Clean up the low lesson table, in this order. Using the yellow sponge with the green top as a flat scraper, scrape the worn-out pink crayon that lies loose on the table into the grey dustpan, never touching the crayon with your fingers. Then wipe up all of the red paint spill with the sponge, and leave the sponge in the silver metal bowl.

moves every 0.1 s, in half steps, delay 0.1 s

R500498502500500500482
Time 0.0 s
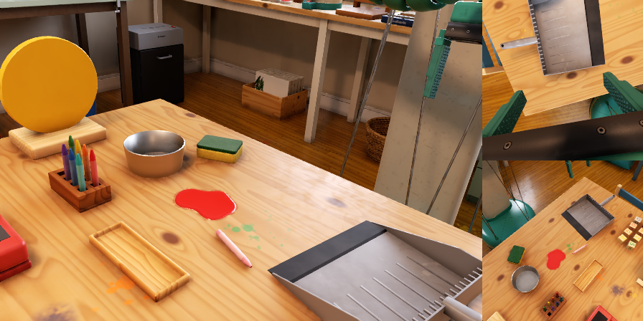C528 R581543382486597478437508577110e599500447

R492504510500502502500
R477512519499506504500e518522509
R457522532495512507500e528536519
R435528547494520511500e529544525
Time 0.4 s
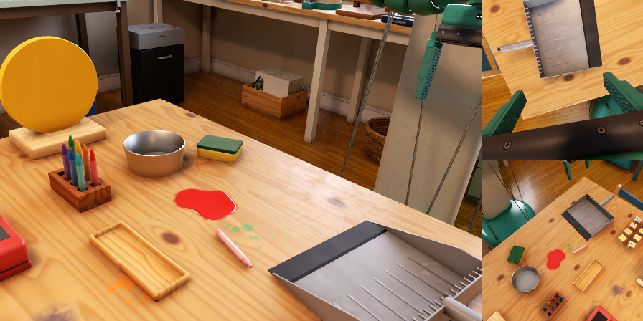C528 R578545385484596478439508578100e600502448

R422536561494524513500
R414538565495524515500
R415538567495524517500
R415538567497524517500e504544532
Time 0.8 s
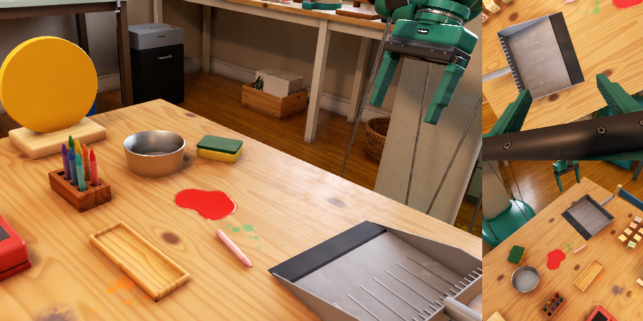C528 R561553397472593477451507587092e605512454

R418540570497526517500e502544534
R418540570497526517500
R420540574497526517500
R422540572497526519500
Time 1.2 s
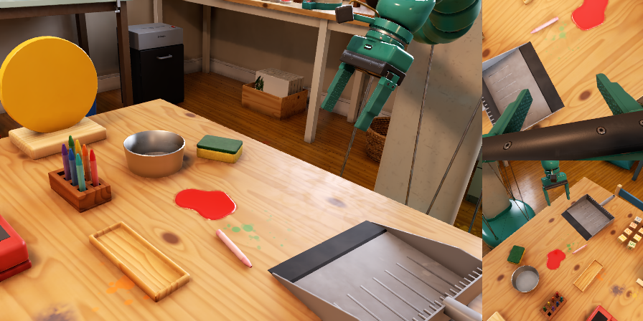C528 R543562412459589481467506594092e605522461

R423540576499526518500
R425542577499526518500
R425540577499526518500e482550534
R430542580501528518500e482550534
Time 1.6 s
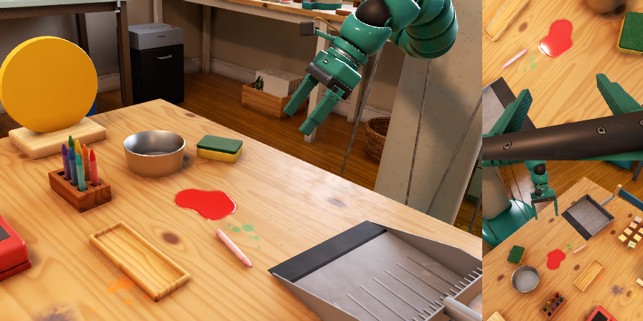C528 R527571427445583488485504599092e602534469

R430540580501528518500e476552535
R432540582502526520500e474554537
R437542585503526518500e472552538
R437542585503528518500e468552536
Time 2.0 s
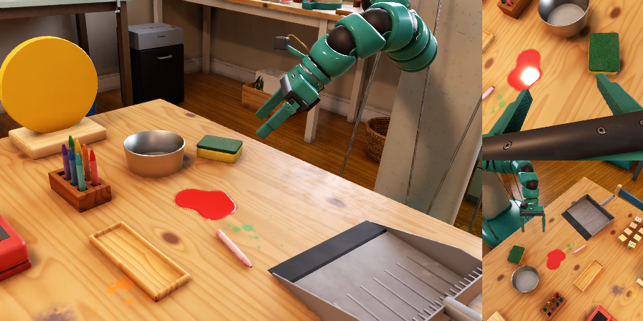C528 R512580445434575501504502600092e597544476

R440542582503526518500e468550535
R446540581505524517500e470546534
R458530567505520513500
R470520548504514509500
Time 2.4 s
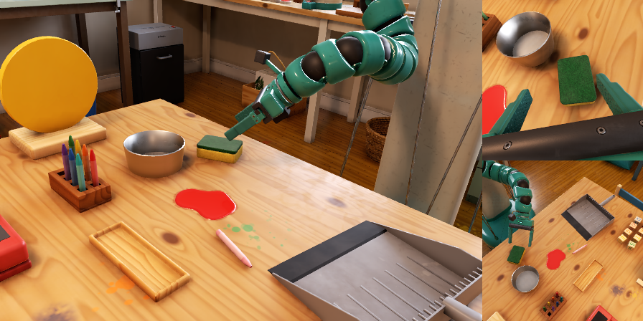C528 R499589462427567517522500597092e590555483

R485512527501508506500
R496504511500504502500
hold
hold
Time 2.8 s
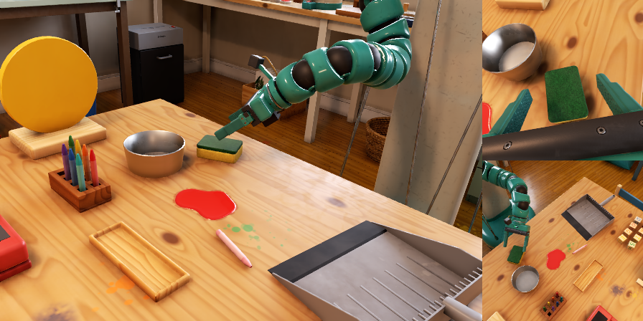C528 R496591467427564521528500596092e587558486

R502498500
hold
hold
R504496499
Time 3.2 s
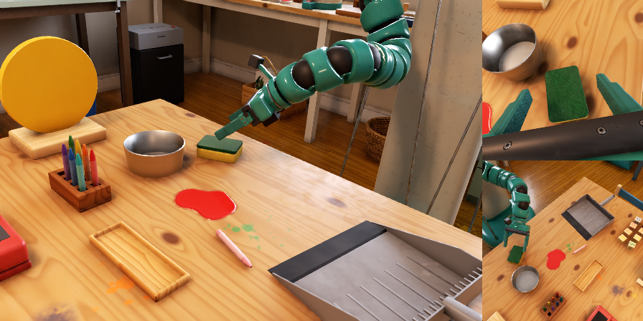C528 R496591467427564521528500596092e587558486

hold
hold
R500500502
R494512503
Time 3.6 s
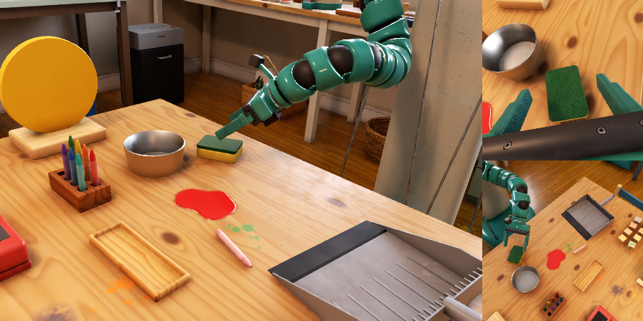C528 R496591466427564521528500596092e587558486

R488524502
R484538503
R482544503
R487540505
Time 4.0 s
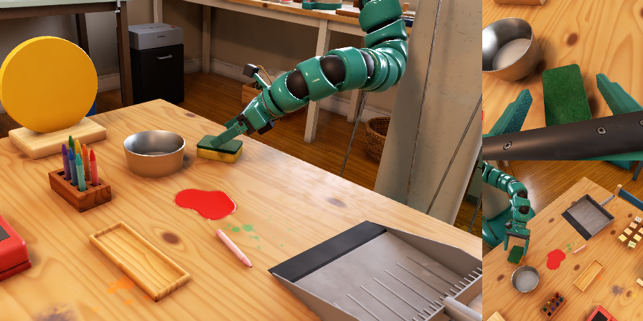C528 R492599467426564522528500596092e583562487

R494530503
R500514502
hold
hold
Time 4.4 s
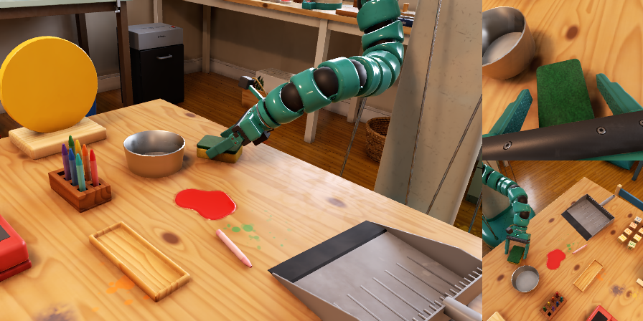C528 R491603468427564522528500596092e582563488

R502498500500498500460
R502498500500498500460
R502498500500500500460
hold
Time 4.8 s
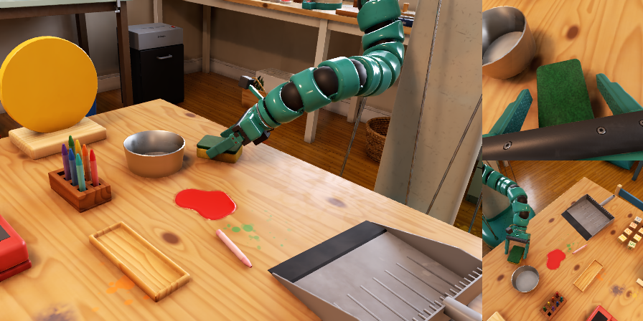C528 R491603468427565521527500596092e582563489

R502498500500500500460
R502498500500500500469
hold
hold
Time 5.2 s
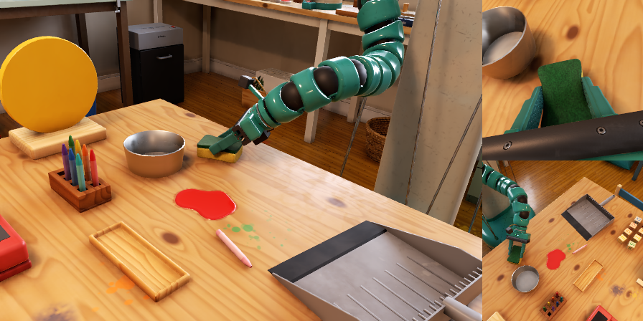C528 R491603467427565521527500596048e582563488

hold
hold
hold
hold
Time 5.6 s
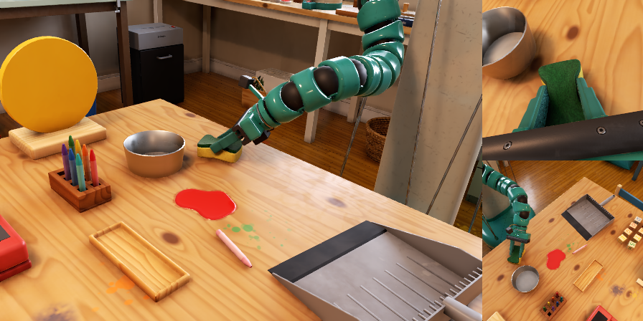C528 R491603467427564521527500596040e582563488

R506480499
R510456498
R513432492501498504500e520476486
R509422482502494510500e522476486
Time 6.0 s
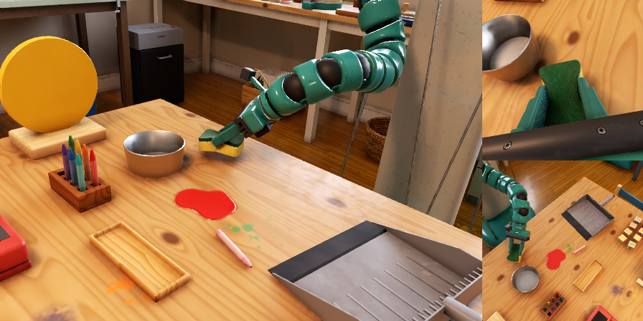C528 R492597467426565521527500596046e583561488

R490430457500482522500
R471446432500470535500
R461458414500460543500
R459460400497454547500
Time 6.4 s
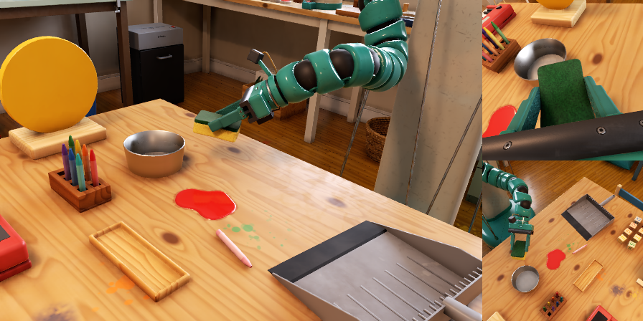C528 R489584456414550508511503599061e586560487

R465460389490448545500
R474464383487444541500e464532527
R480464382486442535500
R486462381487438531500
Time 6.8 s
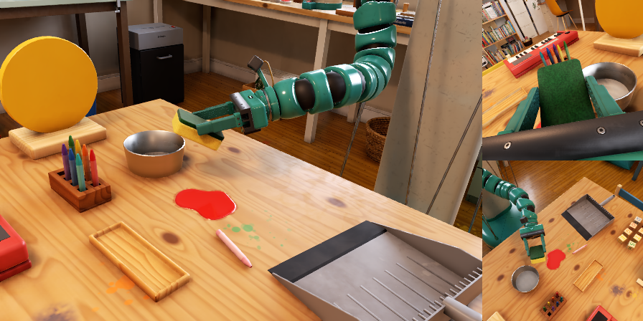C528 R481575430407518468469507595049e577568493

R493464385489434527500
R498464392492434522500
R503472418497444515500
R503480442498456511500
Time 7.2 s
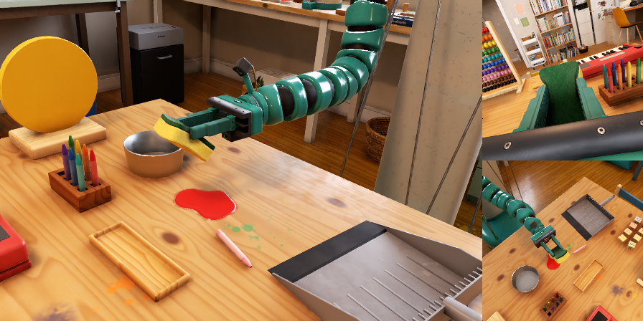C528 R479569409425503434435505575039e565570494

R503480451500464508500
R501480453501466506500
R504480455503464506500
R503482461507466505500
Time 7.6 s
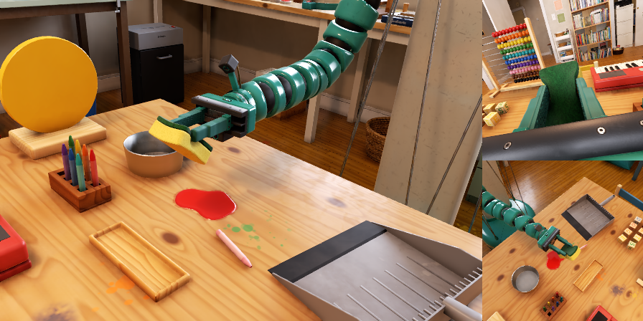C528 R480565399444499417417501556039e548568499

R503478461507466505500
R503478461509466504500
R504476457515462505500
R504472455521456506500
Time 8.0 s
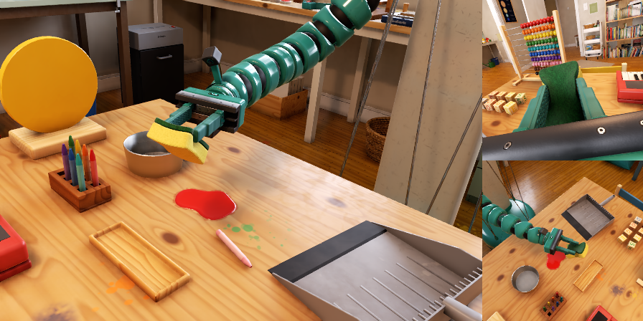C528 R481562390467502406406494533039e534558499

R502472459525456503500e447420445
R504474469527462501500e454426441
R502478477529468503500e461422442
R508480480529470503500e466418439
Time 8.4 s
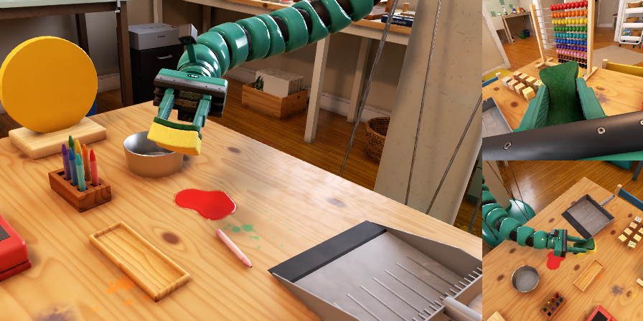C528 R481556382495518402401489502039e523542488

R513472483531470500500e465408435
R519468484535470500500e467400435
R522462488536470499500e465394433
R531450490543468500500e461388432
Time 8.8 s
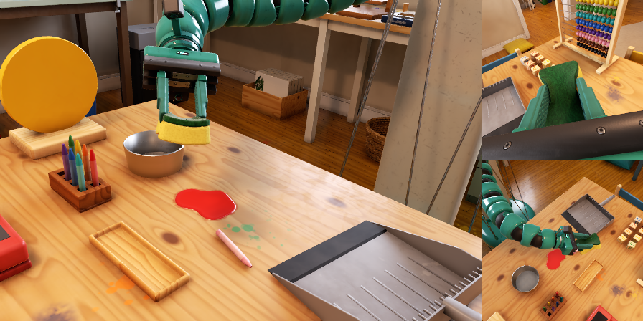C528 R484551378516540410403490479039e516524475

R533442494545468500500e461380434
R526448497535476502500
R518462499523484504500
R510480500513490502500
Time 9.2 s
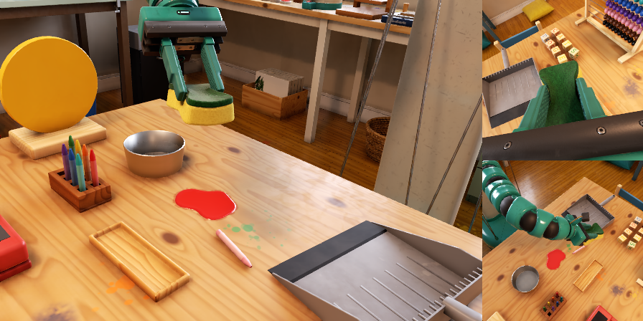C528 R490541377532561428409499458039e510502463

R504494501504496501500
hold
R502496500
hold
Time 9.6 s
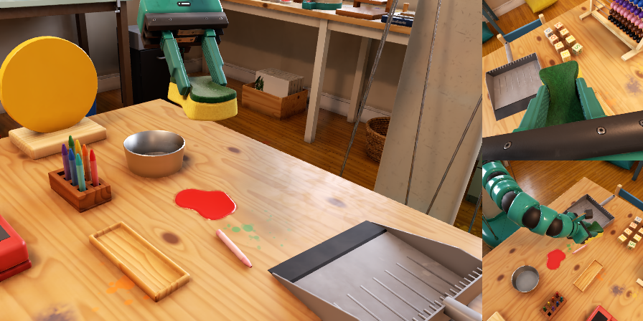C528 R490540377534564431410500456039e509496460

hold
hold
R504496499
hold
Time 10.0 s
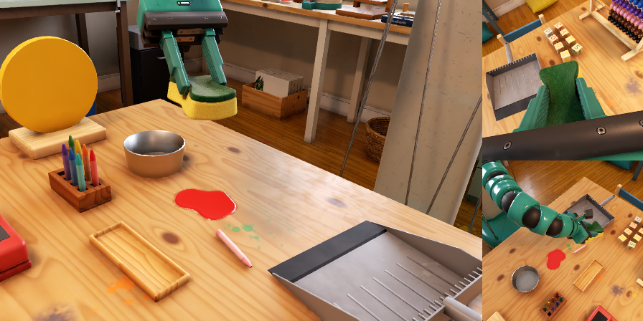C528 R490540377534564431410500456039e509496460

hold
hold
hold
R502506502e498506498
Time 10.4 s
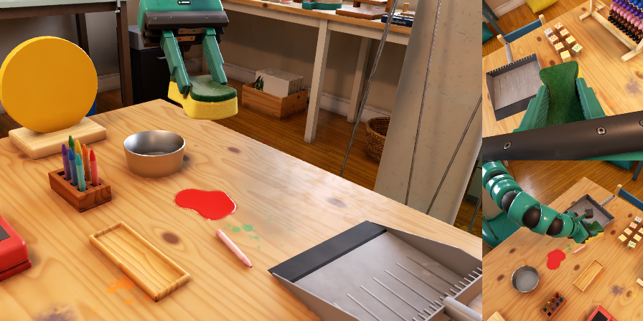C528 R490540377534564431410500456039e509496460

R502516502e498516498
R504526499e497528496
R504534499e500534498
R502544502e498542498
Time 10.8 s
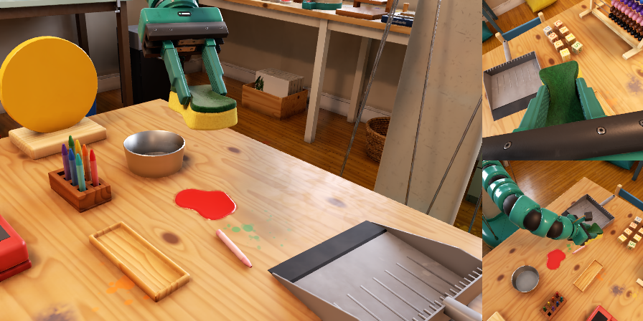C528 R491544377534564431410500456039e509500460

R502552502e496548499
R502544500e496542499
R502534500e498536498
R504536499e500538498
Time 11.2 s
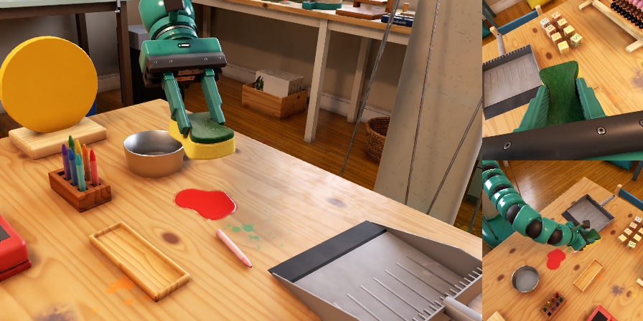C528 R490554377534564431410500456039e509509460

R504540499e500540498
R504540499e497542496
R502540502e498540498
R502538502e498538498
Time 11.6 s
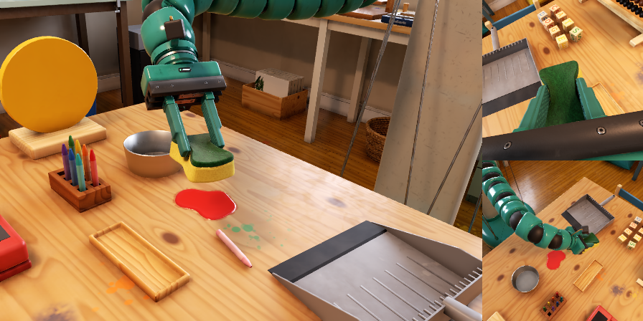C528 R491563377534564431410500456039e509518460

R504536499e500536498
R502534500e498536498
R502538500e498538498
R502540502e498540498
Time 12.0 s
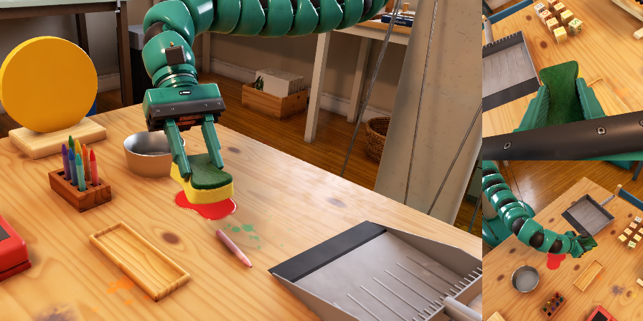C528 R490573377534564431410500456039e509529460

R504536501e500538498
R502534500e498536498
R502538500e498538498
R502538502e498538498
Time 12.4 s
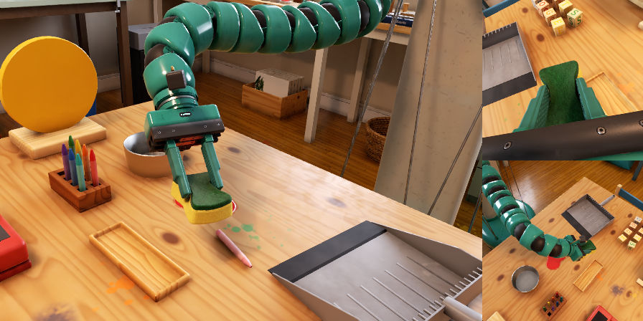C528 R490581377534564431410500456039e509537460

R502534500e498536498
R502536500e498538498
R502536502e498538498
R504528499e500532498
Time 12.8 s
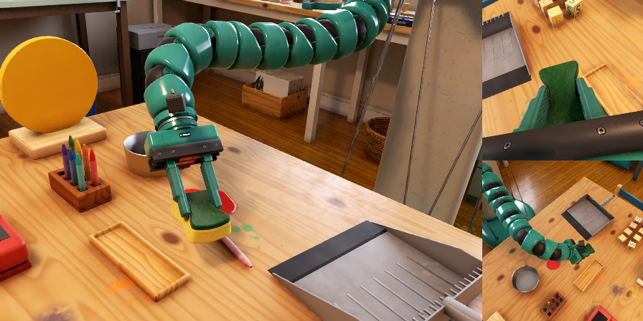C528 R490589377534564431410500456039e509543460

R502518500e500522498
Re497510496
hold
R502498502
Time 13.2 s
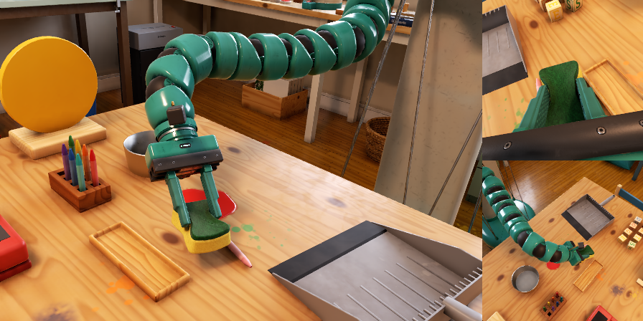C528 R490592377534564431410500456039e509549460

hold
hold
R502518500
R502536500
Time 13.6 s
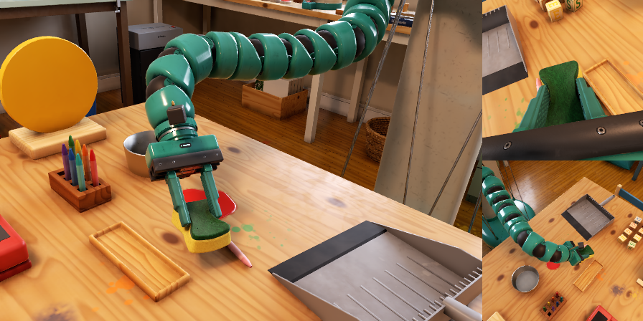C528 R491592377534564431410500456039e509549460

R502546502
R505542503
R514526510500500500500
R526510518
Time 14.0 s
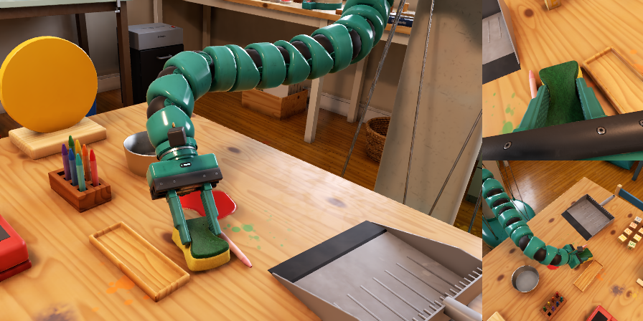C528 R491601377534564431410500456039e508554461

R537504524e527538523
R543502524
R545502524500506500500
R545502522500510500500
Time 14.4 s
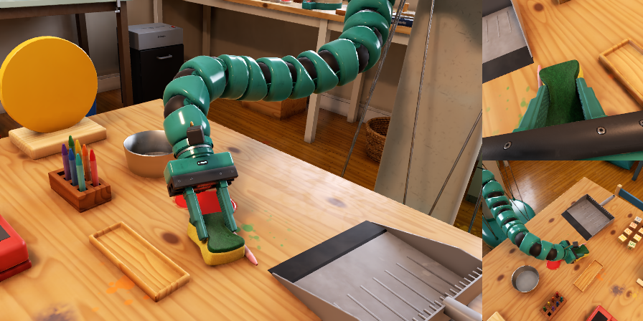C528 R499602383532564430409499458039e515565469

R544502518502512498500
R537500513502514498500
R532500510500516498500
R530502509500516498500
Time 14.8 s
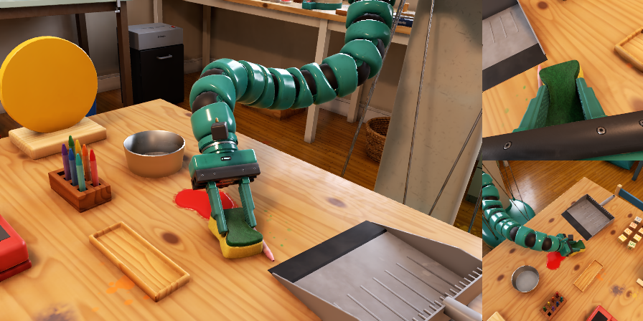C528 R506602386524565428405500468039e519571479

R523500506500518498500e509522535
R525500505500516500500e505520526
R521500504500516500500e508514523
R521502504500516498500e508510519
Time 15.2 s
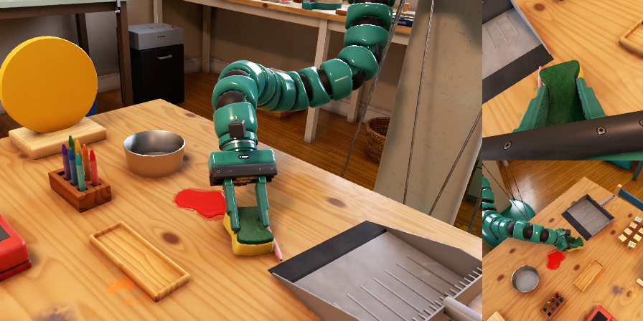C528 R511602387514565425402499480039e521575486

R519500503500516498500e509506517
R517500503500518498500
R517502503500518498500
R517500503500516500500
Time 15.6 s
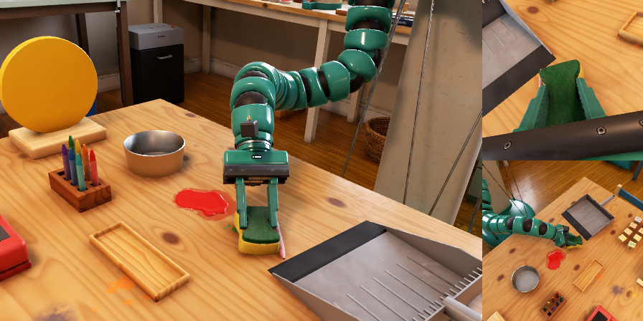C528 R514602388505564424400500493039e523575490

R516500501500516500500
R513500502500518498500
R514502501502518498500
R514500499502516500500
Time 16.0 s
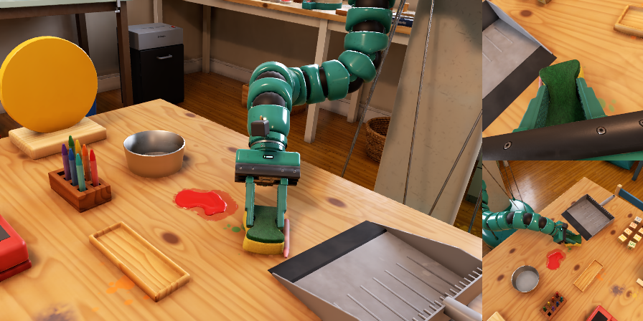C528 R516602389496564423400500505039e525573492

R514498499500516500500
R513500502500518500500
R513500502500518500500
R512500500500516500500
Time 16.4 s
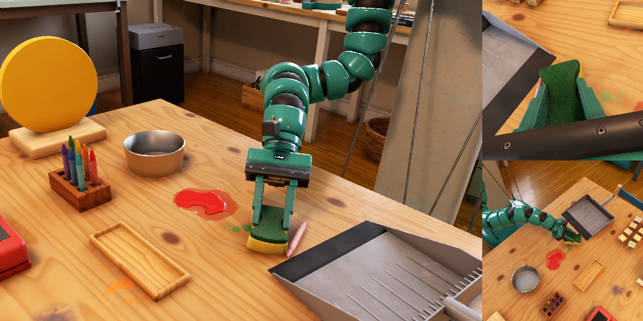C528 R518602389487564424402500517039e527574491

R510502500502516500500
R510500500502518498500
R512500500500518498500
R512500500500516500500e524546475
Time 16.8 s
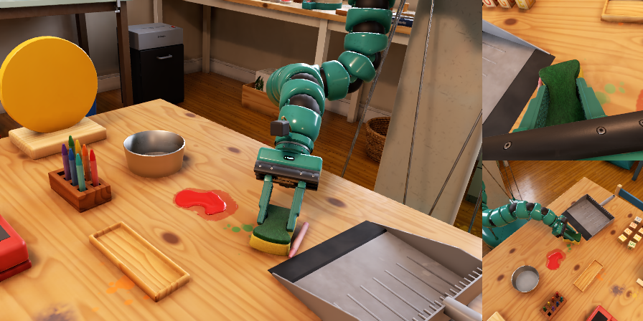C528 R520602389476564427405500531039e531574489

R512500500500514500500e526546477
R510496498500516500500
R510498500500514500500
R510500500500512500500
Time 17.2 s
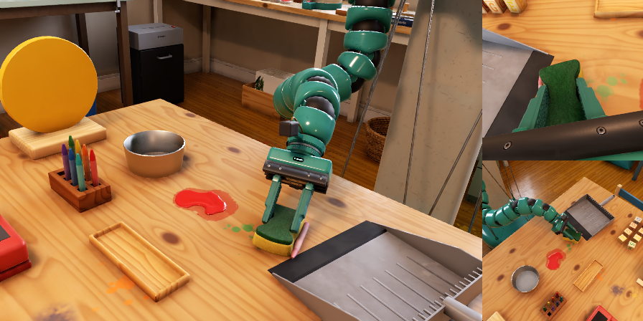C528 R522602389469564430408500540039e535579486

R508500500500512500500
R508500500500514500500
R510500498500514500500
R508500499500512500500
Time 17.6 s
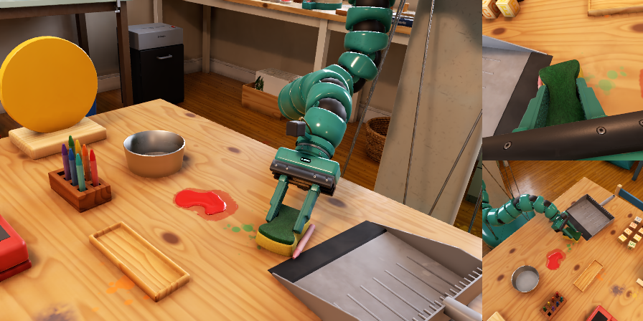C528 R523602389462564433413500550039e539579483

R508500500502512500500
R508500500502512500500
R508500500500512500500
R510500498500512500500
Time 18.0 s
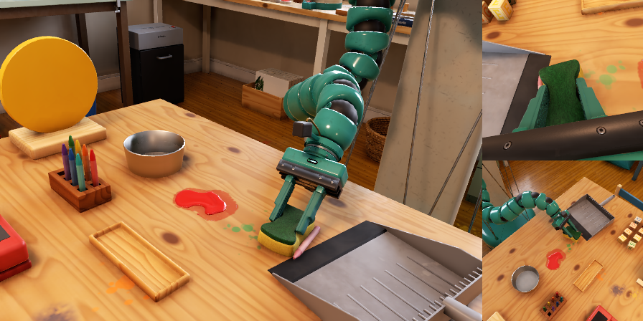C528 R525602389457564437417500556039e542579481

R512498498500512500500
R513498495500510500500
R520498488
R527494481502502500500
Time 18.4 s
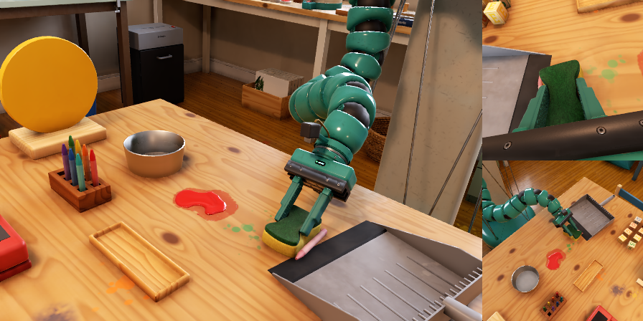C528 R527602389452564440422500563039e545579478

R530492478
R530492478
R530492478498500500500
R530492478
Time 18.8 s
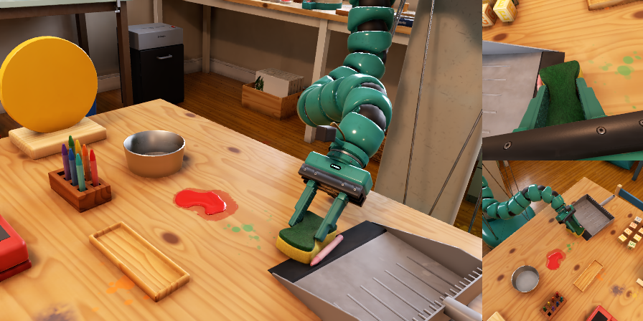C528 R533601384452565441422500563039e550578473

R531496480
R529498480
R529500480
R531500480
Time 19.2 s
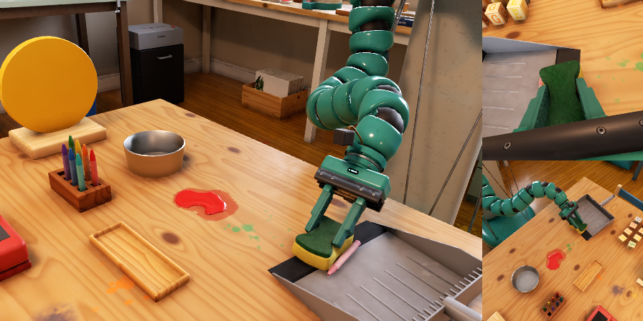C528 R538600380452564441422500563039e556578469

R533500480
R531500480
R527500481
R524498485
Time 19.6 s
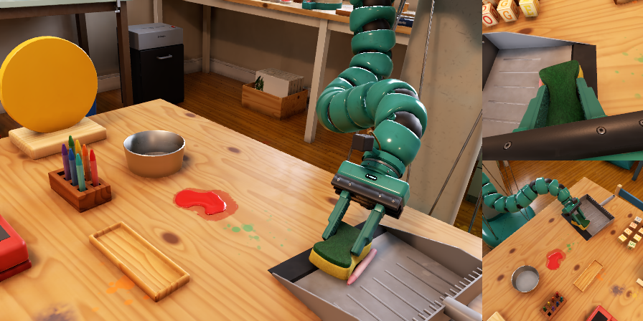C528 R545600375452564441422500563039e563577463

R508482499
R488466514500502500500
R461462530500506500500
R434470541500510500500
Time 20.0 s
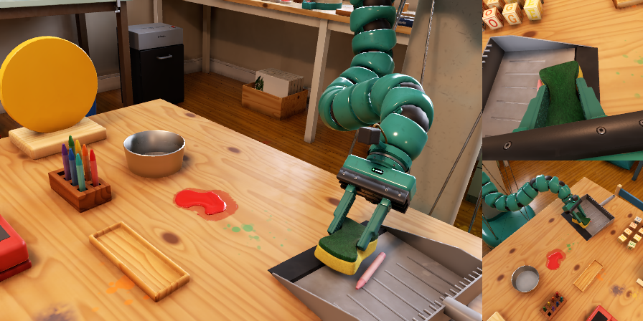C528 R545596376451564441423500564039e563575463

R412478549500514500500
R402486553500518500500
R399494556500520500500
R401498559500518500500
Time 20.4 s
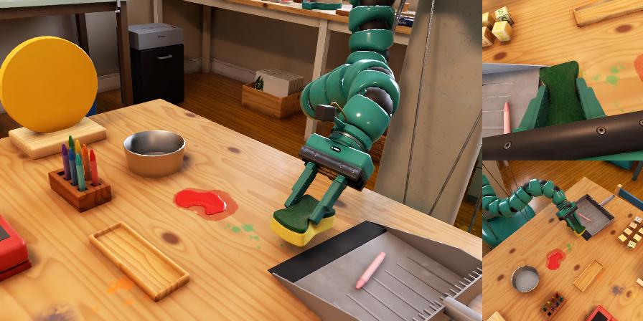C528 R526592386445564447430500572039e551572469

R404504563500518500500e447502543
R407508566500518500500e452510539
R414512565500518500500e460518538
R422514559500518502500e470520534
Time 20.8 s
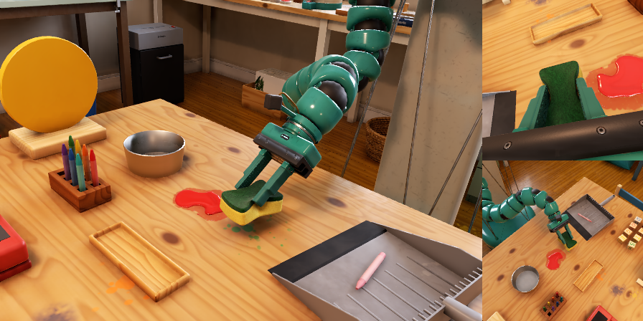C528 R505594400439564454441501580039e540572479

R441512546502514502500e480516526
R461506532502508500500
R483500515500504500500
R495500505
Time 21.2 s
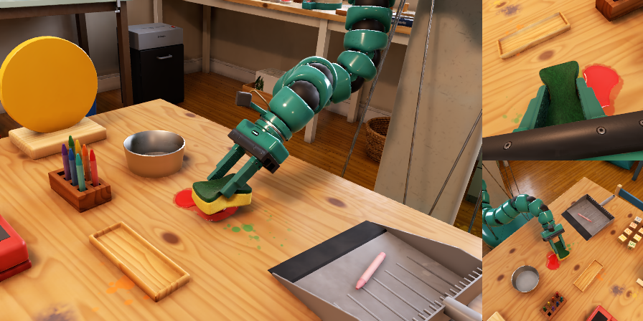C528 R494596408435565460447500585039e534575485

hold
hold
R502514502
R502532502
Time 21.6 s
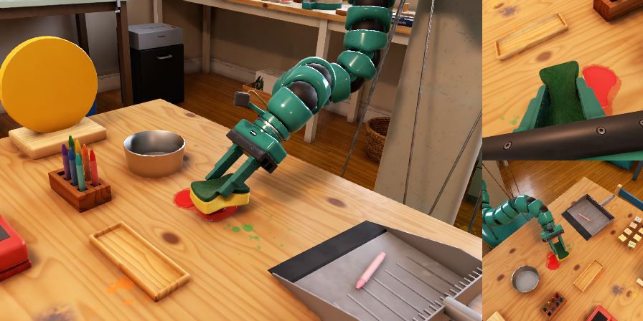C528 R494596408435564460448500585039e534575485

R502536500
R504526497
R504514499
R506508499
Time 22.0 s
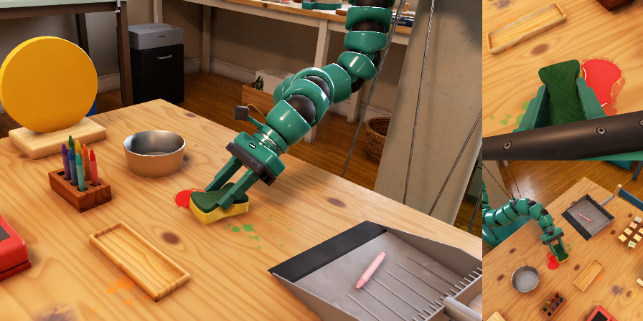C528 R494603408434564460448500585040e535579486

R509506502
R512504508
R501504508
R491504504
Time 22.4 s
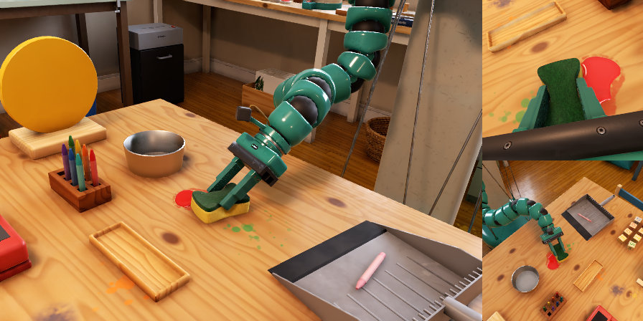C528 R495603409434564460448500585040e535579487

R491504498
R495502493
R495490495
R495478505
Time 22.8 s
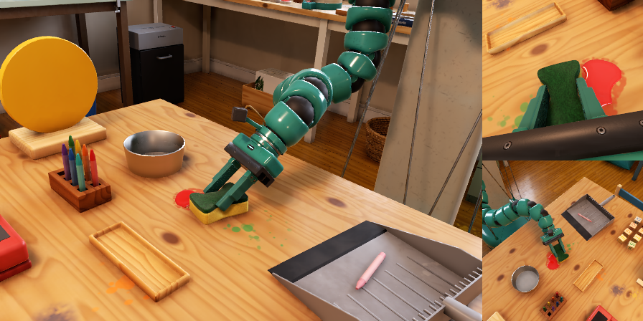C528 R493603408435564460448500585040e535579487

R486478523
R480486536
R477498539e480506534
R482510532
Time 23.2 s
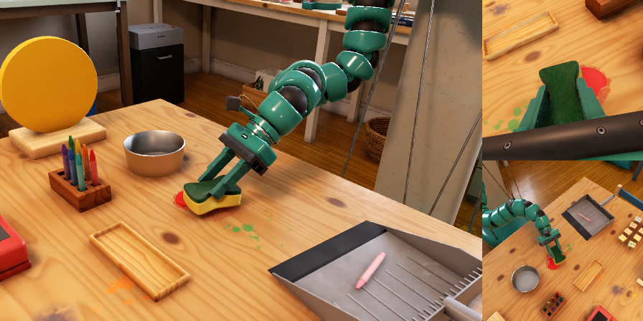C528 R489600413435564460448500585039e532576490

R489518518
R497520507
R502514502
R506506499
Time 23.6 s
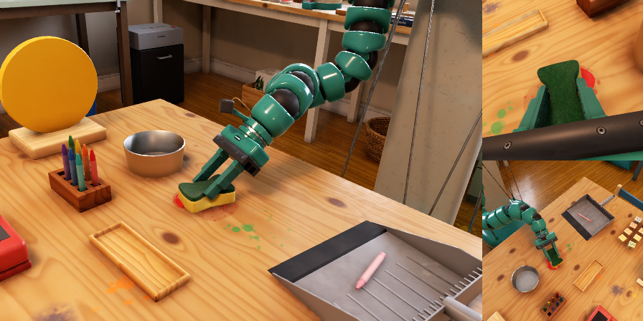C528 R487603417435564460448500585040e530579495

R509504502
R510504508
R501502508
R491502504
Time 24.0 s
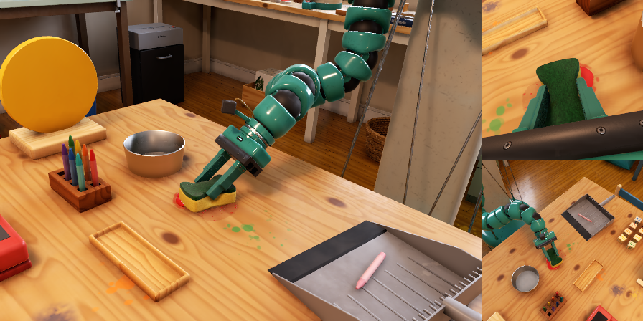C528 R488603418434564459448500585040e530579496

R489502496
R492500491
R493488493
R487476498
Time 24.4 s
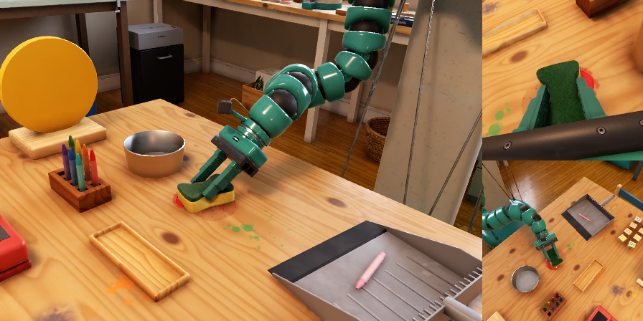C528 R486603417435564460448500585040e530579495

R477482506
R470496512
R475512509
R491520504
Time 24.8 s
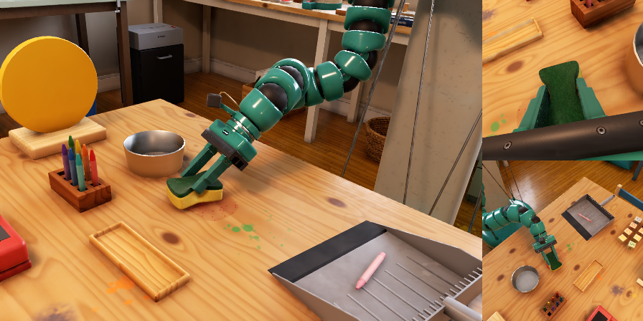C528 R480601418435564460448500585039e527577496

R502514500
R504508499
R509506502
R512504508
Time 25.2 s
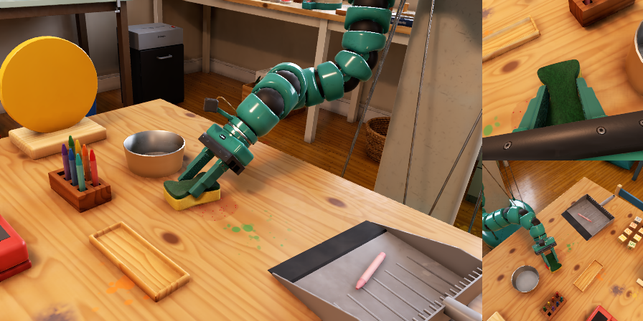C528 R480603418435564460448500585040e527578496

R501504508
R491504504
R489502496
R490502490
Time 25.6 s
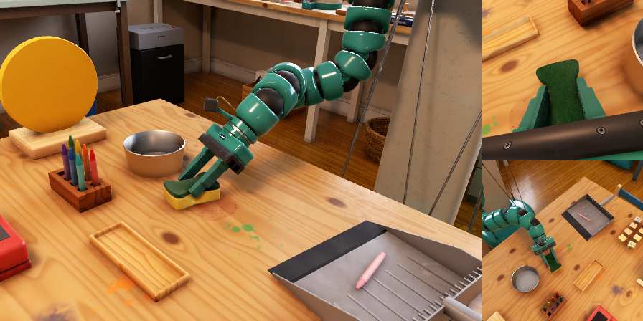C528 R479603419435564459448500585040e527578497

R477502486
R468502490e496508480
R481502508e498516500
R509502529
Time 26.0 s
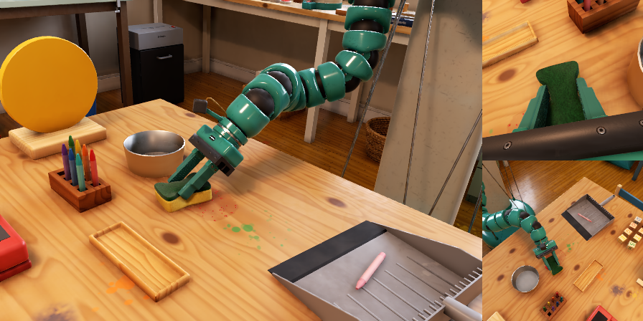C528 R475603417435565460448500585040e526578494

R537502548
R562502558
R567504553
R555504532
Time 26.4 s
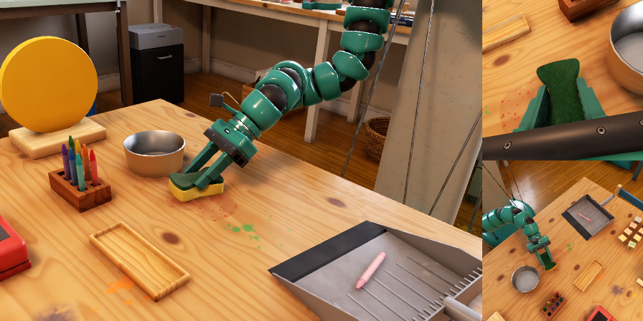C528 R483603427434563459448500585040e527580503

R525504503
R497504474
R466502451
R442502442e491496443
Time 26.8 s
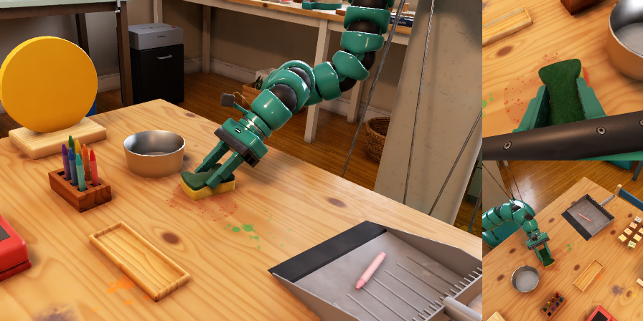C528 R486603426434564460448500585040e528580505

R439500446
R452500460
R485500486
R520500507
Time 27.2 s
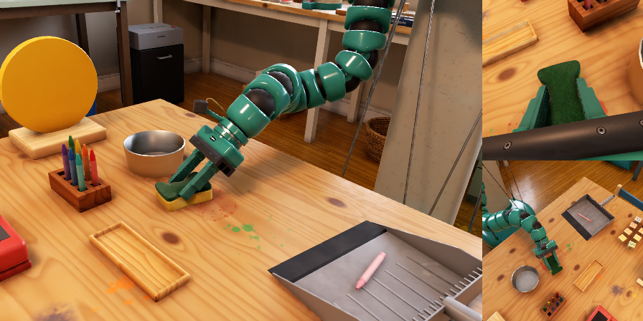C528 R475604416435565460448500585040e527579494

R553500523
R577502532
R581502530
R568502514
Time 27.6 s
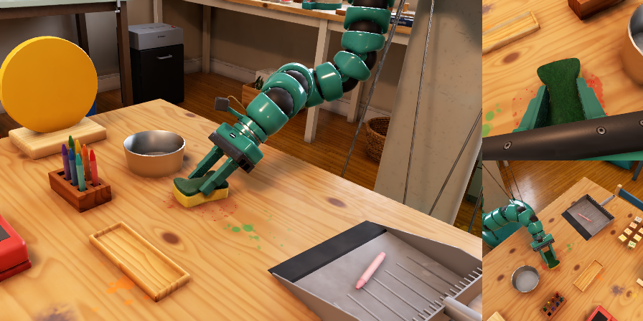C528 R487603421434563459448500585040e529580499

R535504489
R500504467
R464502450e499498451
R444498439
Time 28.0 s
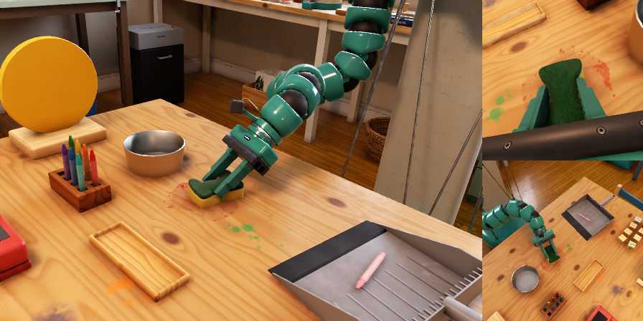C528 R490604418434564460448500585040e531580497

R439500448
R450500463
R472500479
hold
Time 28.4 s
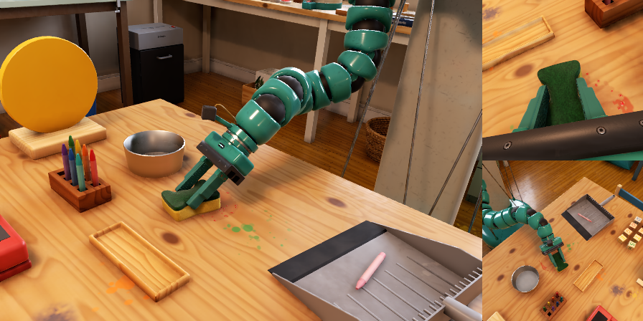C528 R479603408435565460448500585040e530578486

R500500498
hold
hold
hold
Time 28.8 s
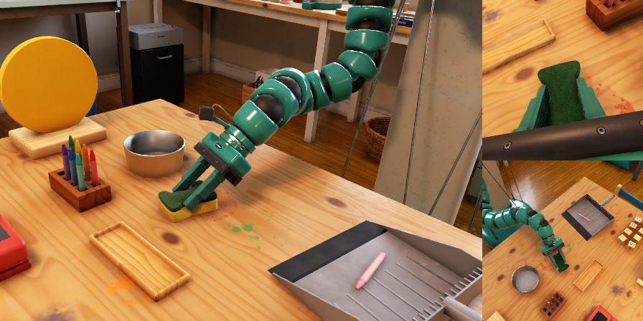C528 R478603408435564460448500585040e530578486

hold
hold
R513502506
R531502513
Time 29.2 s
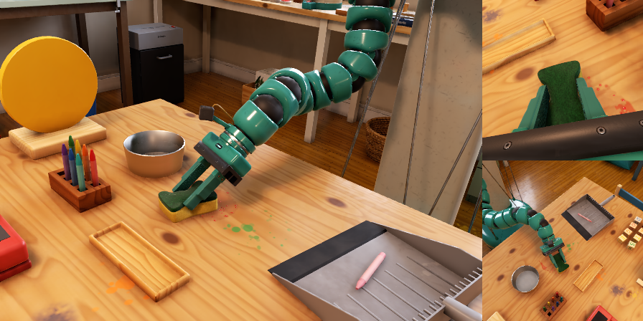C528 R479603408435564460448500585040e530578486

R557502524
R579502532
R581504530e520514521
R568504514e523514504
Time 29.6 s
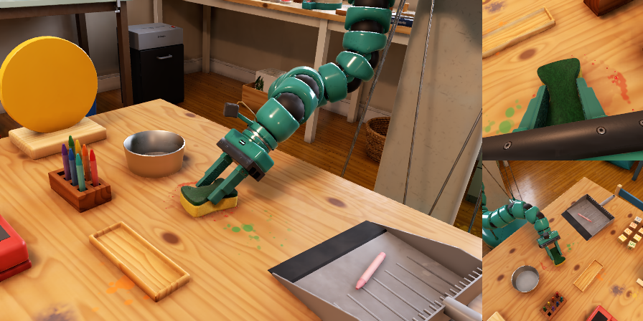C528 R491603414434563459448500585040e532579492

R535502489
R500502467
R466502449
R444500441
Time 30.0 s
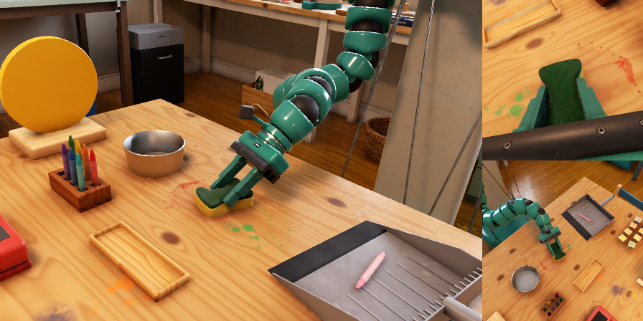C528 R495603411434564460448500585040e535580490

R440502450
R452500462
R485500485
R520500507
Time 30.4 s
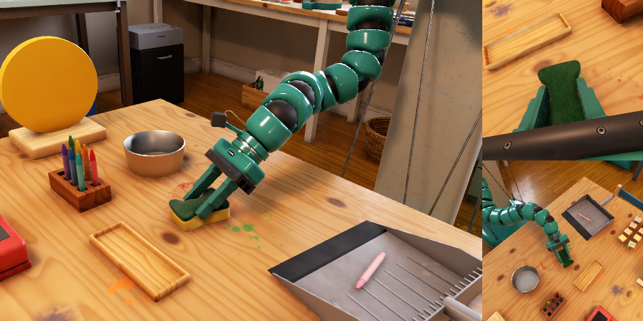C528 R484603401435565460448500585040e535577480

R553502525
R577502532e514518530
R579504532
R562502525
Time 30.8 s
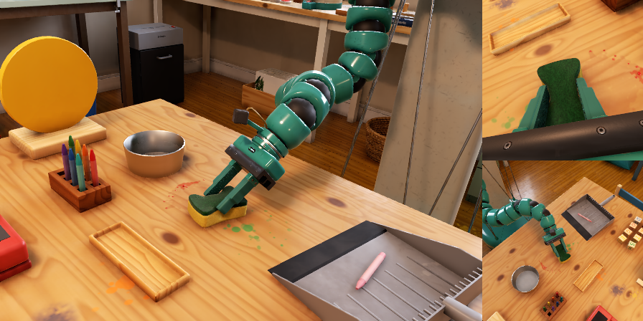C528 R495603407434563459448500585040e536579484

R524504510
R486504490
R450504475
R427502467
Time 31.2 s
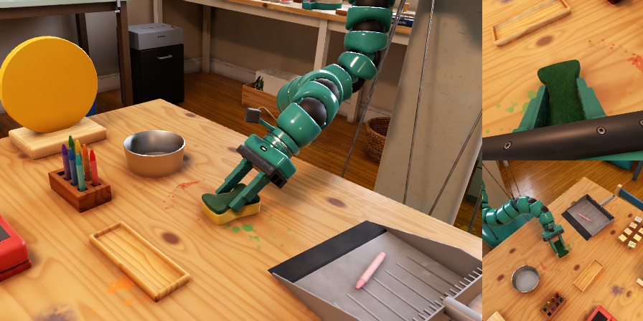C528 R497603407435564460448500585040e537580486

R424500474
R436498485
R469500508
R504502530
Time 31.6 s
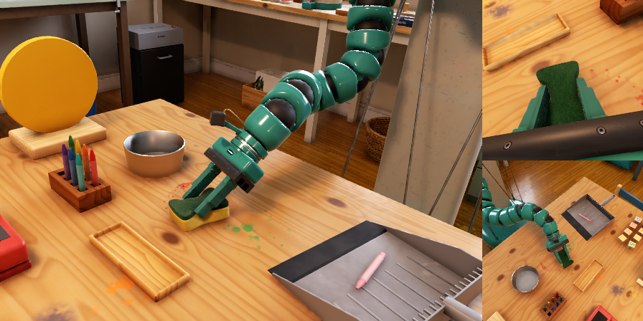C528 R483603403435565460448500585040e534577481

R538502552e493514550
R564502557e500516555
R566504551e506512544
R552506537e507508529
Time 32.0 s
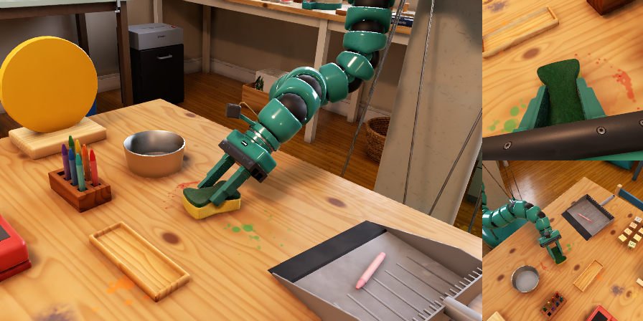C528 R493603414434563459448500585040e533579492

R519504515e502502510
R484502493e494498491
R450502475e487492476
R425500467e482488469
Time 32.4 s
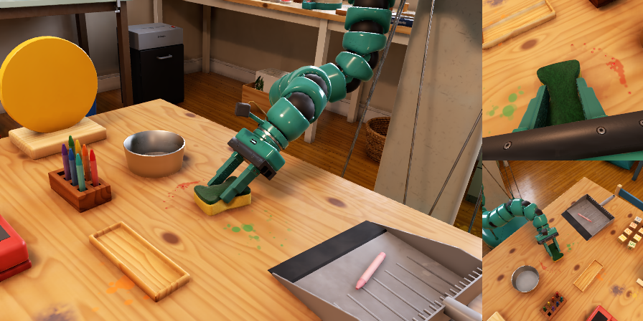C528 R493603415435564460448500585040e533580493

R422500474
R439500487e488506482
R471500509e493512505
R504500530
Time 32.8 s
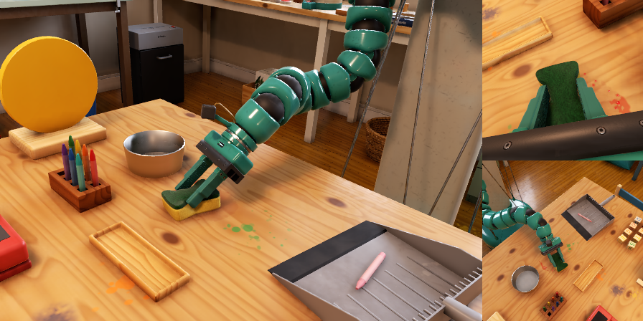C528 R479603410435565460448500585040e530578488

R537502548
R562502558
R565504553
R552504537
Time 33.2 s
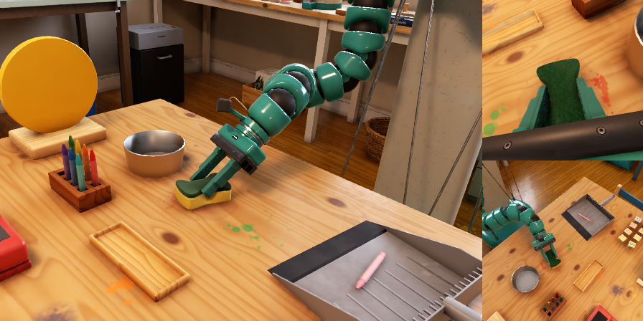C528 R487603420434563459448500585040e529580497

R519504515
R484502493
R449502477e487498474
R427500467e485502464
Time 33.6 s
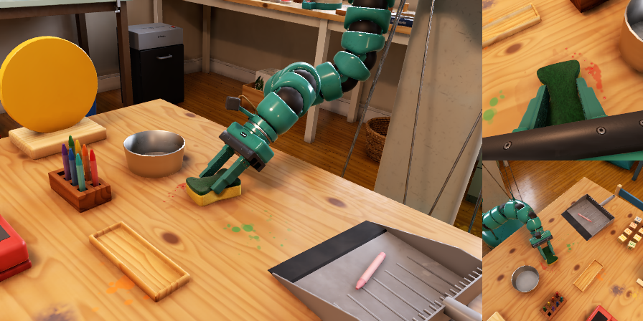C528 R488603422435564460448500585040e530580501

R423502472e484500468
R438500485
R469502510
R504500532
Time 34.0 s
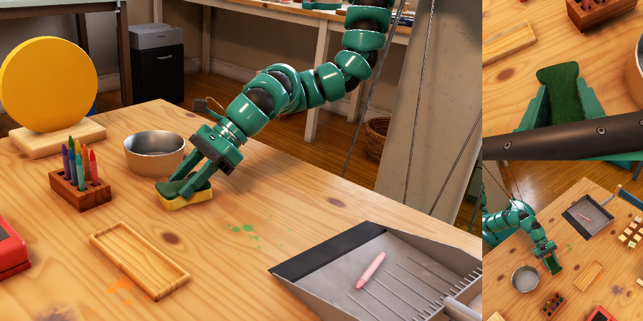C528 R474603417435565460448500585040e526579495

R538500550
R562502558
R568504548
R556504528
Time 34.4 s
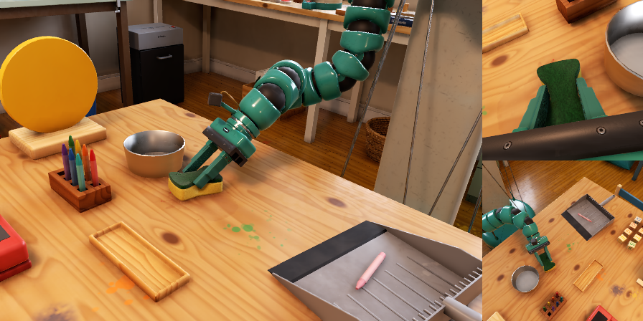C528 R483603428434564460448500585040e526580504

R518504501
R481504477
R464502470e492500469
R459498475
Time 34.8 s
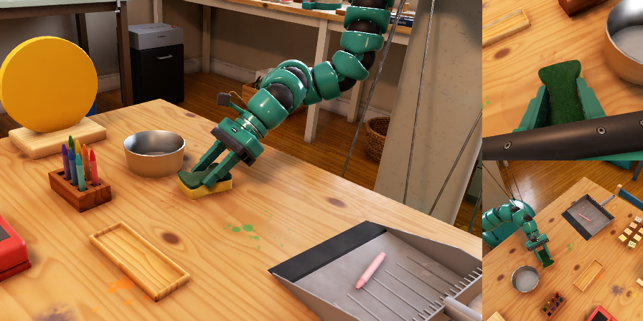C528 R484603427435564460448500585040e527580505

R474480482
R491458494
R498430500
R495416507502500500500
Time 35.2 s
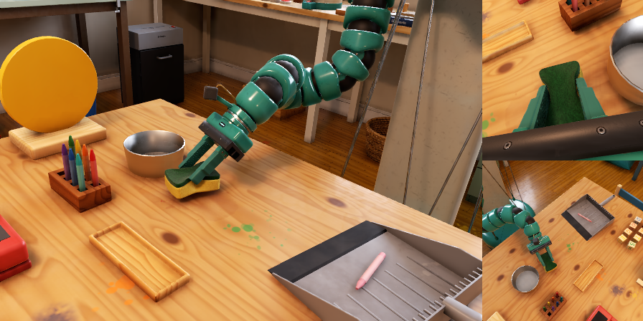C528 R479598424435564460448500585039e525578501

R481426520503500495500
R466448537506498491500
R448472559510496486500
R434486573511496484500
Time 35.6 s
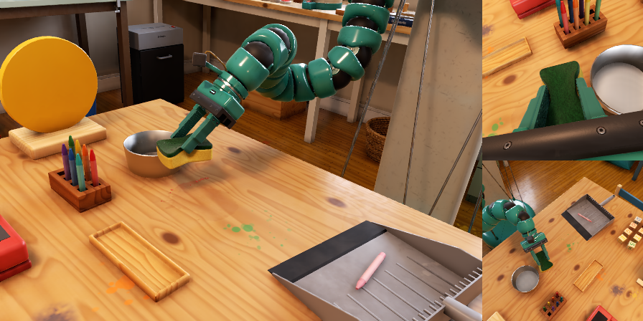C528 R474585430439569462447500585039e519568501

R433496578511496482500
R438496571509496484500
R453496556508496488500
R471496538507498493500
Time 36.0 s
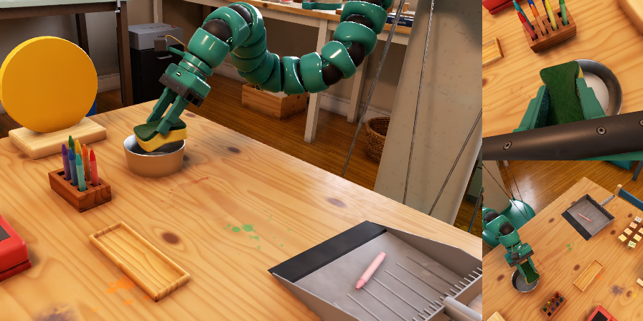C528 R460584445449579465444500583039e509561511

R485496519
hold
R502498500500500500500
hold
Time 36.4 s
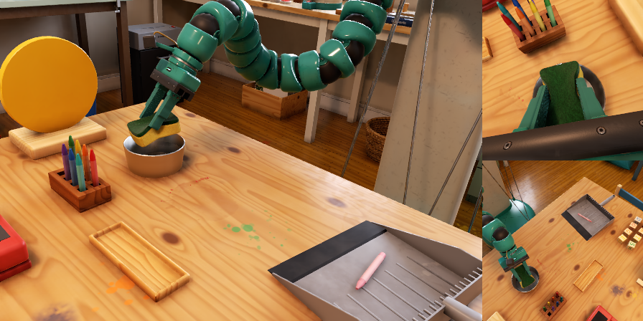C528 R457584449452581467443500582039e506559514

R504496497
R511496482499502504500
R519496460496504509500
R530496433490506514500
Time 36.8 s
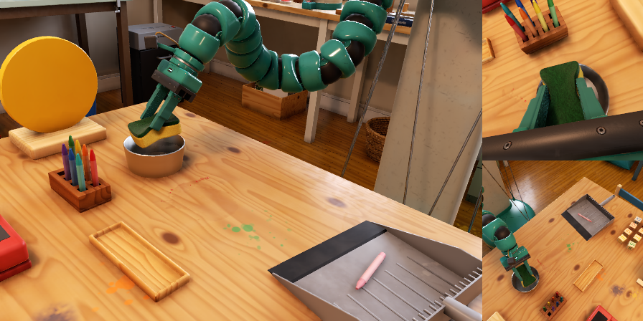C528 R458584446450580466444500583039e507559512

R539494415489510518500
R543496404488510521500
R542504409487510519500
R534526431491508516500
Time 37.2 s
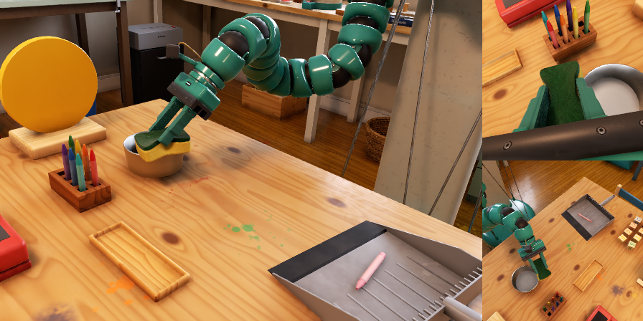C528 R466584426437569464451500587039e518564497

R524548453494504511500
R512572477497502507500
R503582495e519564503
R502566502e511552504
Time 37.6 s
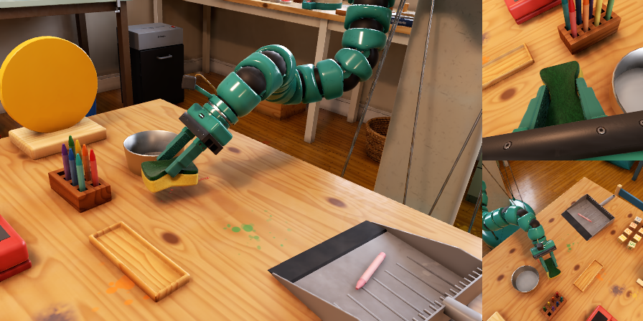C528 R469595419433564464452500588039e523571493

R502544502
R502518500
R504508499
R509506502
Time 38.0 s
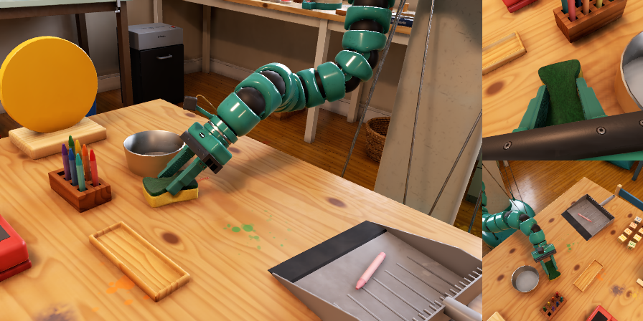C528 R469603419432564463452500588040e525578494

R511504506
R501502506
R493502503
R491504496
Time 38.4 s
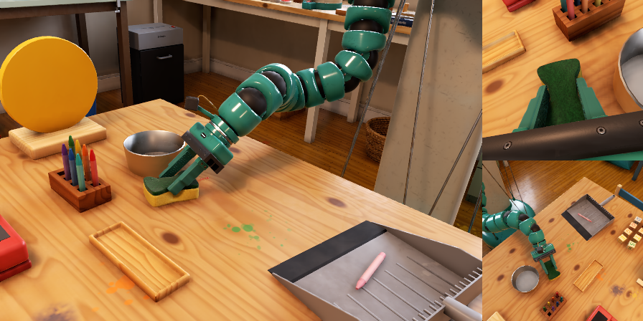C528 R470603420432564463452500588040e525578495

R492500491
R497488496
R505478505
R520480521
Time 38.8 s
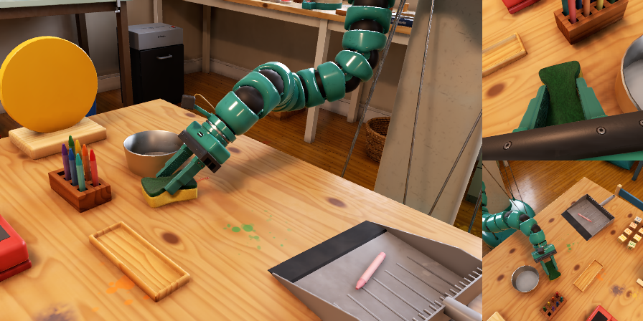C528 R469602419433564463452500588039e525577494

R539486533
R551492545
R556496551e507510546
R549506542
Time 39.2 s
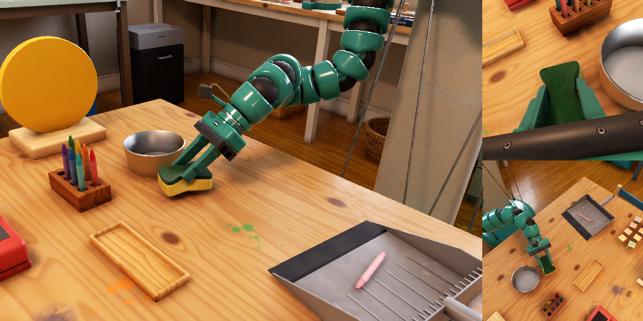C528 R479599428432564463452500588039e525577503

R535514532
R519520517
R509522504
R504514499
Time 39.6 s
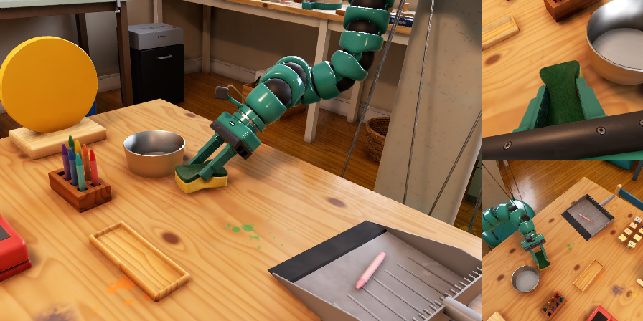C528 R483602432432564463452500588039e527579508

R506508499
R509504504
R512504508
R503504506
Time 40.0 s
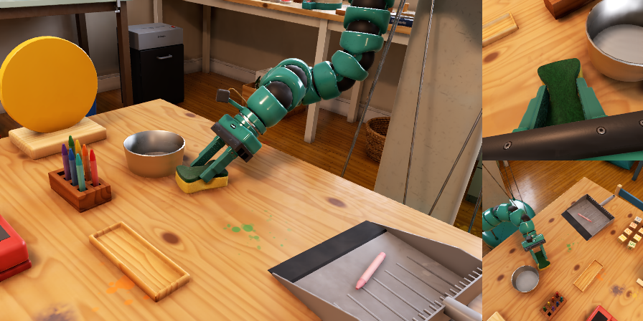C528 R484603433432564463453500588040e527580508

R493504503
R489504498
R492502489
R488502482
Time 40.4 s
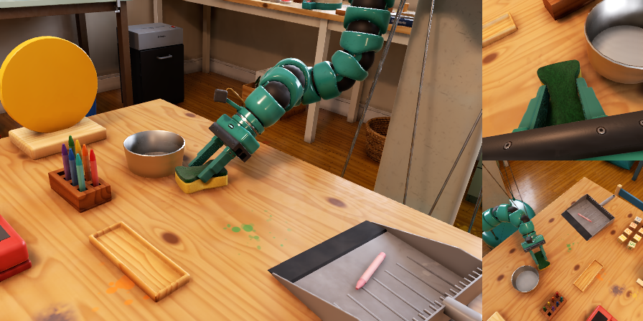C528 R483603432432564463452500588040e527580508

R477502476
R458504463
R446502449
R448502453
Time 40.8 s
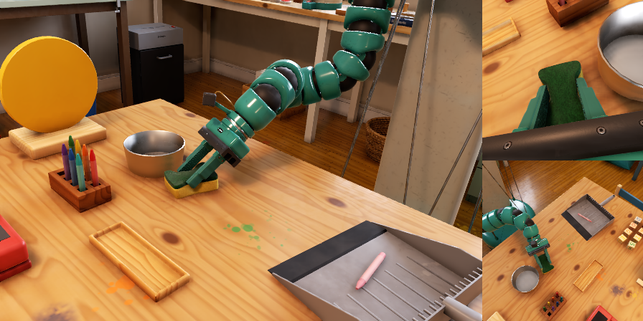C528 R476603426433564464452500588040e526579503

R465502468
R495502495
R522500518e504512522
R544502541500500500500
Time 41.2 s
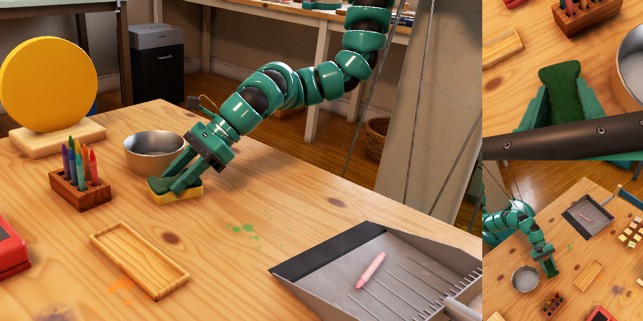C528 R472603422432564463452500588040e525578498

R557504554
R552506551
R537504534
R509504506
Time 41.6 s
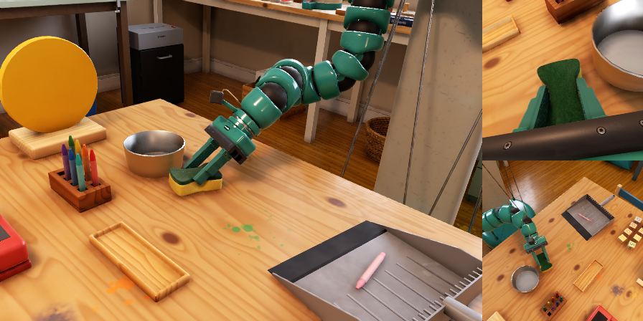C528 R482603431432563463452500588040e526579506

R481504483
R456504461e492498459
R444502449e496506444
R451502454
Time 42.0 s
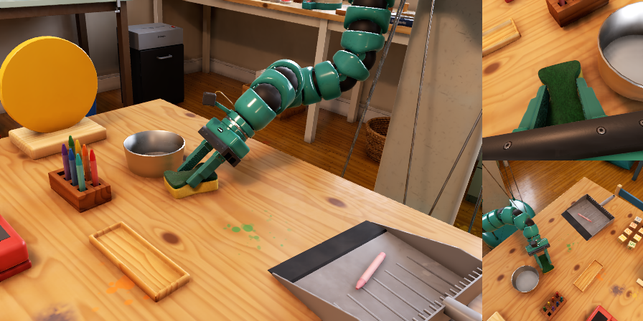C528 R475603424433565464453500588040e526579499

R470502471
R502502500
R527502523
R533504533
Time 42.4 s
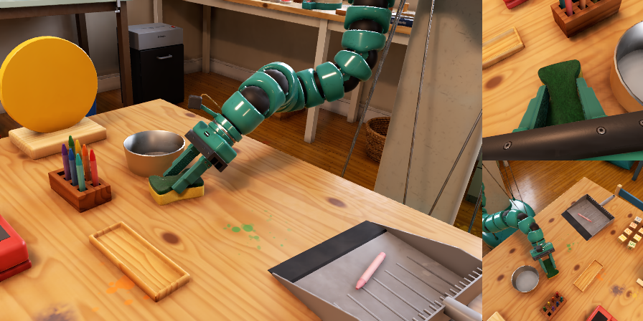C528 R473603423433564463453500588040e526579498

R530500529
R518486519
R507464507
R500436502
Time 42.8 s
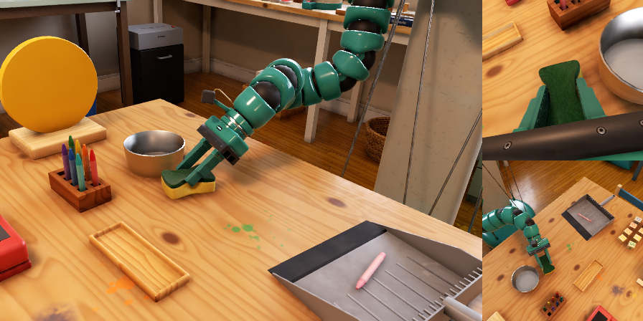C528 R478599426433564463452500588039e525577501

R495420507502500498500
R485426517503498495500
R471446532506496491500
R453470552508492486500
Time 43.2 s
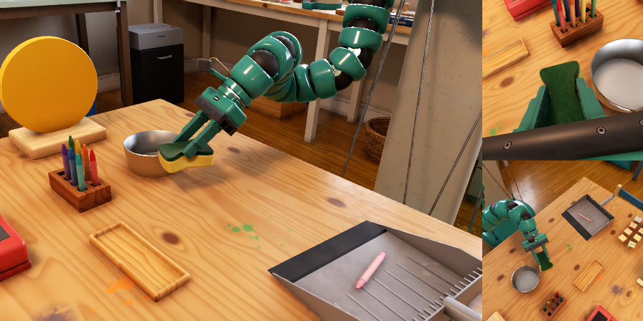C528 R475587429435567464452500588039e521570501

R439486566511490482500
R436496571513490481500
R443494566511492484500
R459496550508494488500
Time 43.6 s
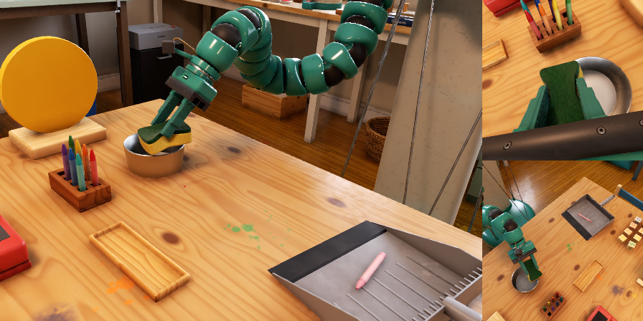C528 R461584444448578466445500584039e509561511

R474496533505496493500
R487496517503498495500
hold
hold
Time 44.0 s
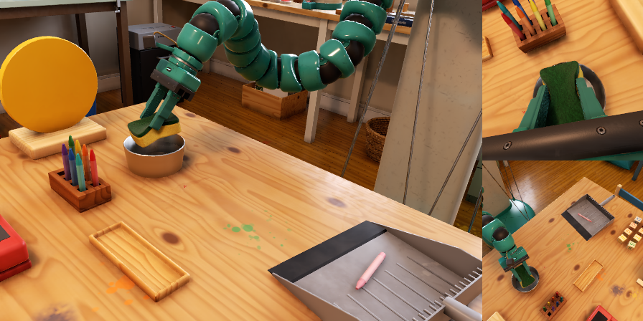C528 R457584449452581467443500582039e506559513

R502498500
hold
hold
hold
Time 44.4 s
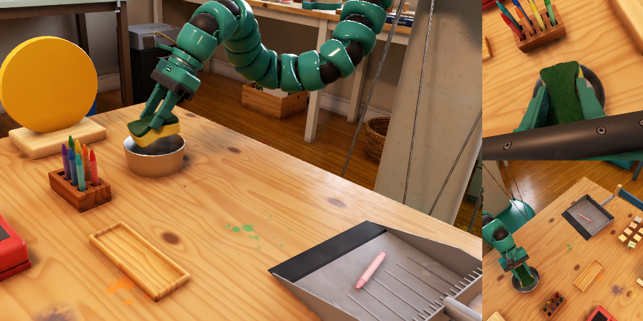C528 R457584449452581467443500582039e506559513

R500498500
hold
hold
hold
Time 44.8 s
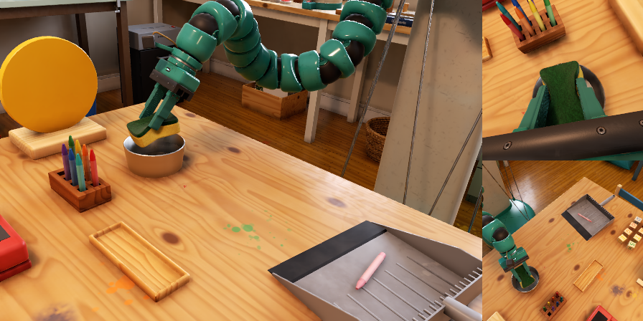C528 R456584449452581467443500582039e506559513

R518498486497502505500
R533496469494504509500
R552496450492506514500
R564496437489510516500e541528460
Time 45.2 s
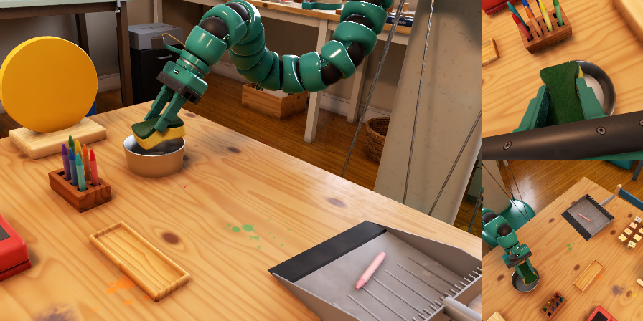C528 R461583444448578465445500584039e508560512

R572498429487510519500e550532450
R569506434489510518500e552530452
R554526449493506516500
R536554467496504509500
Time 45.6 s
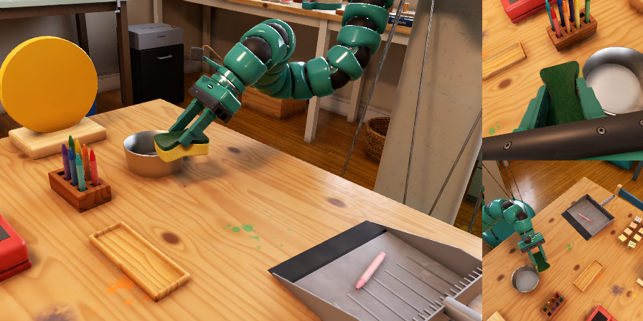C528 R475584430435567464451500587039e518566503

R517572485497502505500
R507578495
R502562500e516548509
R502542502e513540504
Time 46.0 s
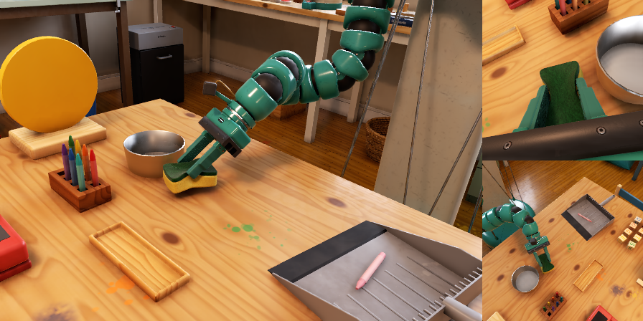C528 R478600427433564463452500588039e524575502

R502522502
hold
R509504504
R514504510
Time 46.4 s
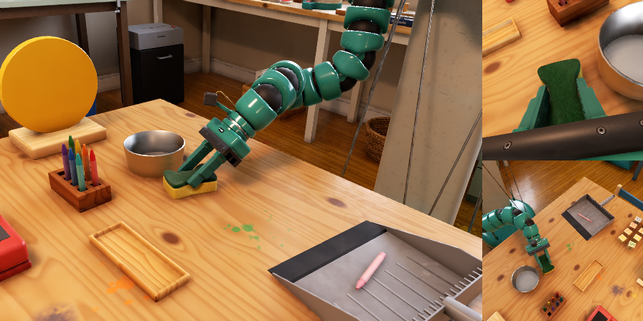C528 R478603427432564463452500588040e526580503

R501504508
R486502501
R480502492
R483502487
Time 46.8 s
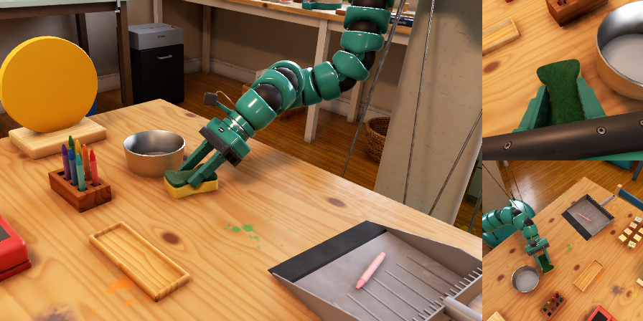C528 R478603428433564463452500588040e526580504

R499502492
R516500499
R524502510
R521502514
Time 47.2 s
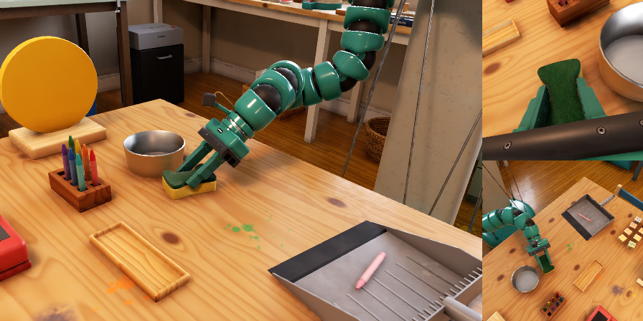C528 R479603427432564463452500588040e526580503

R502502510
R484502501
R482502493
R486498490
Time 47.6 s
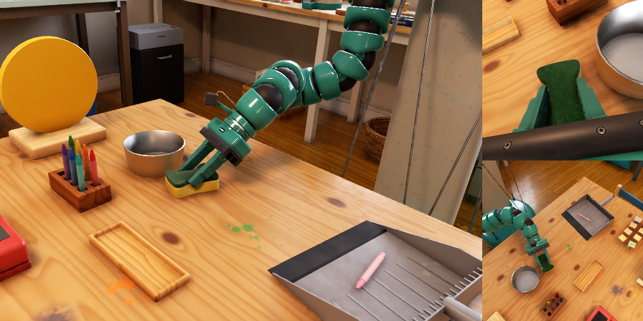C528 R478603428433564463452500588040e526580504

R490482492
R495462495
R498434498
R497418505e481456487
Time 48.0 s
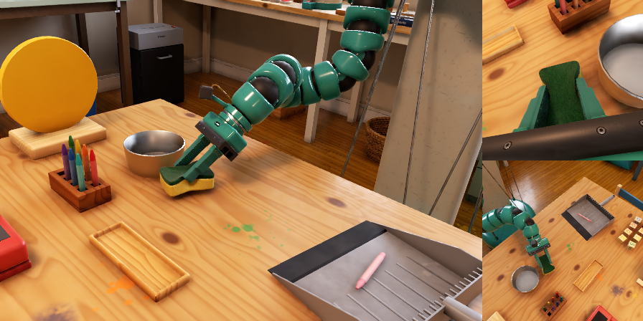C528 R477598426433564463452500588039e525577502

R485426519503498495500e473458497
R472446534506496491500
R453468554508494486500
R441484566511490482500
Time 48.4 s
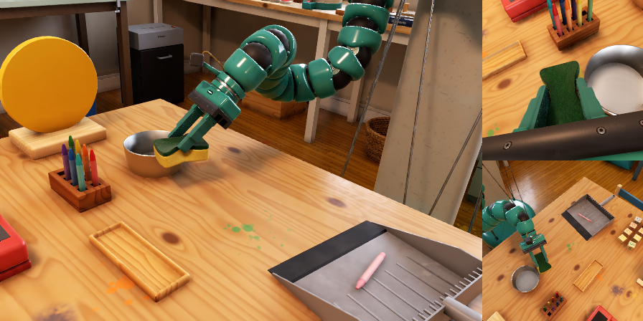C528 R472585431437569464450500587039e519568502

R438496573513490481500
R443494568511492484500
R459496552508494486500
R474496533504496491500
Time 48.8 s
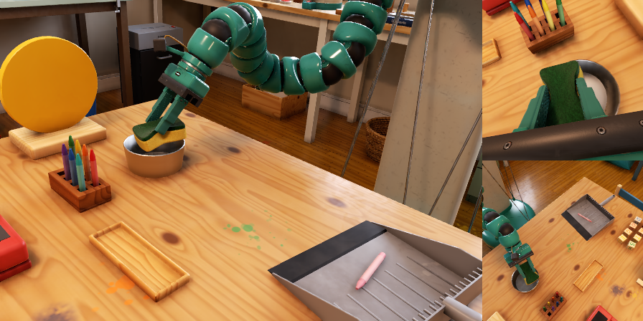C528 R458584447450580466444500583039e507561512

R487496517504498497500
R497496507502500500500
hold
hold
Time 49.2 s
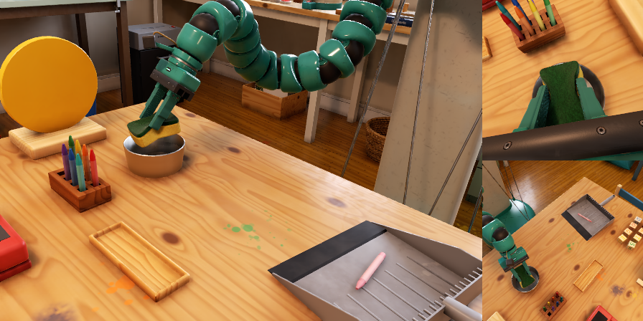C528 R457584449452581467443500582039e506560513

R502518500
R502538500
R502552500
R502556500
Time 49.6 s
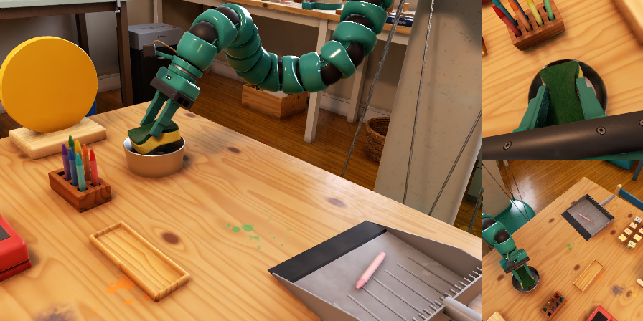C528 R456589449452581467444500583039e507562514

R502550500
R502534502500500500529
R504516499
R504504499
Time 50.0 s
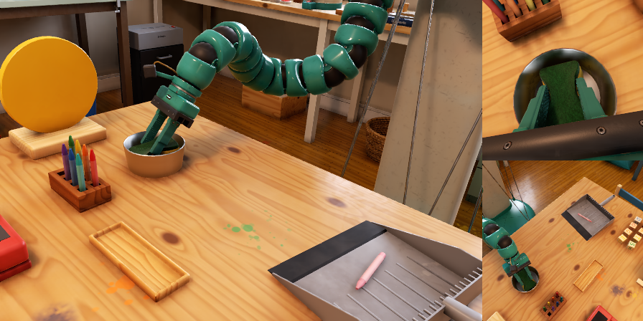C528 R456599449452581467444500583039e509568515

hold
hold
hold
hold
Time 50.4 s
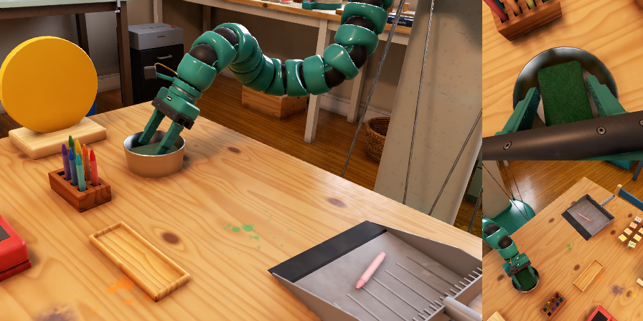C528 R457599449452581467444500583068e509569516

hold
R502480502
R504458501
R507432503
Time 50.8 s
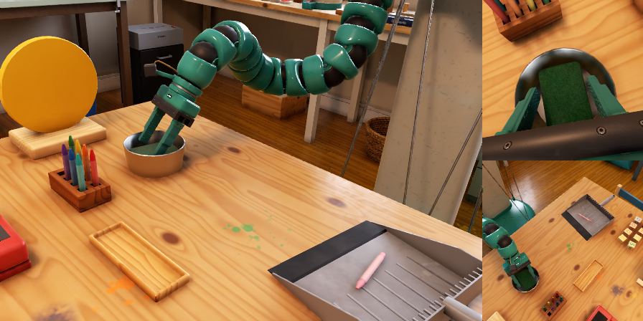C528 R457597449452581467444500583068e509568516

R511414506
R518408511
R521416514500500500500
R519434513
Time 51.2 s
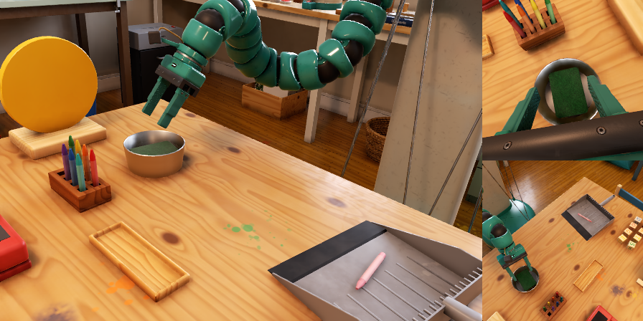C528 R460577451451581467444500583068e505555516

R516456509
R509478504
hold
hold
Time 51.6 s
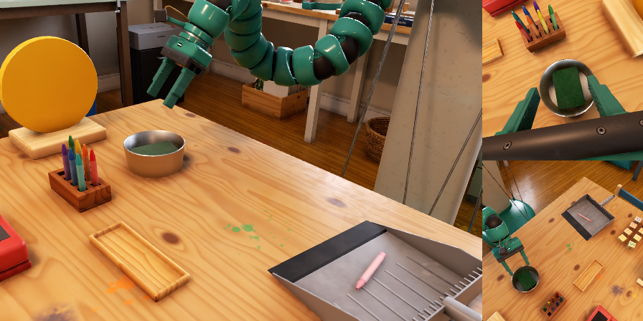C528 R462572452452581467444500583068e505551517

R502496500
hold
hold
hold
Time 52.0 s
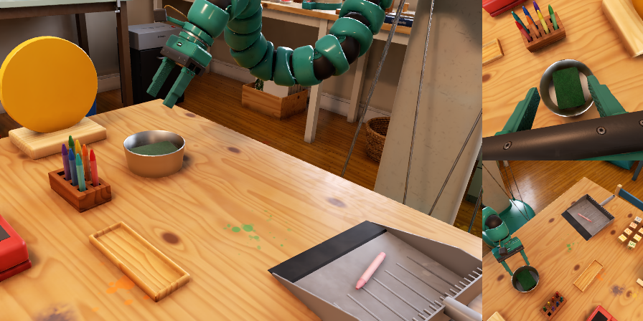C528 R462572452452581467444500583068e504551517

hold
R502498502
hold
hold
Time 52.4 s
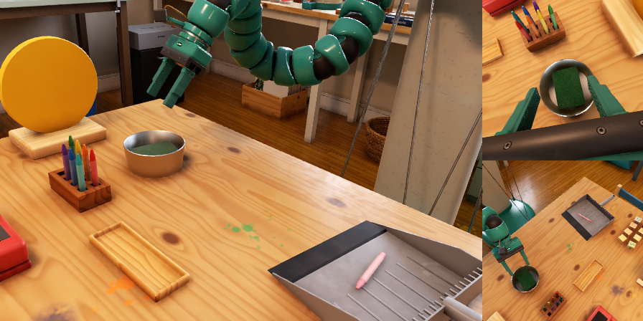C528 R462572453452581467444500583068e504551517

hold
hold
hold
hold
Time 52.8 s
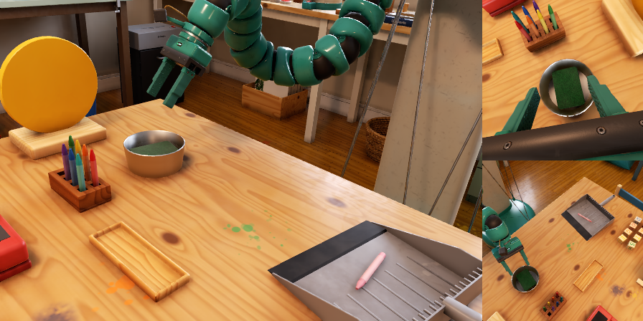C528 R462572453452581467444500583068e504551517

hold
hold
R502498500
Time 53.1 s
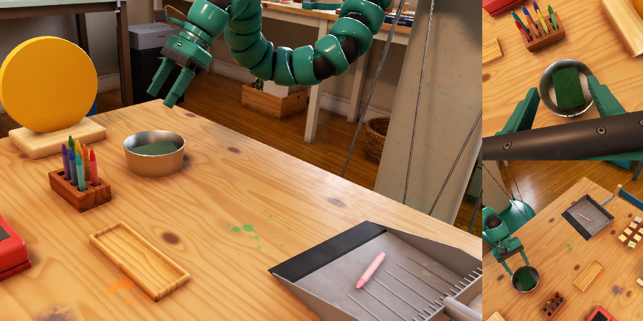C528 R462572453452581467444500583068e504551517

done
